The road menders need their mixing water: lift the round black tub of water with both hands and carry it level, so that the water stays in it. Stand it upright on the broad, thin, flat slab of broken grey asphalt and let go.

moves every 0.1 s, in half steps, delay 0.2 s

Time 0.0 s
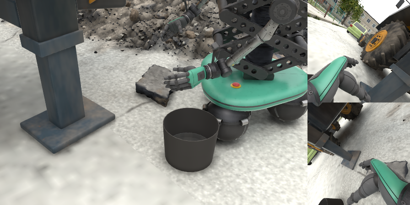C533 R527678698480528406410534529096t515488623i521606624m504606625r487607622l472604602e610593729 L522668564407519532534509594096t515512623i521394624m504394625r487393622l472396602e619597554

hold
R502506500e492500512 L502508500e504506510
R504522500500500498500e479502529 L504522500500500498500e509518522
R504534500e471506541 L504532500e513528528
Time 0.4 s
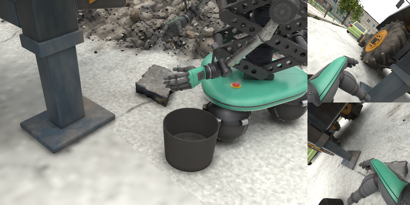C533 R527678698480528406410534529096t515488623i521606624m504606625r487607622l472604602e610593729 L522668564407519532534509594096t515512623i521394624m504394625r487393622l472396602e619597554

R500528502500500500500e471506541 L500526498e511528526
R494508502e475496533 L496508500500500502500e509518522
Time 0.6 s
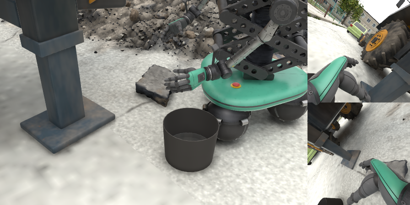C533 R527681698480528406411534529096t515488623i521606624m504606625r487607622l472604602e608593731 L523671564407520532534509594096t515512623i521394624m504394625r487393622l472396602e620598556

R494494502e483492519 L496496500e506506514
Re494494506
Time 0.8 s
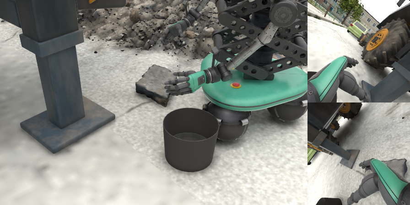C533 R527684698480528406411534529096t515488623i521606624m504606625r487607622l472604602e605594735 L522674564407520532534509594096t515512623i521394624m504394625r487393622l472396602e621601559

hold
L500502500
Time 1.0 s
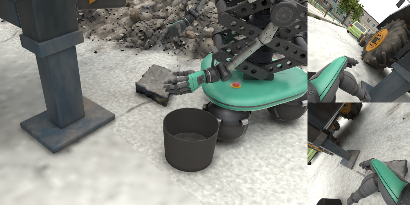C533 R527683698480528406411534529096t515488623i521606624m504606625r487607622l472604602e603593738 L522673564407519532534509594096t515512623i521394624m504394625r487393622l472396602e622602561

hold
R500502494504498502500t500501500r500497500l500498501 L500502498496502498500t500499500r500503500l500502501
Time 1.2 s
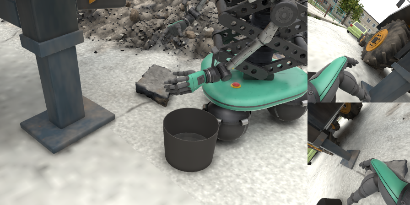C533 R527683698480528406411534529096t515488623i521606624m504606625r487607622l472604602e603593737 L522673564407519532534509594096t515512623i521394624m504394625r487393622l472396602e622602561

R501506482514494508500t500507502i500496501m500498500 L504506492486508494500t500493502i500503501m500502500e497496472
R499512464524486515500t500501500i500499500r500499500l500499500 L511512484470518489500t500499500i500501500r500501500l500501500e496490452
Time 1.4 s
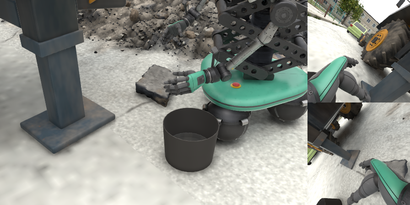C533 R527683698480528406411534529096t515488623i521606624m504606625r487607622l472604602e603593737 L522673564407519532534509594096t515512623i521394624m504394625r487393622l472396602e622602561

R498520442537476521500t500503501i500496501m500495500r500497500l500499501 L517520477455528483500t500497501i500504501m500505500r500504500l500501501
R496522428545470527500t500504500i500494500m500495500r500495500l500499501 L519526471445536478500t500496500i500506500m500505500r500505500
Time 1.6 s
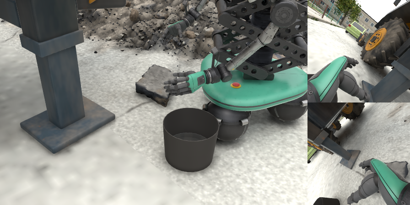C533 R527685695482535408408527528096t515492624i521603625m504605625r488604622l472602603e604594736 L523675563410526535540516590096t515508624i521396625m504395625r488396622l472398603e621601556

R500524424549468530500m500495500 L521528467441540476500m500505500r500505500
R500524424549466530500t500505500i500495500m500495500r500495500l500495503 L523528467439542478500t500495500i500505500m500505500r500505500l500505503
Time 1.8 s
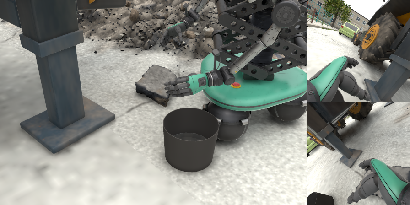C533 R527688688488547413403515521093t515493624i521600625m504602625r488601622l472602603e604596734 L525678560417539539552529581093t515507624i521400625m504399625r488399622l472398603e621599550

R501524422549466528500t500504500i500497500m500495500r500495500l500497502 L525528469439542480500t500496500i500504500m500505500r500505500l500502501
R501524422547464528500t500505500i500495500m500495500r500495500l500497502 L523530467441542482500t500495500i500506500m500505500r500505500l500505503
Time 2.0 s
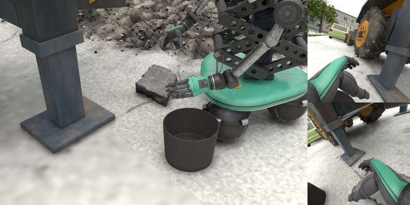C533 R527691680492561421401502512086t515496624i521596625m504599625r488599622l472600604e605598732 L528681557426554541565540564087t515504624i521403625m504401625r488402622l472399604e621596545

R501524422545464527500t500505500m500495500r500495500l500496502 L523530465441544482500t500495500m500505500r500505500l500502501
R501522422545462527500t500505500i500494500m500495500r500495500l500496502 L523530465442546484500t500495500i500505500m500505500r500505500l501506503
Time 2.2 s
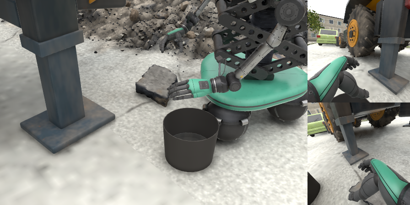C533 R527693675494570429400494502082t515498624i521595625m504596625r488596622l472598606e605599731 L530684554434564539574546550082t515502624i521405625m504404625r488404622l472401605e621595542

R501522422545460525500t500504500i500496500m500495500r500495500 L525530465442548486500t500496500m500505500r500505500l500505502
R502520424545460525500t500505500i500494500m500495500r500495500l501496502 L527532465442548488500t500495500i500506500m500505500r500505500
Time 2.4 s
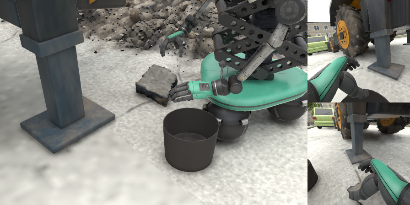C533 R527696667495580440402485488076t515502624i521592625m504593625r488593622l472596607e605601728 L533687550444575534583549528076t515498624i521409625m504407625r488407622l472404607e619592537

R502520424543458525500t500505500m500495500r500495500l501496502 L527532465444548488500t500495500i500504500m500505500r500504500l500504501
R503520422543456523500t500504500i500495500m500495500r500495500 L527532463446548488500t500496500i500506500m500505500r500505500l500507501
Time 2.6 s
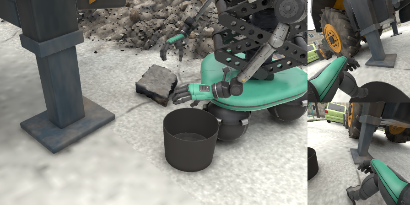C533 R527698660495588453406479472070t515504624i521588625m504590625r488590622l472594607e603603725 L536691546452584527587549503070t515496624i521411625m504410625r488411622l472408608e617590532

R500518424543454523500t500504500m500495500r500496500l500494501 L527530461446548490500t500496500m500505500r500505500
R500518424541452523500t500504500i500495500m500495500r500495500l500496500 L527530459448550492500t500496500i500505500m500505500r500505500l500505500
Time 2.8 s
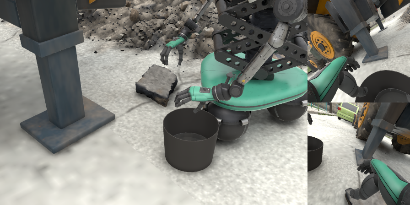C533 R527700653493594465414477455064t515507624i521585625m504587625r488586622l473591609e599605724 L539694543460590518588543480064t515493624i521415625m504413625r488413622l472411609e615588528

R502516426541450523500t500504500i500496500m500495500r500495500l499499499 L527530459450550492500t500496500i500504500m500505500r500504500l500504500
R502514426541448523500t500504500i500495500m500495500r500495500l499497499 L527530457452548492500t500496500i500505500m500505500r500505500l500505500
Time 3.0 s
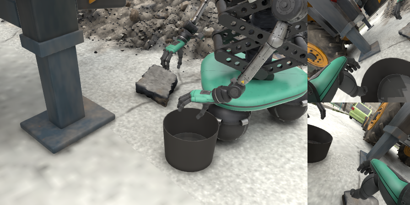C533 R527703643488598482427479435058t515510624i521582625m504583625r488583622l473584611e587607722 L543698537465594504582532452057t515490624i521418625m504417625r488417622l472416609e611585523

R504514426543446521500t500504500i500496500m500495500r500496500l499496498 L527530457452548492500t500496500i500504500m500505500r500505500l500504500
R504514424543442519500t500504500r500497500 L527528457454548495500t500496500r500503500
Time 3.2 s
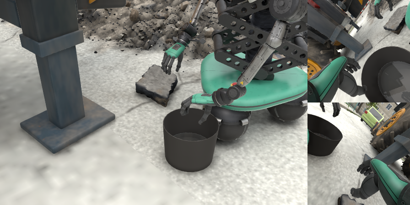C533 R527705636482598493442484420052t515512624i521579625m504580625r488580622l473583611e576608719 L545702532467594494573521434052t515488624i521421625m504420625r488420622l472419609e609584521

R502516426543440519500t500502500i500499500m500499500l500501499e386490422 L528528453456546495500t500499500i500501500m500501500
R502516436539444517500t500509499i500495500m500498500l499500500e405486417 L525526457462540495500t500491499i500505500m500502500
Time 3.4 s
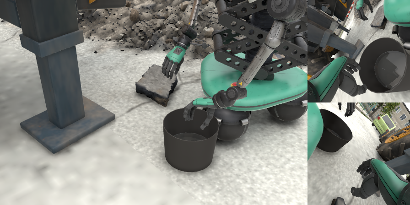C533 R527706629475597504459493409047t515515624i521577625m504577625r488577622l473579609e565608714 L548704527467593484560508421047t515485624i521423625m504423625r488423622l472421609e606583519

R502512450532456511500t500501500i500499500m500499500 L519520467470532497500t499500500i501500500m499500500
R503508468522472507500t500503500i500498500m500499500l500499500 L513512478482522497500t500493500i500503500m500502500
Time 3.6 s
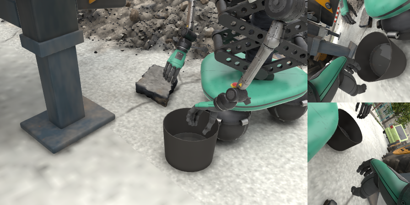C533 R527707624469594511474502403046t515516624i521577625m504577625r488577622l473580609e560607709 L550706523466591478551498414046t515485624i521424625m504423625r488423622l472421609e605583518

R503504484510486502500t500498500i500502500m500501500 Lt500502500i500498500m500499500
L500500496498502500500
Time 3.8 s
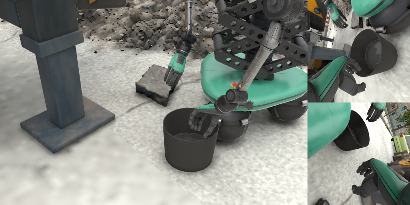C533 R527708620463592516487512402041t515519624i521574625m504576625r488577622l472579609e552606702 L552708520464589473541489410042t515481624i521425625m504424625r488423622l472421609e604583518

Lm500499500
hold
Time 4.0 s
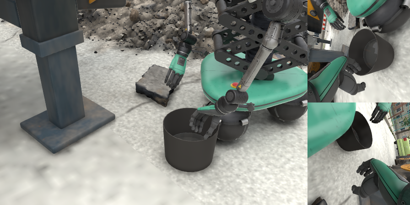C533 R527709619462591517491515401042t515519624i521575625m504576625r488577622l472579609e550605698 L552709519464589472539487409041t515480624i521425625m504424625r488423622l472421609e603583517

L500502502
L502518508
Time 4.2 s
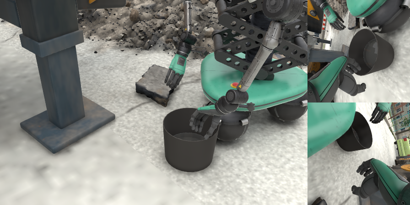C533 R527709619462591517491514401043t515518624i521576625m504577625r488577622l472579609e550605698 L552709519464589472539487409044t515482624i521424625m504424625r488423622l472421609e604583517

L504536512
L506558512500502502500
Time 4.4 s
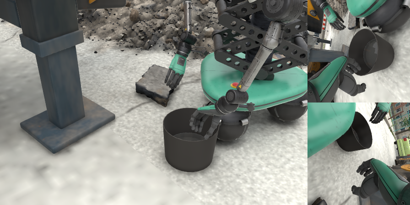C533 R527709619462591517491514401043t515518624i521576625m504577625r488577622l472579609e550605698 L552709519464589472539487409044t515483624i521424625m504424625r488423622l472421609e604583518

R502500502 L504572510t500498500i500502500m500502500r500502500l500502500
L502572506t500495500m500501500r500503500l500503500
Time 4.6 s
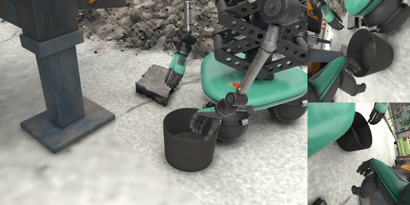C533 R527709619462591517491514401043t515518624i521576625m504577625r488577622l472579609e550605698 L553715521463589472539487409044t515483624i521424625m504424625r488423622l472421609e602589522

R502500502 L500560502t500499500i500501500m500501500r500501500l500501500
R500500502 L502540500t500499500r500504500l500504500
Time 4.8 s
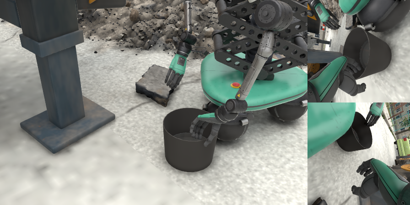C533 R528709619462591516491514401043t515518624i521576625m504577625r488577622l472579609e550605699 L553723522463589472538488408041t515481624i521426625m504425625r488425622l472423609e598596527

L502524502t501490498i500506499m500504499r500506500l500506500
R502500502 L502510500500500498500t500499500i500501500m500502500r500501500l500501500
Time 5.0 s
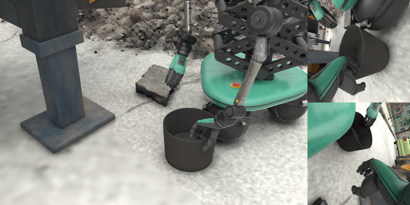C533 R528709619462591516491514401043t515518624i521576625m504577625r488577622l472579609e550605699 L553727522463589473538488408040t515480624i521426625m504425625r488425622l472423609e596599530

R502500502 Lt500497500i500504500m500505500r500504500l500504500
R502500502498498500500 L498500500t499499501i500503501r500505500l500505500
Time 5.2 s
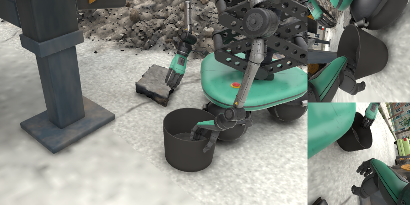C533 R528709619462591516491514401043t515518624i521576625m504577625r488577622l472579609e550605699 L553729522463589473538488408032t516475623i521429625m504427625r488429622l472427609e593603533

R500500502 L494500506500502500500m500505500r500505500l500505500
L481500515500506500500t500497500i500505500m500505500r500505500l500505500
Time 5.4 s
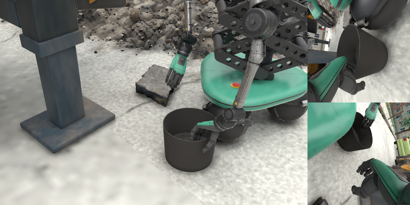C533 R528709619462591516491514401043t515518624i521576625m504577625r488577622l472579609e550605699 L553729522463589473538488408032t515476624i521429625m504429625r488430622l472428609e593602533

R502500502 L469500529500512500500t500496500i500506500m500505500r500505500l500505500
L457500545500516500500i500506500m500505500r500505500l500505500
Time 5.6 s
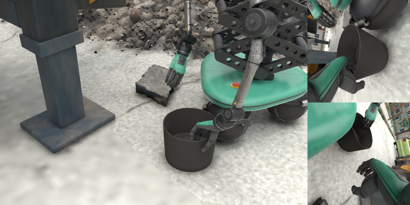C533 R528709620462591515492513401043t515518624i521576625m504577625r488577622l472579609e550605699 L552729523463589473537488408028t515474624i521432626m504432625r488434622l472432609e593602533

R502500502 L450498554500520500500t500501500i500506500m500505500r500505500l500506500
L440498568502522502500i500506500m500505500r500505500l500506500
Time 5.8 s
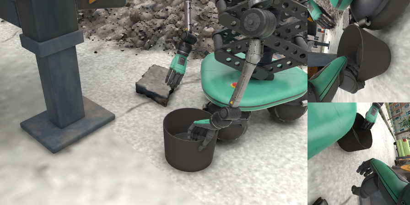C533 R528709620462591515492513401043t515518624i521576625m504577625r488577622l472579609e551605700 L548729526462589474532486406029t517480625i521437626m504436625r488438622l472436609e591602532

R500500502 L441500578504522502500t498492499i500506500m500505500r500505500l500506500
R502500504 L451502580504520500500t500493499i500506499m500505500r500505500l501506500
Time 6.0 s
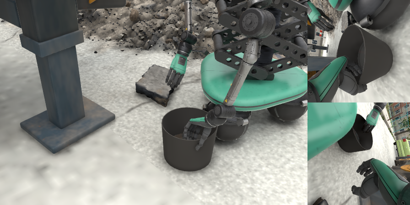C533 R528709620462591515492513401043t515518624i521576625m504577625r488577622l472579609e551605700 L543728531460589477525486404035t515489625i521440626m504439625r488441622l472440609e589602531

L460504573502516500500t500494500i500506500m500505500r500505500l501505500
L475498541i500505500m500505500r500505500
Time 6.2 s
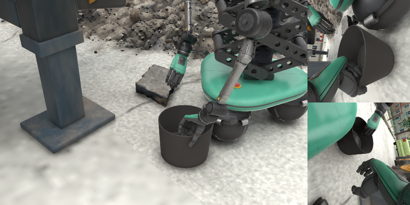C533 R528709620462591515492513401043t515518624i521576625m504577625r488577622l472579609e551605700 L538729538458589482517488402030t516488625i521444626m504442625r488444622l472443609e586603531

R500500500 L487498528500504500500i500504500m500505500l500502500
Lt500488500i500504499m500501500r500504500l500503500
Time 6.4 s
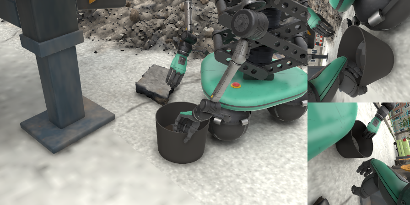C533 R528709621462591515492513401043t515518624i521576625m504577625r488577622l472579609e551605700 L535728542457589483514487402031t515492624i521447626m504445625r488447622l473446609e584603531

L496500510t501473496i499510496m500503498r500504500l500503500
Lt502459490i498516492m500506496
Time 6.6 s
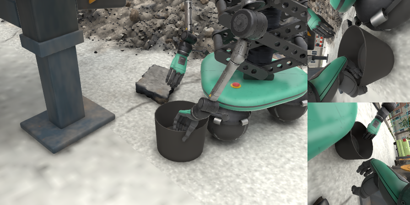C533 R528709621462591515492513401043t515518624i521576625m504577625r488577622l472579609e551605700 L535729543458589483513488402027t516490625i521449626m504447625r488448622l473447609e584603532

Lt503456485i498517490m501508495
Li499510494
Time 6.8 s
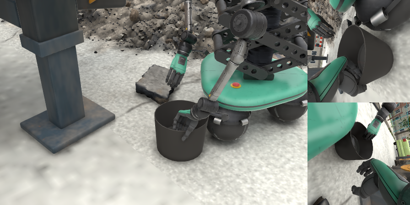C533 R528709621462591515492513401043t515518624i521576625m504577625r488577622l472579609e551605700 L534729543457589483513487402008t516477624i520459622m504450623r488452622l473449609e583603532

R502500498 L500498504500502500500t503467486i497516492m501509498r501506497l500502500
R502500494498500500500 L498498508502504500500r501507496
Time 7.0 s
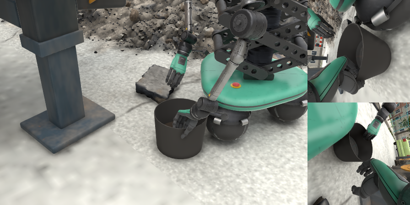C533 R528709621462591515492513401043t515518624i521576625m504577625r488577622l472579609e551605700 L534729544457589483513487402000t517471623i520458621m505455620r488451622l473450609e584603532

R502500486498500498500 L492500514502508500500t503466486i498518490m500507499
R503498480498500496500 L481500523500514500500t503464484i498516490m501506498r501503498
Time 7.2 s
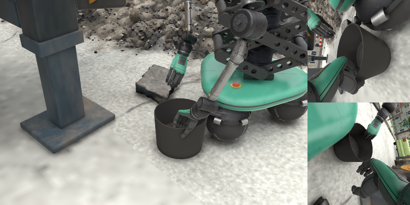C533 R529709620462591515492513401043t515518624i521576625m504577625r488577622l472579609e551605700 L534729544457589483512487402000t516471623i520459622m504457621r488453622l473450610e583603532

R505498474496500496500 L471502539500518502500t503463483i498514491r500501500
R505500474 L460502559502522502500t503462483m500502499r500499501
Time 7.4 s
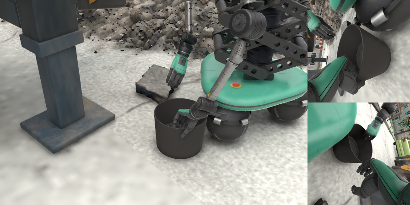C533 R529709619463592514492512401043t515518624i521576625m504577625r488577622l472579609e551605700 L534729544457589485509487401000t517473624i520461621m505460621r488455620l473451609e583603531

R507500474496502496500 L464502569504524500500r500501500
R505500472 L470502569504522498500i498511493m500503498
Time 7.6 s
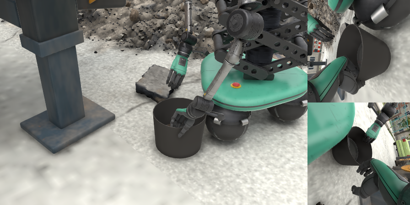C533 R530709615464593513492511401043t515518624i521576625m504577625r488577622l472579609e551606697 L530729548455588487501486401000t516474624i520462621m505461621r488455620l473451609e579604532

R505500476496500496500 L482502555504518498500
R505500480 L489502544r500502499
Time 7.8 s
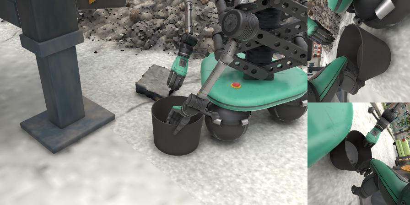C533 R530709613466593512491510401043t515518624i521576625m504577625r488577622l472579609e551606695 L526729553455589490494486401000t516474624i520462621m505460621r488456620l473451609e575604533

R502500490498500498500 L497502532504506500500
hold
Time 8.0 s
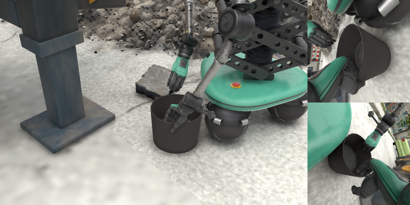C533 R530709611467594511492509401043t515518624i521576625m504577625r488577622l472579609e551607694 L525729555454589492490486401000t516474624i520462621m505461621r488456620l473451609e574604533

L501502520r501502499
hold
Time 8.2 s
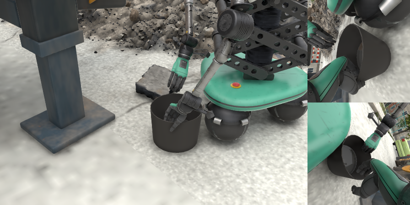C533 R531709610467594511492509401043t515518624i521576625m504577625r488577622l472579609e551607693 L524729556454589493488486402000t516474624i520462621m505461621r488456620l473451609e573605534

hold
R496518492500496502500 L504502506504498502500t503468488i498510494
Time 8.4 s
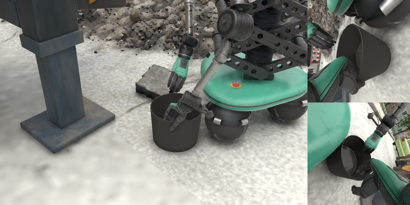C533 R531709610467594511492509401043t515518624i521576625m504577625r488577622l472579609e551607693 L524729557454589493488486402000t516474624i520461621m505461621r488456620l473451609e573605534

R492538486502492504500 L508500498504496506500t501487497i499504498m500501499r500501500
R493558484502492504500 L512500490504494512500t500501500i500499500m500500499r499500500
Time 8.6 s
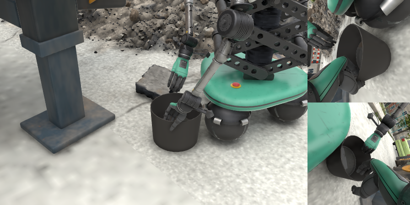C533 R530710610467594511492509401044t515518624i521576625m504577625r488577622l472579609e552607692 L524729557453588494488487402000t516473624i520461621m505460621r488456620l473451609e573605534

R492566488500494504500t500502500i500498500m500497500r500497500l500497500 L517500481504494514500i500501500m500500499r500500499
R496566494t500503500m500499500 L517500473502492514500t500501500i499500500m500499500r500500499l500498500
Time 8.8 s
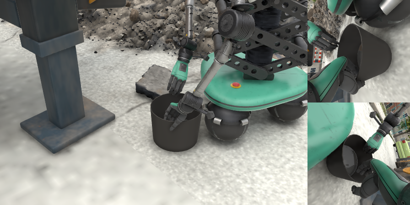C533 R529716608465593510495509401044t515518624i521576625m504577625r488577622l472579609e554609687 L524729557450587494490488401000t516474624i521460622m505460621r488455621l473451609e575605535

R500554500t501511498i500495499m500497499r500495500l500495500 L513500470500492512500t500502500i499501499m500499500r500499499l500497500
R502538500t500503500i500496500m500496500 L513502472500494508500t500505499i499500498m500497499r500496500l499495500
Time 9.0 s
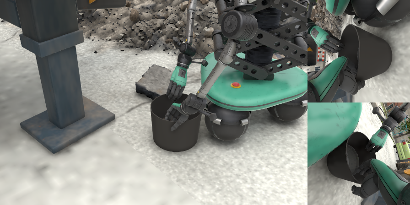C533 R529721607464593510496509400042t515519624i521575625m504575625r488575622l472577609e557610683 L526728556447585495492489401002t516474624i521457623m505458622r487454621l473451609e577606535

R504522502t500509499i500495500m500497500 Lt500507500i501485499m500479503r499483501l499486500
R504510500t499497501i500500501m500499500 L507502482498498502500t500507500i501478499m500476501r501478500l499484500
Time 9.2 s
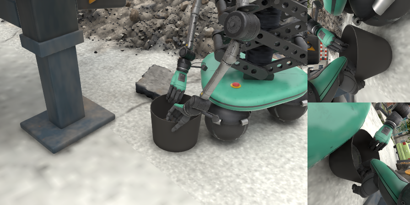C533 R529726607464593509497509400034t516524623i521572625m504574625r488573622l472575609e562612676 L526728555444583494495489401006t516475624i521454624m505456623r487452621l473449609e579606536

R500502502t500503500i500498500m500499500 L504502492t499502501i500479498m499479501l500488500
Rt500496501i500501500 Lt499498501i499486501m499491501r501492500l500491500
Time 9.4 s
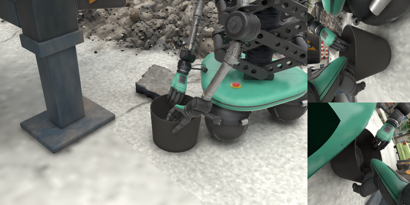C533 R529729607464593509497509400029t515527623i521570625m504572625r488571622l472574609e566613671 L527728552443582493496489401026t516481623i522441623m505439625r487438622l472438609e580607536

Rt500500501i500497500m500498501r500497500l500497500 L500500502t499492501i499497502m499502501r500504500l501505500
Rt500503500i500496500m500496500r500495500l500495500 Lt500490501i500499503m499503501r500504501l501506500
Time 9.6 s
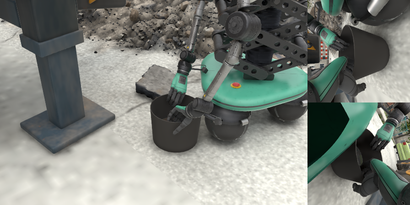C533 R529728607464593509497509400030t515526624i521570625m504571625r488571622l472573609e566613671 L527728552443582493496489401036t515481624i521429623m505430625r488430621l472432609e581607537

R500500500t500504500i500495500m500495500r500495500l500495500 Lt500492500i500501501m500505500r500504500
Rt500505500i500495500m500495500r500495500l500495500 Lt500493500i500504501m500505500r500505500l500506500
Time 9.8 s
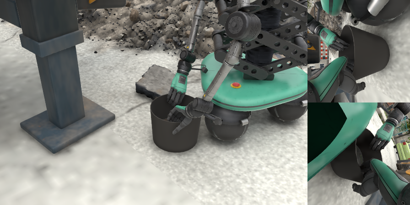C533 R529728607464593509496509400030t515525624i521569625m504570626r488570622l472572609e566613671 L527728552443582493496489401032t515477625i521429624m504432625r488433621l472435610e580607537

Ri500495500m500495500r500495500l500495500 Lt500494500i500505500m500505500r500505500l500506500
Rt500504500i500495500m500495500r500495500l500495500 Lt500495500i500505500m500505500r500505500l500506500
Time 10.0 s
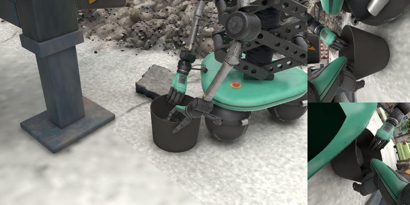C533 R529728607464593509496509400022t515528624i521565625m504566625r488566622l472568609e566613671 L527728552443582493496489401024t515471625i521430625m504436625r488436622l472439610e580607537

Rt500504500i500495500m500495500r500495500l500495500 Lt500495500i500506500m500505500r500505500l500505500
Rt500504500i500495500m500495500r500495500l500495500 Lt500494500i500506500m500505500r500505500
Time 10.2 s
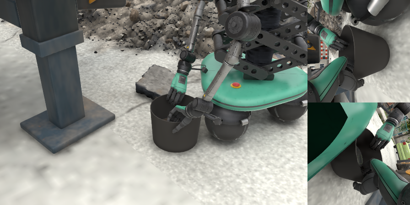C533 R529728607464593510496509400017t515530624i521561625m504563625r488562622l472564609e566613671 L527728552443582493496489401017t515467625i521433626m504439625r488439622l472444610e580607537

R500500500t500504500i500495500m500495500r500495500l500495500 Lt500494500i500506500m500505500r500505500
Rt500504500i500495500m500495500r500495500l500495500 Lt500494500i500506500m500505500r500505500
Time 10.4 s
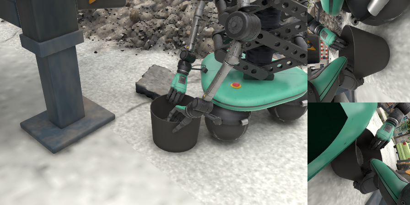C533 R529728607464593510496509400011t515533624i521558626m504560625r488559622l472561609e566613671 L527728552443582493496489401010t515464625i521437626m504442625r488442622l472446610e580607537

Rt499505500i500497500m500495500r500495500l500495500 Lt500494500i500506500m500505500r500505500
Rt499505500i500500499m500494500r500495500l500495500 Lt500498500i500506500m500505500r500501500
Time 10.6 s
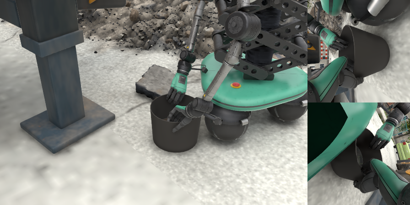C533 R529728607464593509496509400006t516535624i521556626m504557626r488556622l472558609e566613671 L527728552443582493496489401003t515461625i521441626m504445626r488445622l472446610e580607537

Rt500505500m500499499r500498500 Li500507499m500501499
Rt500505500r500500499l501499500 Lt501490496i500505498m500503498r500503499l500502499
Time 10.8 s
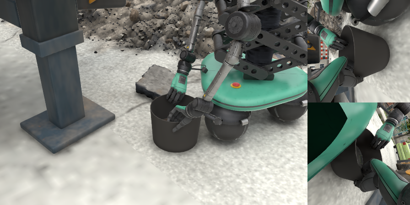C533 R529728607464593509497509400002t515538625i521556626m504555626r488554622l472555609e566613671 L527728552443582493496489401000t515460626i521444626m504447626r487446622l472446610e581607537

R500500504t502514494i500491497m500495497r500497498l501498499 Lt503474489i499511495m500507496r500504498l501502499
Rt504527486i499483494m500490496r501495498 Lt505462480i498518491m501511495r501506498l501502499
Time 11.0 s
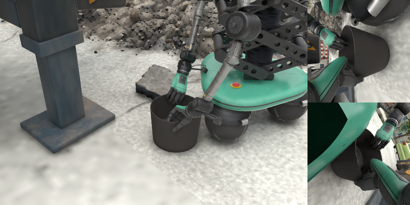C533 R529728607464593509497509400001t515539625i521556625m504555626r488554622l472555610e566613671 L527728552443582493496489401000t515460625i521445626m504447626r487446622l472447610e581607537

Rt505536478i498478491m501486494r501494497l501497499 Lt505460477i498521490m501512494r501507497
Rr501494497 L498498500
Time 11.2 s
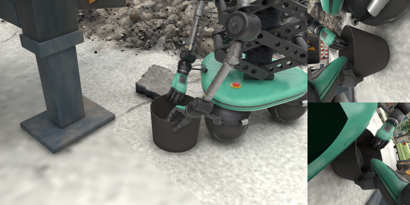C533 R529728607464593509497509400000t515541624i521555625m504555625r487554622l472555609e566613671 L527729552443582493496489401000t515459625i521445625m504447625r487446622l472447609e581607537

R500496502i498480490l500497499 L498494500
R498488502 L500488500l500502500
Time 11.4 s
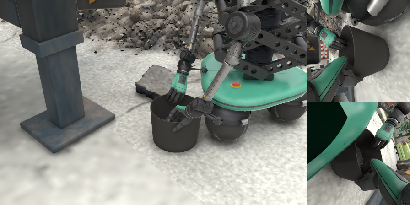C533 R529728607464593509497509400000t515542624i522554625m505554626r488553621l473554609e566613671 L527729552443582493496488401000t515458625i519446625m504447625r487446622l472447609e581607537

R498478502 L500478498i498520490
R496462502e470496555 L498462498
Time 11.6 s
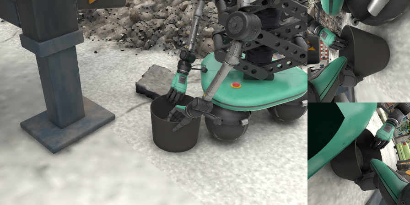C533 R529728607464593509497509400000t516541624i521553625m506554626r488553621l473554609e565613672 L527728553443582493495489401000t516458625i522446625m503448625r487446622l473448609e581606536

R500450502 L498446500
R500436506 L498434502t503461477l498503499
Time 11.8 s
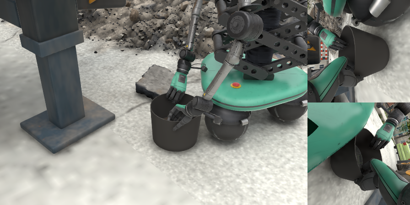C533 R529725607464593509497509400000t516541624i521553625m506553626r488553621l473554609e562612677 L527725553443582493495488401000t517458625i521446625m503448625r487446622l473448610e583604533

R498428506 L496426504
R498424510 L498416508
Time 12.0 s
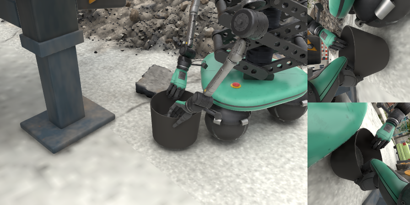C533 R529722608464593509497509400000t516541624i521553625m506553626r488553621l473554609e560612680 L527721553443582493495488401000t517458625i521446625m503448625r487446622l473448610e584602530

R498426512 L498416512
R498430514 L498426514
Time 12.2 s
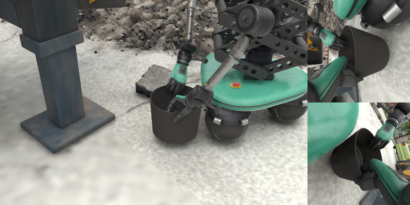C533 R529715608464593509497509400000t516541624i521553625m506553626r488553621l473554609e556610687 L527715553443582493495488401000t516458625i520446625m503448625r487446622l473448610e586597524

R497440516e471474543 L500438514
R500452514i498479489r501497499l498498500 L504450512t503460476i499518491m502510494
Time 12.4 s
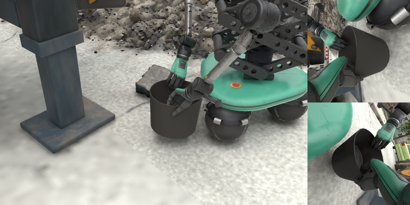C533 R528706610463593509498509400000t516542624i521554625m506554626r488552621l474554609e551606695 L526706555442581493495487401000t516459625i520447625m503448625r487446622l473447610e588589517

R502464512 L508460510
R504476508 L508474508l496504499
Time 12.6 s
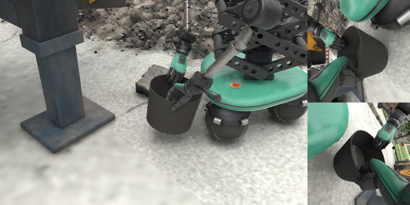C533 R528703610463592509498509400000t516542624i521554625m506554626r488552621l475554609e550605697 L525702556442581493495487401000t516459625i520447625m503449625r487446622l474447610e588587516

R506482506i498479490l498497499
R506488504 L510490502i498516492m499508495r501505498l495504499
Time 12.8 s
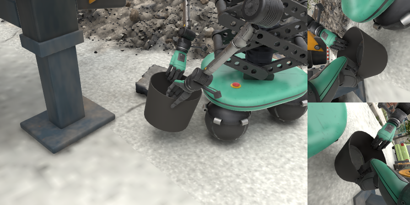C533 R527701611463592509498509400000t516542624i522554625m506554626r488553621l475554609e548604699 L525700556442581493495487401000t516460625i521447625m505449625r487447622l474447610e588585514

hold
hold
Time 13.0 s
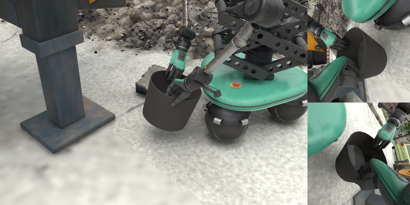C533 R527700612463592509498509400000t516542624i521554625m506554626r488553621l476555609e548603700 L525699557441581493495488401000t516460625i522448625m505449625r487447621l474446610e588584514

hold
R506490502 L508492500
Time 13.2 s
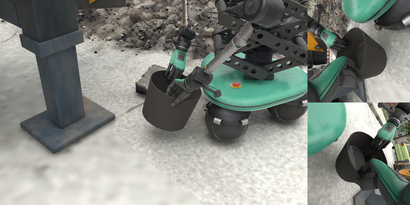C533 R527700612463592509498509400000t515542624i520554626m506554626r488553621l475555609e548603700 L525699557442581493495488401000t516460625i524448625m503449624r488448621l474447610e588584514

R504490504 L506492502502496494500
R500490508500504494500 L500492506502496492500
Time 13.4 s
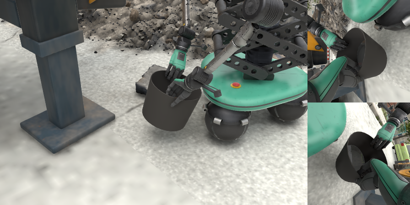C533 R527700612463592509498509400000t515542624i520554626m506554626r488553621l476555609e548603700 L525699557442581493495488401000t516461625i525448625m503450624r488448621l474447610e588584514

R492490512500504490500 L496492510502496490500t503458476m502507497l494504499
R485490516498502486500 L489490516502498486500
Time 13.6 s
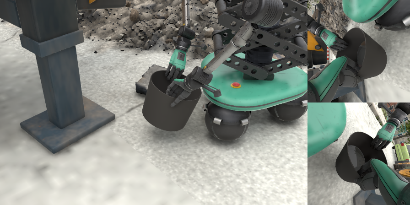C533 R527700612463592510498509400000t516542624i520554626m506554626r488553621l476555609e548603700 L525699557442581493495488401000t516461625i525448625m503450624r488448621l474447610e587584514

R496492512499500482500i499477489l498499500 L492494508499498482500t504466479i492527488m502514492l500503499
R475496515501502484500t505528483i499478489r500499499 L479502517501498482500t504484490i495515493l502500500
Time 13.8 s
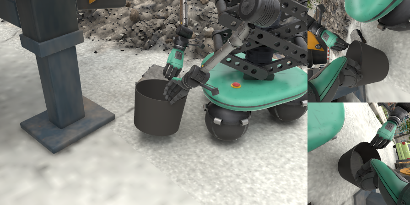C533 R526699613466594510497510401000t515549621i520555626m506551625r489551620l474552608e546602700 L524699559445583494495489401000t516439617i526445625m504449625r488451620l471449609e585584513

R476498513501502482500 L477508515501498482500i495515493m500509495r500501500
R477498515501500482500 L480502513501500482500t504484489i497516492l501499500
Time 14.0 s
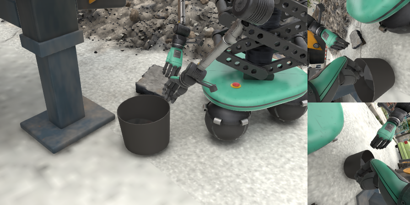C533 R524699615472595510498510401000t515549621i522554626m506551625r489550620l473552608e543599701 L522698560450586493495489401000t516437616i523450623m505450624r488452620l471450609e579582512

R478496513501500484500 L482496509501500482500
R482496511500500488500e472474491 L486498510500500486500r500501500
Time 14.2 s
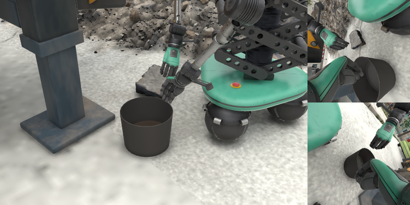C533 R522699617479597510498510401000t515549621i521554625m506551625r489549619l473552609e537594700 L520699562456590493494490401000t515437616i523449624m505450624r488452620l473449609e569581512

R486496508498500490500e484484495 L490500506500500490500
Rt503521487i499483492m499493496r499501501 L494500504500500494500t503491494i499512494m500506497
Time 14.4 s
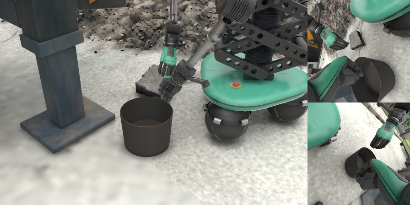C533 R520699618484598510499510401000t515549621i521554625m506551625r489549619l473552609e534591698 L518699563461592493494490401000t514437616i521450623m504450624r488453620l473449609e563579512

R496496502500500498500t502513492i499488495m498495497r499502501 Lt502498499i500507495m499503498r500499501l500499500
Rt500504497i497495498m498497499r499503502 Lt500506504i500502497m499501499r500498501
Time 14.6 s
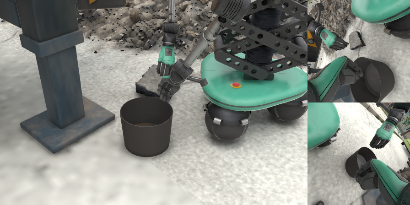C533 R519699618486599510499510400000t515550621i524552625m505551625r488549619l473552609e533590698 L517699563463593493494490401000t514437616i522450623m504450624r488453620l473449609e561579513

Rt499490503i497505502m499500500l500501500 Lt499514508i499495501m500498501r499497501
Rt500487504i499506503m500502501r500502501 L500498502t499517508i500494501m500497501l499499500
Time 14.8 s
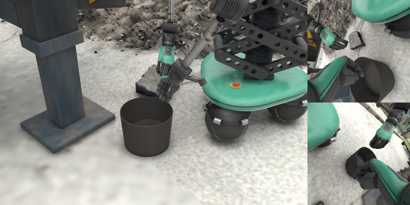C533 R519698619486599510499510400000t515555617i524547623m504550624r488550620l473552609e533590698 L517699563463593493494490401000t515438616i524452621m503451623r488453620l473448609e561579513

Rt500488504i500505503 Li500496501
Rt500488504i501505503l499501501 Li500498501
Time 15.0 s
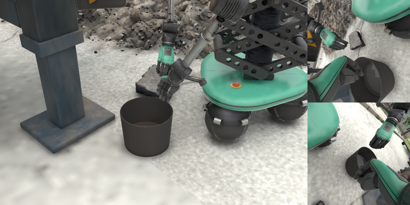C533 R519698619486599510499510401000t514553617i522549624m503550624r488552621l473553609e533590698 L517699563463593493494490401000t514439619i523448622m503450624r487451621l473448609e561579513

Rt499488504 Lt498515505
R498502502500502500500t499488503i502506501l500501500 L496500496t498516506i502499501r500499501l500499500
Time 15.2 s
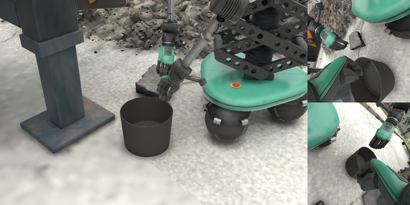C533 R519698619486599510499510401000t514552617i522550626m503550624r488553621l473553609e533590698 L517699564463593493494490401000t514440619i523448622m503450624r487450621l472447609e561579513

R494504510502504504500t498485504i501508502m499505502r500503500l500503500 L490502492498500502500t498520506i501495502m500495501r500496501l500496500
R487508520504506508500t498481504i502512503m500510502r500507500l500506500 L481506483494498504500t497525506i502492502m500491501r500492500l499493500
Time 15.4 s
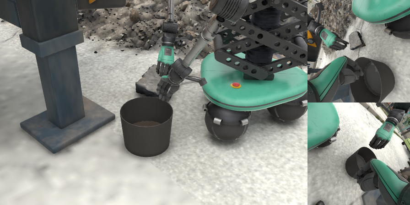C533 R519699619486599510499510401000t514551617i523550626m503550624r488553621l472554609e533590698 L517699563463593493494490401000t514440619i524448623m503450623r487450621l472447609e561579513

R483512527504506512500t498478503i502515503m500511501r500509500l500507500 L471508477492498506500t497525505i502487502m499489501r500489500l500492500
R477514533506508514500t499489502i501510502m501507501r500505500l500506500 L465510471490498508500t496526506i502491502m499490502r500494500l500495500
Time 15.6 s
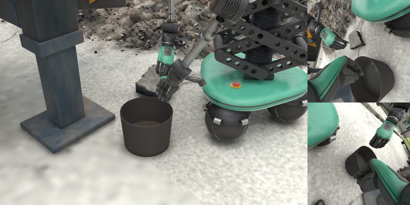C533 R518699621484598512497511401000t513541620i524556627m503554625r488556621l472557609e535592700 L516700562462592491494488401000t515442619i524448623m503449623r487446622l472444609e560579513

R477516537505510516500t501491501i500510500m501508500r500508500l500508500 L463512469490498508500t496530506i503488502m498487502r500492500l500492500
R477514537505510516500t501496502i499505499m500505500r500504500 L463512467490498508500t499513502i499496501m501495501r500497500l500496500
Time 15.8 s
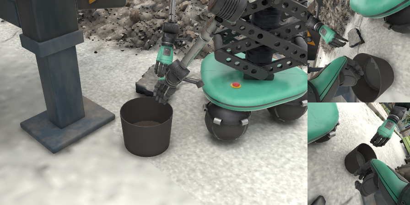C533 R516701624480597514493512401016t512530621i525562628m503560625r488561621l473561609e538594702 L512701559460591488495485401003t512458623i526439624m502441624r487440622l472439609e559580514

R477516535505510516500t502493501i499509499m500508499r500508500l500509500 L461510469490498508500t501510501i498493501m501492501r500493500l500492500
R475516537505510516500t501499501i498502498m500503500r500502500l500503500 L463510469490496508500t502504500i498497501m501496501r500496500l500496500
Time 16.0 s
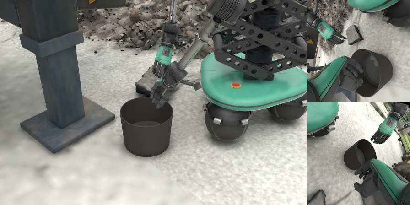C533 R513702628475596516489514402024t513527622i524566629m504564626r488565621l473566609e541596705 L508702555458589485496481402020t511471624i526436625m502436624r487436621l472435609e559581514

R477516537505510516500t501495501i498507499m500507500r500507500l500507500 L463512469490496510500t502508500i498492500m501492500r500492500l500492500
R477514537505508516500t501497501i499502498m500504500r500504500l500504500 L463512467490498510500t501502500i498497500m501498500r500497500l500497500
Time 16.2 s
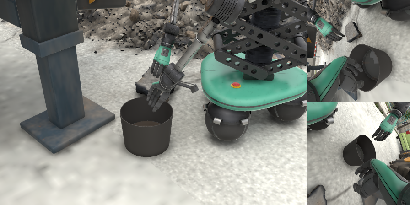C533 R510704631471594519485515402030t513524623i523570628m504568625r488568621l473570609e545599707 L504703552456588481498478402027t512474625i524432626m503432625r487433622l472431609e557582515

R477514535507508516500t501493501i499507499m500507500r500508500l500508500 L463512469490498508500t501506500i498493500m500494500r500493500l500493500
R479514531506508514500 L465510473490498506500t501506500i499495500m500494500r500494500l500494500
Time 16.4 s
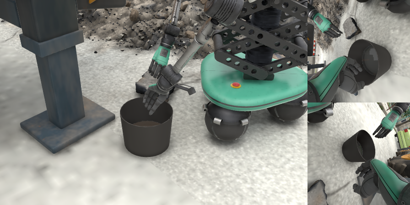C533 R508705635466592522481516403035t514522623i522572627m504571625r488571621l473574609e548601708 L501704549453585478499475403034t513478625i523429626m504429625r487429622l472427609e557583516

R485510522504508510500t501497501i499503499 L475508479492498506500m500495500
R492506514502504508500 L484504487t501503500i499498500
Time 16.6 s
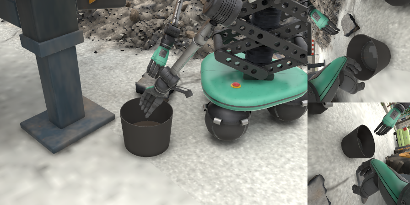C533 R506706638463590524478517404040t514519624i522575626m504574625r488575621l473577610e549601708 L497705546452584475501472404037t513479625i522427626m504427625r487427622l472425609e557584517

R496502506 Lt501500500i499500500
hold
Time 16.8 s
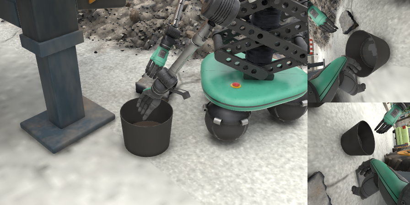C533 R504707640461588526475517405044t515517624i521576626m504576625r488577621l473579609e552603709 L495706544451583473502470405044t514483625i522424626m504424625r487424622l472422609e556585518

hold
hold
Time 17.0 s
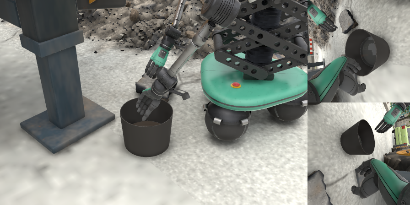C533 R504708641460588526475517405043t515518625i521576625m504576625r488577621l473579609e553604709 L495706544450582473502469405044t515482625i521424626m504424625r487424622l472422609e556585518

hold
L498520500
L496544498
L498570500500500500500
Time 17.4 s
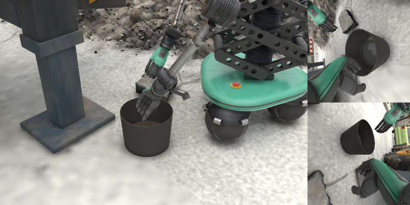C533 R504708641460588526475517405043t515518625i521576625m504576625r488577621l473579609e553604709 L495706544450582473502469405044t515482625i521424626m504424625r487424622l472422609e556586519

L498580498t500498500i500503500m500503500r500502500l500502500
R498500500 L500578500t501495499m500501500
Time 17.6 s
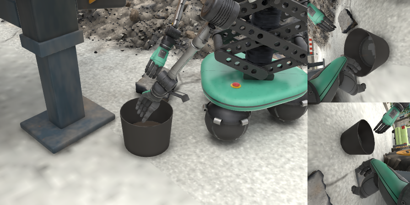C533 R504708641460588526475517405043t515518625i521576625m504576625r488577621l473579609e553604709 L494710544450582473502469405044t515482625i521424626m504424625r487424622l472422609e556589521

L502564500t500497500m500502500l500503500
L502542500t500496499i500502499r500504500l500504500
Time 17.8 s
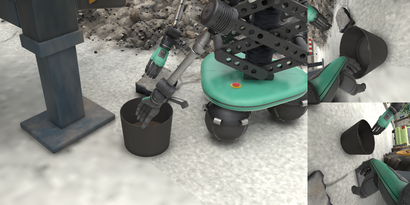C533 R504708641460588526475517405043t515518625i521576625m504576625r488577621l473579609e553604709 L494718544450582473502469405043t515482625i521425626m504424625r487424622l472422609e557597529

R500500500 L502524500t501489498i500507499m500503500l500503500
L500510498t501500500i500501500m501500500
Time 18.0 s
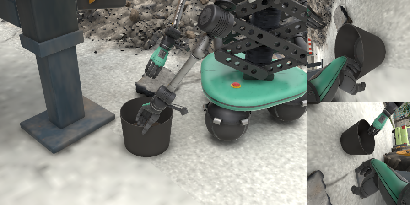C533 R504708641460588526475517405043t515518625i521576625m504576625r488577621l473579609e553604709 L494725544450582473501470405038t515479624i521427626m504426625r487425622l473424609e556603538

Lt500494499i500504500m500502500
Lt499505501i500498500
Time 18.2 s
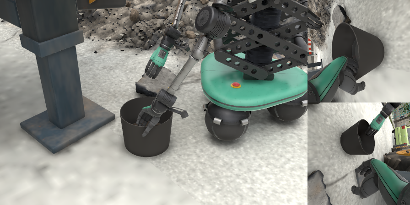C533 R504708641460588526475517405043t515518625i521576625m504576625r488577621l473579609e553604709 L494727544450582473502469405033t515476624i521429625m504427625r487428622l473426609e555606543

R500500500 Lt499501501i500502500m500502500r500503500l500503500
Lt500499501i500504500m500505500r500505500l500505500
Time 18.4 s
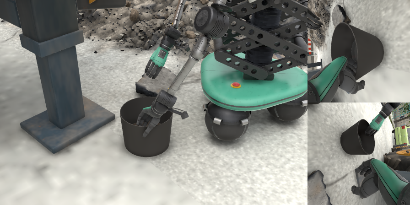C533 R504708641460588526475517405043t515518625i521576625m504576625r488577621l473579609e553604709 L494728544450582473502469405029t516473623i521431625m504428625r487429622l473426609e555606544

Lt500496500i500504500r500505500l500505500
R500500500 Lt500495500i500504500m500505500r500505500l500505500
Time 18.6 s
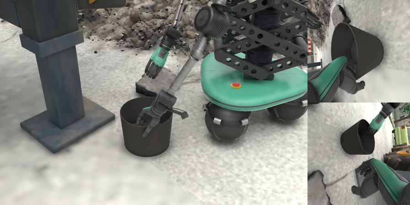C533 R504708641460588526475517405043t515518625i521576625m504576625r488577621l473579609e553604708 L494728544450582473502469405029t515475624i521432625m504430625r487431622l473429609e554606544

Lt500495500i500504500m500505500r500505500l500505500
Lt500496500m500505500r500505500l500505500
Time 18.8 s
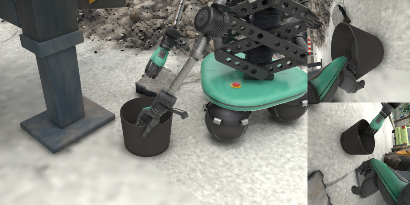C533 R504708641460588526475517405043t515518625i521576625m504576625r488577621l473579609e553604708 L494728544450582473502469405023t515472624i521435625m504433625r487435622l473432609e554606544

Lt500496500i500504500m500505500r500505500l500505500
Lt500496500i500504500m500505500r500505500l500504500
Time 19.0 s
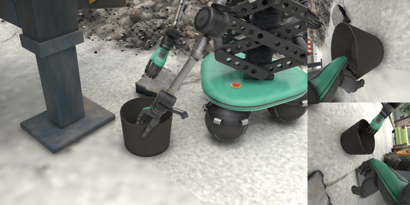C533 R504708641460588526475517405043t515518625i521576625m504576625r488577621l473579609e553604708 L494728544450582473502469405019t515470624i521437625m504436625r487437622l473435609e554606544

Lt500496500i500504500m500505500r500505500l500504500
Lt500496500i500504500m500505500r500505500l500504500
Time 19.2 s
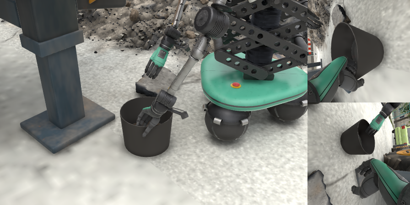C533 R504708641460588526475517405043t515518625i521576625m504576625r488577621l473579609e553604708 L494728544450582473502469405014t515467624i521439625m504439625r487440622l473438609e554606544

Lt500495500i500499500m500505500r500505500l500504500
Lt500495500m500505500r500505500l500504500
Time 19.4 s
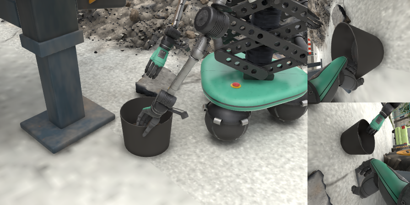C533 R504708641460588526475517405043t515518625i521576625m504576625r488577621l473579609e553604708 L494728544450582473502469405008t515464624i521441626m504443625r487444622l473441609e555606544

Lt500495500m500505500r500501500l500504500
Li499500500m500501500r501501499l500503500
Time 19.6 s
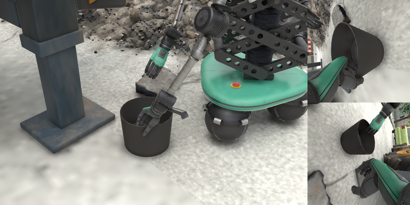C533 R504708641460588526475517405043t515518625i521576625m504576625r488577621l473579609e553604708 L494728544450582473502469405005t515462625i521441625m504445626r487446622l473443609e555606544

Lt500492497i499505499m500502498r501503499
R500500500 L498500500t500492496m500503497r500502499
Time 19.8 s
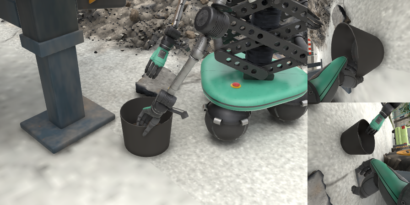C533 R504708641460588526475517405043t515518625i521576625m504576625r488577621l473579609e553604708 L494728544450582473501469405003t515460625i521440625m504445626r487446622l473446609e555606544

L498500508t501490496i500507498m500506497r500502499l500502500
R500500500 L493500526500504500500t501489496r500503499
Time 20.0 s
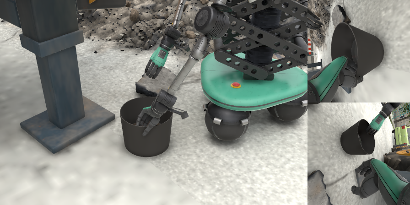C533 R504708641460588526475517405043t515518625i521576625m504576625r488577621l473579609e553604708 L494728544450582473501469405001t515459624i520442625m504445626r488446622l473446609e555606544

R500500500 L489498546500508500500t501488496r500502499
L484498573502514500500t500485495m501503499
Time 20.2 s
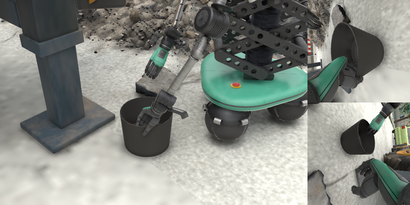C533 R504708641460588526475517405043t515518625i521576625m504576625r488577621l473579609e553604708 L494728545450582472501468405000t516460624i521444624m504447625r487448621l473447609e554606544

R500502500 L483500595502516500500t499481493m500501500r500501500
R500502502 L484502616504518500500t500479493i500503499m500502500
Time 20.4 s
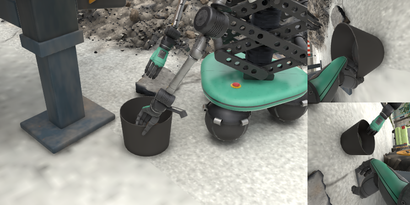C533 R504708640460588526475517405043t515518625i521576625m504576625r488577621l473579609e553604708 L493728547449582473499468405000t517463625i521446624m504450624r487449621l473448609e554606544

L490504620502518500500t501478492i500503499
R498500502 L492504618502518500500t501477492i500504499m500502499r500501500
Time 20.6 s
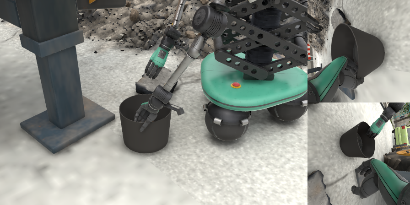C533 R504708640460588526475517405043t515518625i521576625m504576625r488577621l473579609e553604708 L491727554448582476494468406000t516464625i521447623m504450624r487449621l473448609e553606545

L496504616502518498500t502476491
R498500498 L496502608502516500500t501476491i500505498r500501500
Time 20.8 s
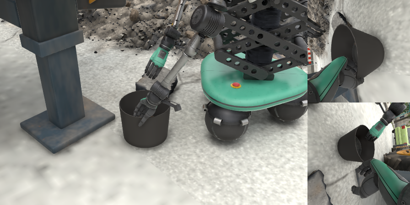C533 R504708641460588526475517405043t515518625i521576625m504576625r488577621l473579609e553604708 L490728566446582480486468406000t516463625i521448623m504451624r487450621l473448609e550606549

L501500604502516500500t501475490m501502499r501502499
L505502596502514498500t501473489
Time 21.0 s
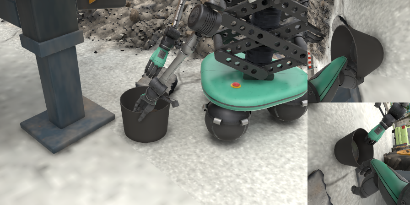C533 R503708641460588526475517405043t515518625i521576625m504576625r488577621l473579609e553604708 L488728575445582483482468407000t517463625i521448623m504452623r487450621l473448609e548607552

R500500500 L507502584502512498500t501472489i499506497
L506502560502510500500t501472488
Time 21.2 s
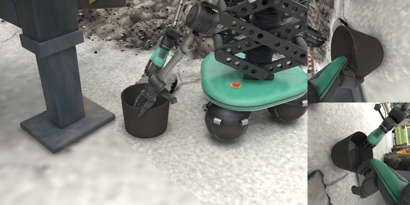C533 R503709641460588526475517405043t515518625i521576625m504576625r488577621l473579609e553604708 L488728581444582485478468408000t517463625i521448623m504452623r488451620l473448609e547607553

L508502548t502470487i499506497m500502499
L509506536t502468486i500505498
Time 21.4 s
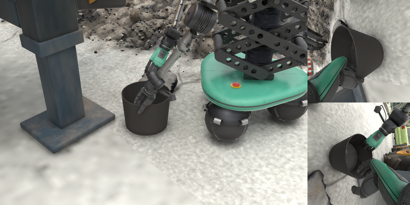C533 R503708641460588526475517405043t515518625i521576625m504576625r488577621l473579609e553604708 L488727586443581486475467409000t516464625i520451622m505453623r488452620l473448609e546607556

Lt503466485i500505498
R498500500 Li500506498m500502499
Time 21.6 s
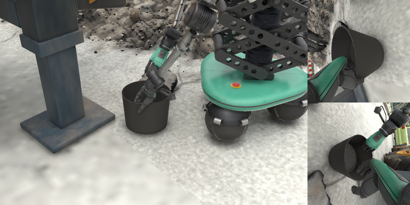C533 R503709641460588526475517405043t515518625i521576625m504576625r488577621l473579609e553604708 L488727587443581487474467409000t516465625i520451622m505453622r488452620l473448609e546607556

Lt503465484
L507502524t503464483i500507497
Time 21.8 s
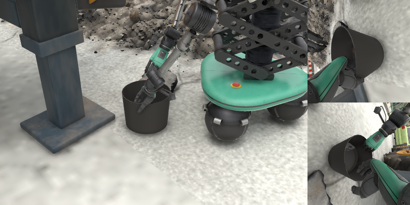C533 R503709641460588526475517405043t515518625i521576625m504576625r488577621l473579609e553604708 L488728588443581487474468409000t516464625i520450622m505453622r488452620l473448609e546607557

R500500500 Li499508496
Lt503463482i499509496m500503498r500501500
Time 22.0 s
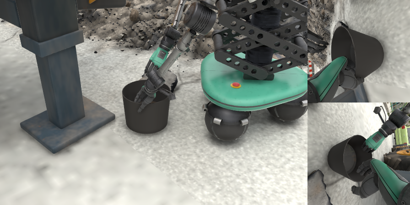C533 R503709641460588526475517405043t515518625i521576625m504576625r488577621l473579609e553604708 L488728589443581488474468409000t517464625i521450623m505453623r488452620l473448609e546607557

Lt503463481i499510495m500504497
R494510498504496500500 L504502514502500498500t501481493i500505498m500503499
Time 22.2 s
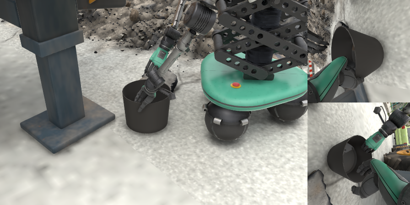C533 R503709641460588526475517405043t515518625i521576625m504576625r488577621l473579609e553604708 L488728589443582488474468409000t517463625i520449623m505452623r488452620l473448609e546607557

R480528497508490502500 L502502508504498500500t500501500i501500500m500501500r500499500
R472550495510488502500 L500502500506496502500t500502500i501499500m500499500r500498500l500499500
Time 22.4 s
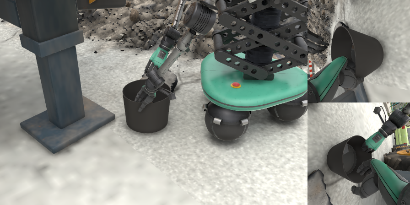C533 R503709641460588526475517405043t515518625i521576625m504576625r488577621l473579609e553604707 L489728589444582488474468409000t517462625i520449623m504452623r488453620l473448609e546607557

R476568497510490502500 L498502492508492506500t500501500i501498500m500498500r500497500l500498500
R486570496t500503500m500499500r500497500l500497500 L496502486508492506500t499498500i500500499m500499500r500499500l500499500
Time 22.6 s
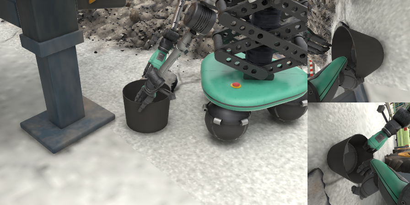C533 R501712641458586527479520404043t515518625i521576625m504576625r488577621l473579609e552604705 L489728589444582489475470408000t517465625i520449623m504453623r488452620l473448609e546607558

R492562498t500508499i500497500m500498500 L497502484506492504500t499499500i500499500m500499500r500499500l500499500
R498546500500498500500t500504500i500495500m500495500r500496500l500497500 L497502484502494504500t499505499i500495500m500493500r500493500l500494500
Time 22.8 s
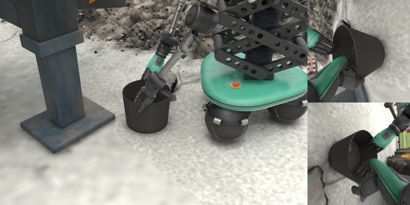C533 R498721640456585529481523404043t515518625i521576625m504576625r488576621l473578609e553608692 L488728588442581490479473406002t517465625i521447623m504451623r488450620l473446609e548609559

R504530504t500502500r500497500l500497500 L499502484t499510499i500485501m500482501r500489500l500487500
R506516504t500507499 L498502486500498502500t499510500i500481502m501483501r499483501
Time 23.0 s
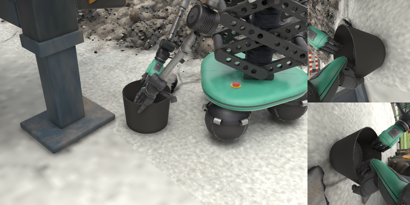C533 R497725640456585529482523404037t515522624i521574625m504574625r488574621l473576609e554609687 L488728588442581490480474406003t517465625i521446623m504449624r488450620l473446609e549609559

Rt499500500l500499500 L500502494t499506500i500482502m500483501r499489501l500491500
Rt500499500l500499500 Li500493501m500495501r499492501l500493500
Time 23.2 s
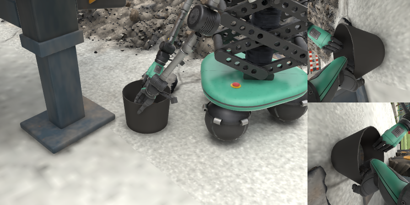C533 R498728640456585528482523404032t515524624i521571625m504571625r488572621l473574609e557610678 L488728586441580489482473405024t516473625i521432624m504435624r488439620l473436609e550609559

R500500502 Li500503500m499501500
Rt500504500i500496500m500495500r500496500l500496500 Lt500491500i500505500m499504501r500504501l500505500
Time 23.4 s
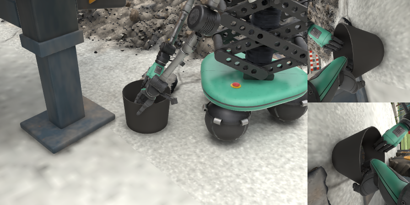C533 R498729640456585528482523404031t515525624i521571625m504571625r488572621l473574609e557610677 L488729586441580489482474405033t515475625i521424625m505428625r487433621l473433609e550610559

Rt500504500l500496500 L500500500t500493500i500505500m500504500r500504500l499505500
Rt500504500i500496500m500495500r500496500l500496500 Lt500494499i500505500m500504500r500505500l500505500
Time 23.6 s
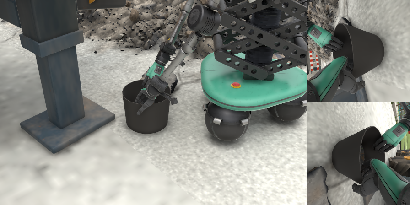C533 R498729640456585529482523404032t515523624i521571625m504571625r488572621l473573609e557610677 L488729586441580489482474405031t515475625i521427625m504430625r487432621l473429609e550610559

Rt500504500i500496500m500495500r500496500l500495500 Lt500495500i500505500m500505500r500505500l500505500
Ri500496500m500495500r500496500l500495500 Li500505500m500505500r500505500l500505500
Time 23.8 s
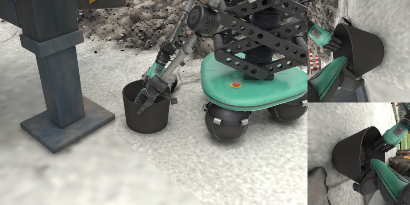C533 R498729640456585529482523404025t515527624i521568625m504566625r488568621l473570609e557610677 L488729586441580489482474405022t515468625i521430625m504432625r487435622l472434609e550610559

Rt500504500i500496500m500495500r500496500l500495500 Li500505500m500505500r500505500l500505500
Rt500504500i500496500m500495500r500496500l500495500 L500498500t500495500i500505500m500505500r500505500l500505500
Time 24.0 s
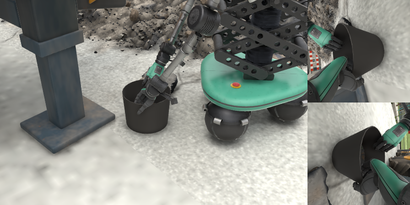C533 R498729640456585529482523404019t515530624i521565625m504563625r488565621l473566609e557610677 L488729586441580489482474405015t515465625i521434625m504436625r487439622l473438609e550610559

Ri500496500m500495500r500496500l500494500 Lt500495500i500501500m500505500r500501500l500505500
Rt500504500i500495500m500494500r500496500l500494500 Lt500495500m500505500r500499500l500505500
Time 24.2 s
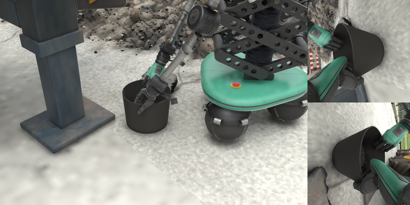C533 R498729640456585529482523404014t515532624i521562625m504560626r488563621l473563609e557610677 L488729586441580490482474405011t515463625i521436626m504439625r487441622l473441609e550610559

Rt500504500i500495500m500494500r500496500l500494500 Lt500497498i500503499m500501499r500502499l499500500
Rt500504500i500495500m500494500r500496500l500494500 Lt501486493i500510497m500504497r501503499l500498500
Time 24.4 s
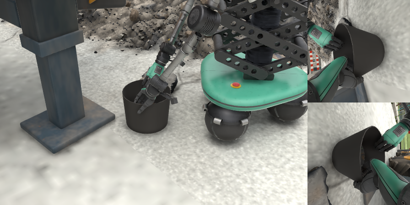C533 R498729640456585529482523404009t515534624i521560625m504556626r488560621l473559610e557610677 L488728586441580490482474405007t516460625i521436626m504440626r487441622l473444609e550610559

Rt500502500i500495500r500495500l500495500 Lt503474486i499517494m501508495r501504498l500498500
Rt500499500i500495500r500495500 Lt504468481i499521491m501511495r501505498
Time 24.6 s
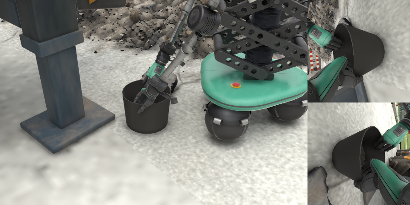C533 R498729640456585529482523404005t515535624i521557625m504553626r488558621l473557610e557610677 L488728586441580490482474405005t516458624i521437625m504440626r487442622l472444609e550610559

Rt500502499i500498499r500494500l500497500 Lt504471483
Rt501517494i500493497m501495498r500493500l500496500 Li500520492
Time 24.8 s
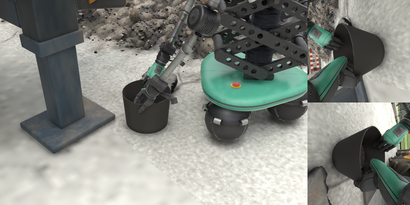C533 R498729640456585529482523404002t515536625i521554626m504551626r488555621l473554610e557610677 L488729586441580490481474405000t516454622i520439625m504441624r488442621l472443609e550610559

Rt504531486i499487493m501492495
Rt505539479i499482490m501489493 Lr500505498
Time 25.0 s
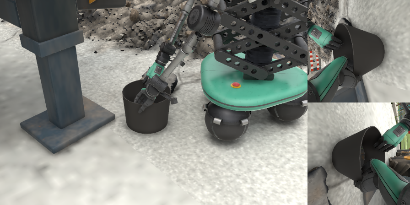C533 R498729640456585529482523404000t515537624i521553625m504551626r488551622l473551610e557610677 L488728586441580490481474405000t516453622i520439625m504442625r488442621l472443609e550610559

Rt505537480r501495497 Li499520492
Ri499482491m502489494r501494497
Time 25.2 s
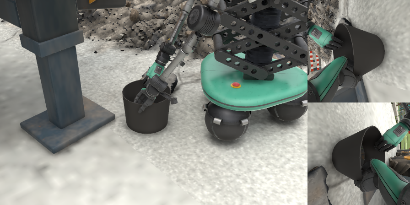C533 R498729641456585529482523404000t515539624i520552624m503550625r487549622l473549610e557610677 L488728586441580490481474405000t517453622i521439625m504442625r488442621l472443609e550610559

hold
R496492496 L500496496
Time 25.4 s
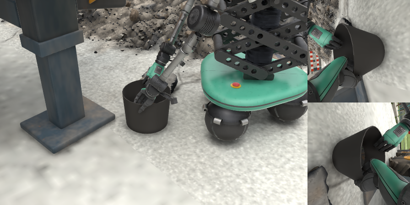C533 R498729641456585528483523404000t515539624i519552624m503550625r487549622l473549610e557610677 L488728586441580490481474405000t517453622i522439625m504442625r488443621l472443609e550610559

R496486496i498483492 L500488496
R498476498 L498478498
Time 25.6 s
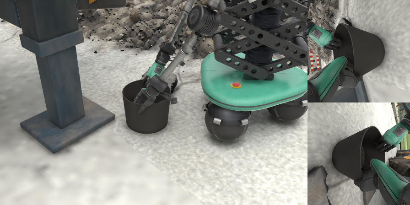C533 R498728640456585528483523404000t517538624i522552624m507551625r487549622l473549610e557610678 L488728586441580490481474405000t517454622i522439625m504442625r487443621l472443609e550610559

R500466502m498487493 L498464502t502470482
R502456504 L498452504
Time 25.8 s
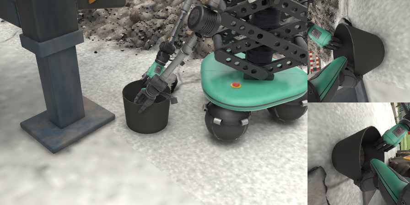C533 R498727640456585528483523404000t517539624i522552625m507551626r487549622l473549610e555610683 L488727585441580489481474405000t518454622i522439625m505442625r487443621l472443609e550609555

R502442502 L502444504
R502434504e464468569 L504432506
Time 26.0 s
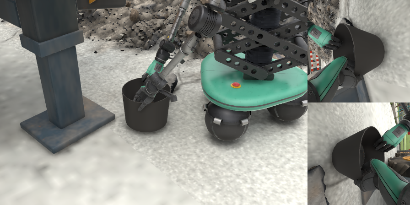C533 R498723640455585528483523404000t517539624i521552625m506551626r487549622l473549610e553608690 L487723586441580489481474405000t518454622i522439625m505442625r487443621l472443609e549606548

R502430506t503536480i498482491r502493496e466466565 L506428508
R502432506e470466555 L506428508
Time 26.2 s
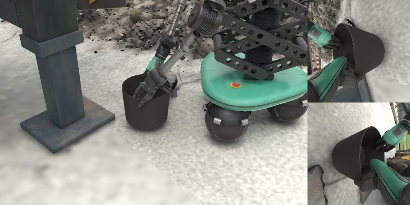C533 R498719640456585528483523404000t517539624i521552625m506551626r487549622l473549610e552607694 L487719586441580489481474405000t518454622i522439625m505442625r487443621l472443609e548604545

R504436508e476470549 L506436510
R502440506m499487492r501495497e481472541 L504440510
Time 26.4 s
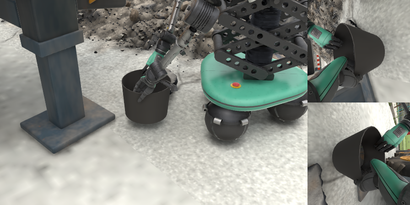C533 R498712641456585528483523404000t517539624i521552625m506551626r488549621l473549610e548603701 L488712587440580489481473405000t518454622i522440625m505442625r487443621l472443609e545598538

R502448506e485476532 L504448510
R500458504e487482524 L504460508
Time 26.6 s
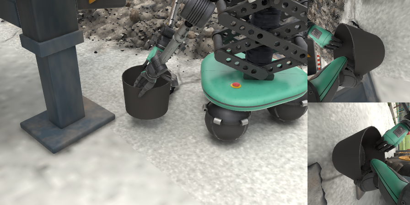C533 R499705642456585528483523404000t517539624i521552625m505551626r488549621l473549610e546599708 L488705588441580489481474405000t518454622i522440625m505442625r487443621l472443609e539589533

R500468502m501489494r500496498e489486516 L502470506
R500478502 L504480504
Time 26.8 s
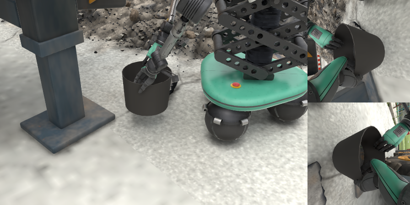C533 R499702643456585528483523404000t516539624i521552625m503550625r489548621l473549610e545597710 L488702588441580489481473405000t518454622i522440625m505443625r487443621l472443609e537587532

R500484500 L502486504
L502490502
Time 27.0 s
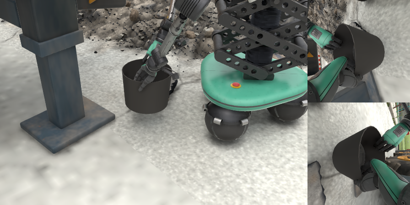C533 R499700643456585528483523404000t516539624i521552625m502550625r488549621l473549610e544596712 L488700589441580489482474405000t518454622i522440625m505443625r487443621l472443609e536584531

Lt500470482i498521491
hold
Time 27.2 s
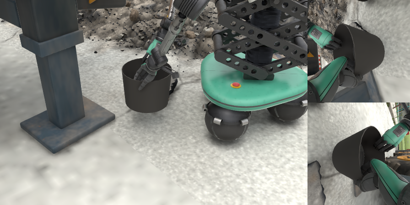C533 R499699644456585528483523404000t516539624i521552625m502550625r488549621l473549610e544595713 L488699589441580489482474405000t518454622i522440625m505443625r487443621l472443609e535583531

hold
hold
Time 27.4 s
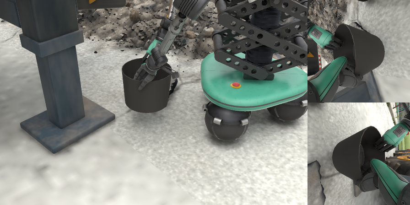C533 R499699644456585528483523404000t516539624i521552625m502550625r488549621l473549610e544595713 L488699589441580489482474405000t519454622i526440625m505444624r487443621l472443609e535583531

R500492500 L502494502t498469481m500507497r501504499
R500492502 L502494504
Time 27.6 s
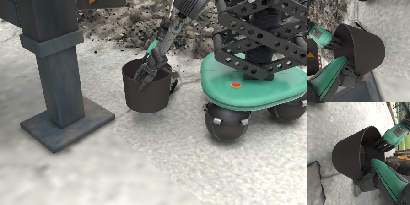C533 R499699643456585528483523404000t516539624i521552625m502550625r488549621l473549610e544595713 L488699589441580489482474405000t519455623i526440625m505444624r487444621l472443609e535583531

R504492510 L506494512
R505494518 L507494520
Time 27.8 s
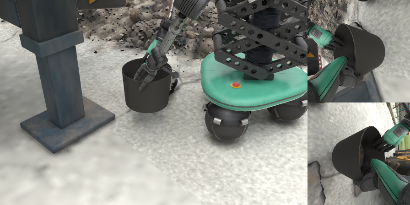C533 R499699644456585528483523404000t516539624i521552625m502550625r488549621l473549610e544595713 L488699589441580489482474405000t519455623i526440625m504444624r488444621l472443609e535583531

R507494532t503536480m503488493 L509494534
R509494542 L511494544i493521490
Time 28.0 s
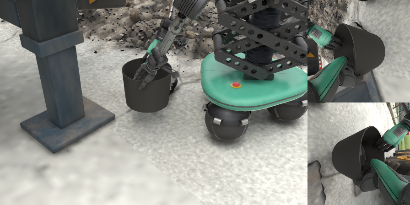C533 R499699645456585528483523404000t516539624i521552625m502550625r488549621l473549610e544595713 L489699591441580490482474405000t519455623i526440625m504444624r488444621l472443609e535584531

R512492554 L514494556
R514494562 L514492564
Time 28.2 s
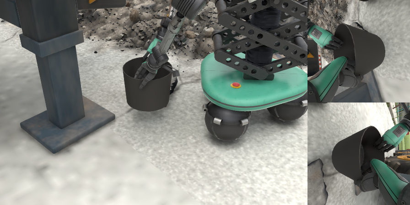C533 R500699650456585528483523404000t517539624i521552625m507551625r488549621l473549610e546594718 L489699595441580489482474405000t519454622i523441625m504444624r488444621l472443609e532584534

R516494569 L514492570i504516494
R516494571t501536480i499484492m497486492 L516492573
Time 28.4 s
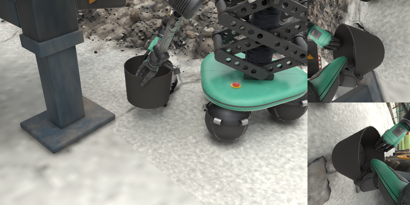C533 R501699656456585528483522404000t517538624i521551625m508551625r488549621l473549610e549593722 L491699601441580489481474405000t518454623i516442624m504444624r488444621l472443609e530585538

R516494571 L516492573
R514494570 L516492573t497469481i501518493
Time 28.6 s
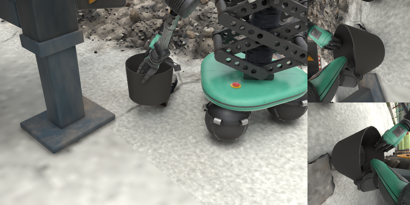C533 R502699661456585528483522404000t517538624i521551625m508551625r488549621l473549610e550592725 L492699607441580489481473405000t518454622i518442624m504444624r488444621l472443609e528585540

R514494570t503536480i502483491m500488493 L516494573
R516494571e521478535 L518494573500498498500
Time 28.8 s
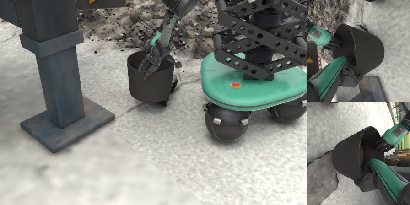C533 R504699670456585528483522404000t515539624i517551624m504550625r488549621l473549610e554589731 L493699616440579489482473405000t519455623i521442625m504444624r488445621l472443609e525587547

R516492571 L518494573
R516492573i499485493m497485492 L516492573
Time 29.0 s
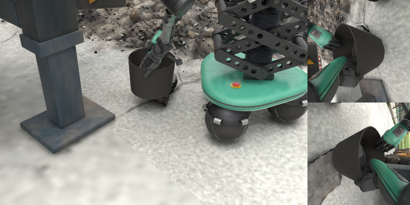C533 R505699677456585528483522404000t517538624i520551624m509551625r488549621l473549610e557588735 L495699623441580489482474405000t520455623i522442625m504444624r488444621l472443609e524588553

R514494572 L516492573t495468480i498518492m500506497e490510560
R514494572 L516492573e492508562
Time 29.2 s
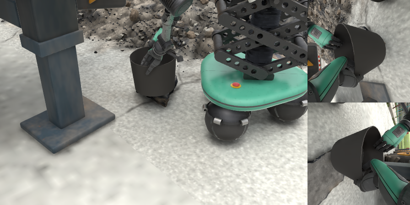C533 R506699683456585528483522404000t517538624i521551624m509551625r488549621l473549610e558586736 L496699629441580489482474405000t520455623i522442625m504444624r488445621l472443609e524588555

R516494571i498485492m501489493 L518494571e498512558
R516494571 L518494571e508520550
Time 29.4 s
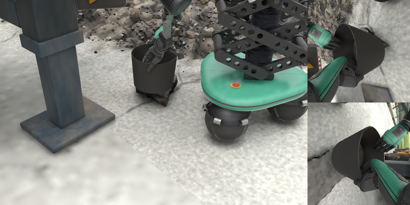C533 R508699692455585527483522404000t517538624i522551625m503549625r488549621l473549610e563584741 L497699638441580489482474405000t520455623i522442625m504445624r488444621l472443609e523590564

R516496571 L516494573e519528547
R514498572i500484492m499486492 L514496572t494468480e520526551
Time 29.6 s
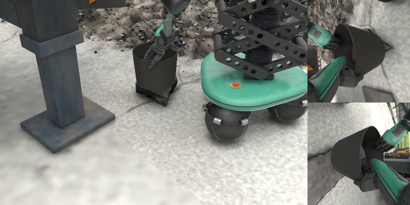C533 R509699697456585528483522404000t517539624i520551624m505550625r488549621l473549610e565583742 L499699643441580489482474405000t520455623i522442625m504444624r488445621l472443609e523591567

R516504571 L516502571e520522561
R516508569 L516508567e520516567
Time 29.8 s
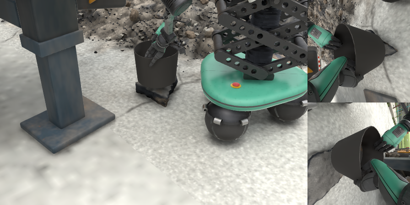C533 R510699706455585528483522404000t517538624i519551624m506550625r488549621l473549610e570581745 L500700652441580489482474405000t520455623i522442625m504445624r488444621l472443609e526595574

R512510560m501489494 L516510561e522516563
R510510552 L512510552t493468480e526518555
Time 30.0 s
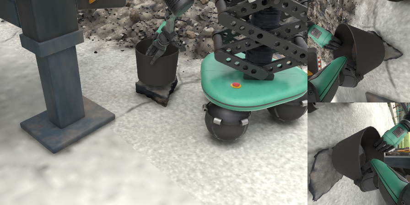C533 R512701713456585528483522404000t516539624i519551624m503550625r488549621l473549610e574582746 L501701659441580489482474405000t520455623i522442625m504444624r488444621l472443609e528597581

R507510538502502500500 L509510538e529518541
R507508526 L507510526e527516531
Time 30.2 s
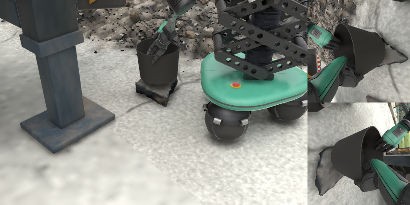C533 R513702717456585528483522404000t516539624i519551624m503550625r488549621l473549610e575582746 L502702663441580489482474405000t520455623i522442625m504445624r488445621l472443609e529597584

R506504514502504498500 L506506514e519512519
R504502506 L504502506e512510510
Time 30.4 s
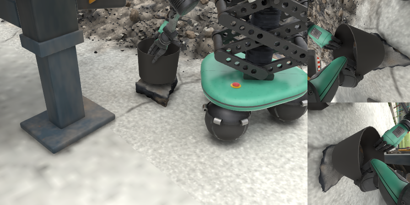C533 R513704722456585528483523404000t516539624i519551624m503550625r488549621l473549610e577584745 L503704668441580489482474405000t519455623i522442625m504445624r488444621l472443609e534600590

Lt492468480e502504502
R500494500 L502494500
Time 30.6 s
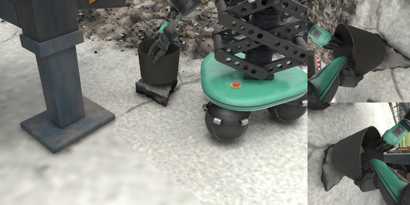C533 R514705723457586528483523404000t516539624i519551624m503550625r488549621l473549610e577585745 L503705668441580489482474405000t519455623i522442625m504444624r488444621l472443609e536601591

Rt501536480
hold
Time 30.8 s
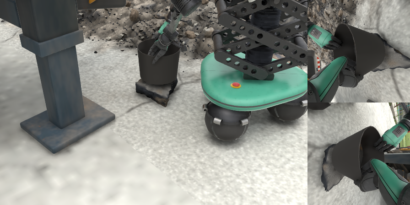C533 R513706722456585528483523404000t516539624i519551624m503550625r488549621l473549610e577585744 L503705668441580489482474405000t519455623i522442625m504445624r488445621l472443609e536601591

hold
L500492500
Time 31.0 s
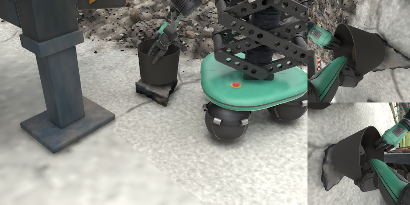C533 R513706723456585528483523404000t516539624i519551624m503550625r488549621l473549610e577585744 L503706668441580489482474405000t519455623i522442625m504444624r488445621l472443609e536601591

R500494500 L500494500
R502504500 L500504500
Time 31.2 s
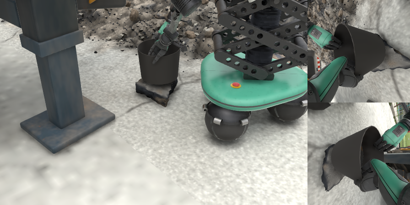C533 R514706723457586528483523404000t516539624i519551624m503550625r488549621l473549610e577585744 L503706668441580489482474405000t519455623i522442625m504445624r488445621l472443609e536601591

R504516500 L502514500
R502524500 L502522500e529516521
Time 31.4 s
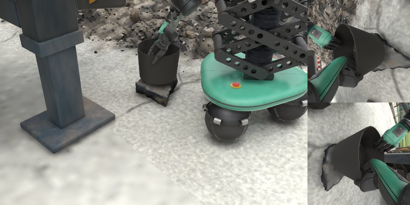C533 R513706723456585528483523404000t516539624i519551624m503550625r488549621l473549610e577586744 L503706669441580490482474405000t519455623i522442625m504444624r488444621l472443609e537601591

R500524500 L502522500e531516523
R500518498 L502518498e527512521
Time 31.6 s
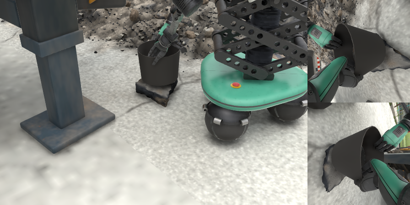C533 R514709723457586528483523404000t516539624i519552624m503550625r488549621l473549610e577588742 L503709669441580489482474405000t519455623i522442625m504444624r488444621l472443609e539603594

R502512500 L502510498t492467479m501505498e517508517
R502504500t500536480i500485493 L504504500e512506510
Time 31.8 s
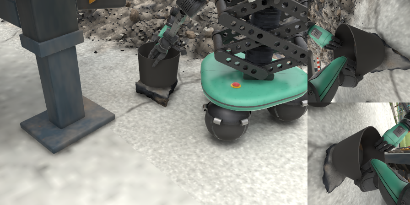C533 R513712722456585528483523404000t516539624i519552624m503550625r488549621l473549610e577591740 L503711668441580489482474405000t519455623i522442625m504444624r488444621l472443609e543604596

R500504500t499528486i500488495m501491495r501497499 L502506498t497475486i498513494m501504498r500503499e510506506
R500504500t499510496i499496498m501497498r500499500 Lt497491496i499505498m500501499r500501500e504506504
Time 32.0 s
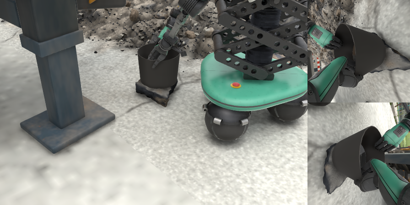C533 R514713723456585528483523404000t516539624i521552624m503550625r488549621l473549610e577592739 L503712669441580490482474405000t518455623i522442625m504444624r488444621l472443609e544604597

Rt499500500i498501500m500501500r500501500l500501500 L500506498t500501500i501499500m499499500r500499500l500499500
Rt500499500i499502500m500502500r500502500l500502500 Lt500501500i501498501m499499500r500498500l500498500
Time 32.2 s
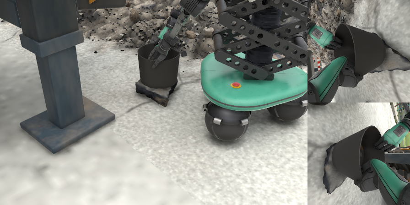C533 R513713723456585528482523404000t516538624i521551624m503550625r488549621l473549610e577592738 L503712669440580490482474405000t518455623i520442624m505444624r488444621l472443609e545604597

R500502500500500500500t500499499i499502500m500502500r500503500l500503500 Lt500501500i501498501m500498501r500497500l500497500
Rt500499499i500503500m500503500r500504500l500503500 Lt500501500i500498500m500497500r500497500l500497500
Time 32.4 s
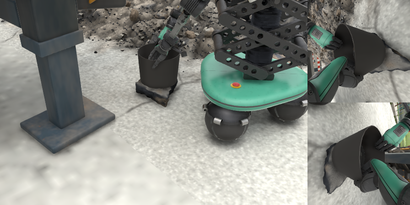C533 R513714723456585529482523404001t515536624i520553624m503551625r488549621l473550610e577592738 L503713669441580489482474405001t518457623i522440625m504443624r488444621l473442609e545605598

Rt500495499i500506500m500508500r500508500l499507500 Lt500508500i501494500m500493500r500494500l500493500
Rt500490501i501513501m500514501r500513501l499518500 Lt498513501i500490500m500490501r500492501l500492500
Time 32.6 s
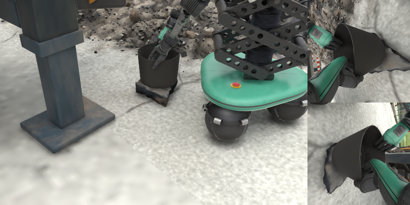C533 R513714723456585529482523404003t515535624i519554624m503552625r488551621l473552610e577593738 L503713669441580489482474405003t518458623i522439625m504442624r488442621l473440609e545605598

Rt500492501i501510501m501512501r500512501l500516500 Lt498513501i500490500m500493501r500493501l500493500
Rr499509501l500509500 Lt498508501i499497500m500497501l500496500
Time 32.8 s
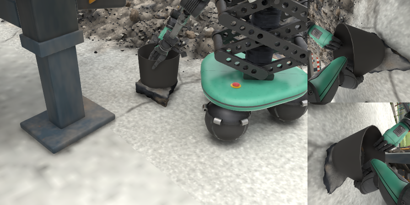C533 R513714723456585529482523404014t515531623i519560624m503559625r488558621l472559610e577593738 L503713668441580489482474405014t518464623i522434625m504436624r488437621l473435609e545605598

Ri501502500l500503499 Lt498504500i499502500
Lt499502500i499505500
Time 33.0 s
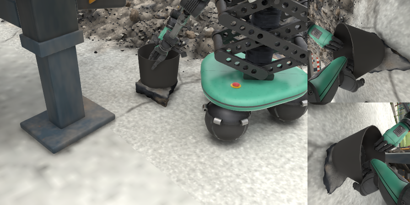C533 R513714723456585529482523404023t515527624i520565625m504565625r488564622l473568610e577593738 L503713668441580489482474405024t517470624i522429625m504433625r488434622l473432609e545605598

Rr500501500l500501500 Li500503500r499499500
hold
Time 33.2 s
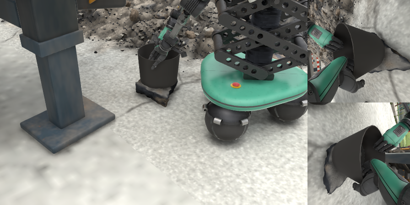C533 R513714723456585529482523404025t515526624i521566625m504567626r487567622l472569609e577593738 L503713668441580489482474405025t515472624i521432625m504433625r488433622l473431609e545605598

hold
hold
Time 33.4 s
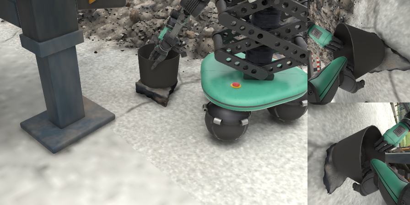C533 R513714723456585529482523404025t515526624i521567625m504567626r487567622l472570609e577593738 L503713668441580489482474405025t515473624i521433625m504433625r487433622l473431609e545605598

hold
hold
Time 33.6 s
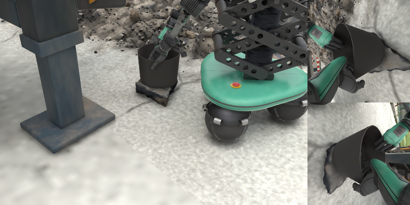C533 R513714723456585529482523404025t515526624i521567625m504567626r487567622l473570609e577593738 L503713668441580489482474405025t515473624i521433625m504433625r487433622l473431609e545605598

hold
R500478502t500497500i500503500m500503500r500503500l500503500 L500480498t500504500i500497500m500497500r500497500l500497500
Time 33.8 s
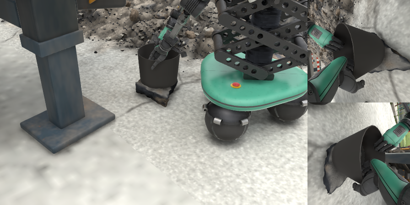C533 R513714723456585529482523404025t515526624i521567625m504567626r487567622l473570609e577593738 L503713668441580489482474405025t515473624i521433625m504433625r487432622l473431609e545605598

R500454504 L500456498e470504441
R500426506t500495500i500506500m500506500r500506500l500505500 L496426494t500506500i500495500m500494500r500495500l500494500e465502415
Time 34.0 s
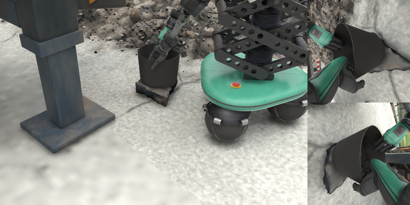C533 R514713723456585529482523404026t515526624i521567625m504567626r487568622l473570609e577592739 L503712669441580489482474405026t515473624i521433625m504433625r487432622l473430609e544605596

R502408506t500498500i500502500m500503500r500502500l500502500 L496406492t500503500i500498500m500497500r500498500l500497500e463494413
R501398516t500494500i500506500m500506500r500506500l500506500 L493394484t500506500i500494500m500494500r500494500l500494500
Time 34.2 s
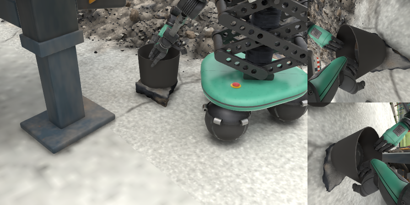C533 R514706723456585529482523404032t515523624i521570625m504570626r487571622l473573609e577586744 L504706668441580489482474405032t515477624i521430625m504430625r487429622l473427609e540605588

R505400524t500498500i500502500m500502500r500502500l500502500 L493398476t500502500i500497500m500498500r500497500l500498500
R509414538t500493500i500506500m500506500r500506500l500506500 L491412462500500500500t500506500i500494500m500494500r500494500l500494500
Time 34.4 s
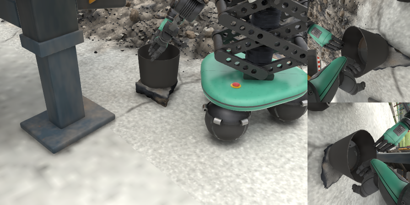C533 R514698724456585529482523404035t515522624i521572625m504572626r487573622l473574609e577581747 L503698667441580489482474405036t515478624i521428625m504428625r487428622l473425609e538605584

R510430548t500498500i500502500m500502500r500502500l500502500 L490428452t500502500i500498500m500498500r500498500l500498500
R508452548t500494500i500505500m500505500r500505500l500505500 L490452452t500505500i500495500m500495500r500495500l500495500
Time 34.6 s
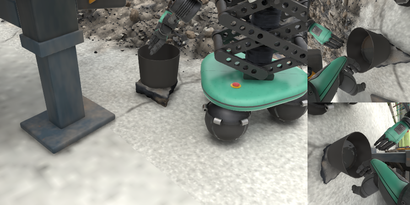C533 R515687728456585529482523404041t515519624i521575625m504575626r487576622l473578610e579568754 L502686663441580489482474405042t515481624i521425625m504424626r487424622l473422609e533601572

R505470538 L491470464
R503486520t500497500 L495486480t500503500
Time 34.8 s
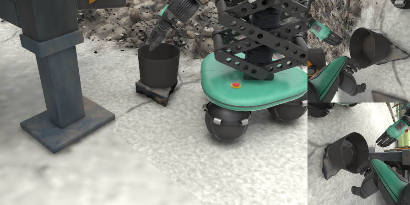C533 R515682732456585529482523404045t515517624i521577625m504577626r487578622l473580610e580565755 L502681659441580490482474405046t515483624i521423625m504423626r487422622l473420609e531600568

R500494508 L496494492
hold
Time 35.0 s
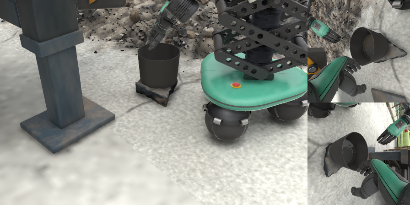C533 R516680735456585528482523404051t515514624i521579625m504580626r487580622l473582610e582562756 L501679656441580489482474405051t515486624i521420625m504420626r487420622l473418609e530598563

hold
hold
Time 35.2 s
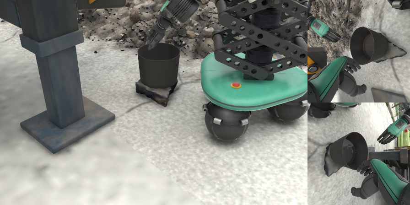C533 R516679736456585528482523404052t515513624i521580625m504580626r487581622l473583610e583561756 L501679656441580489482474405052t515486624i521420625m504420626r487419622l473417609e530598562

hold
hold
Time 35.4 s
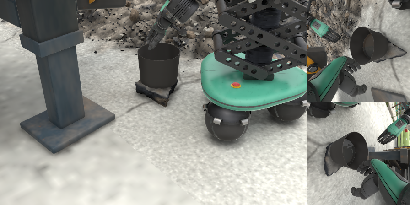C533 R516680736456585529482523404052t515513624i521580625m504580626r487581622l473583610e583561756 L501679656441580489482474405052t515486624i521420625m504420626r487419622l473417609e530598562

hold
hold
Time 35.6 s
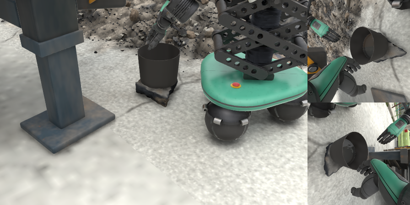C533 R516680736456585529482523404052t515513624i521580625m504580626r487581622l473583610e582561756 L501679656441580489482474405052t515486624i521420625m504420626r487419622l473417609e530598562

hold
hold
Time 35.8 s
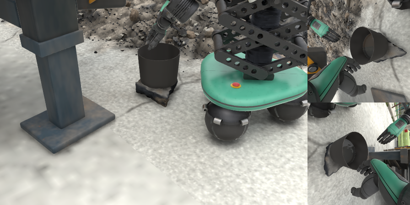C533 R516680736456585529482523404052t515513624i521580625m504580626r487581622l473583610e582561756 L501679656441580489482474405052t515486624i521420625m504420626r487419622l473417609e530598562

hold
hold
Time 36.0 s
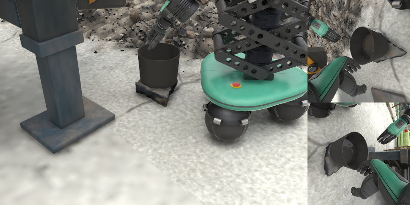C533 R516680736456585529482523404052t515513624i521580625m504580626r487581622l473583610e582561756 L501679656441580489482474405052t515486624i521420625m504420626r487419622l473417609e530598562

hold
hold
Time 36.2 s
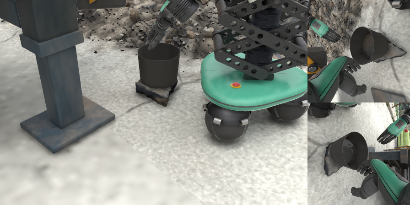C533 R516680736456585529482523404052t515513624i521580625m504580626r487581622l473583610e582561756 L501679656441580489482474405052t515486624i521420625m504420626r487419622l473417609e530598562

hold
hold
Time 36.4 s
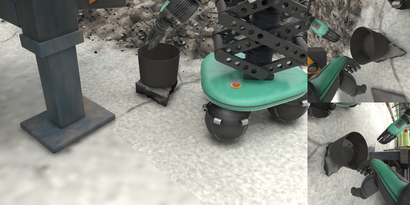C533 R516680736456585529482523404052t515513624i521580625m504580626r487581622l473583610e582561756 L501679656441580489482474405052t515486624i521420625m504420626r487419622l473417609e530598562

done
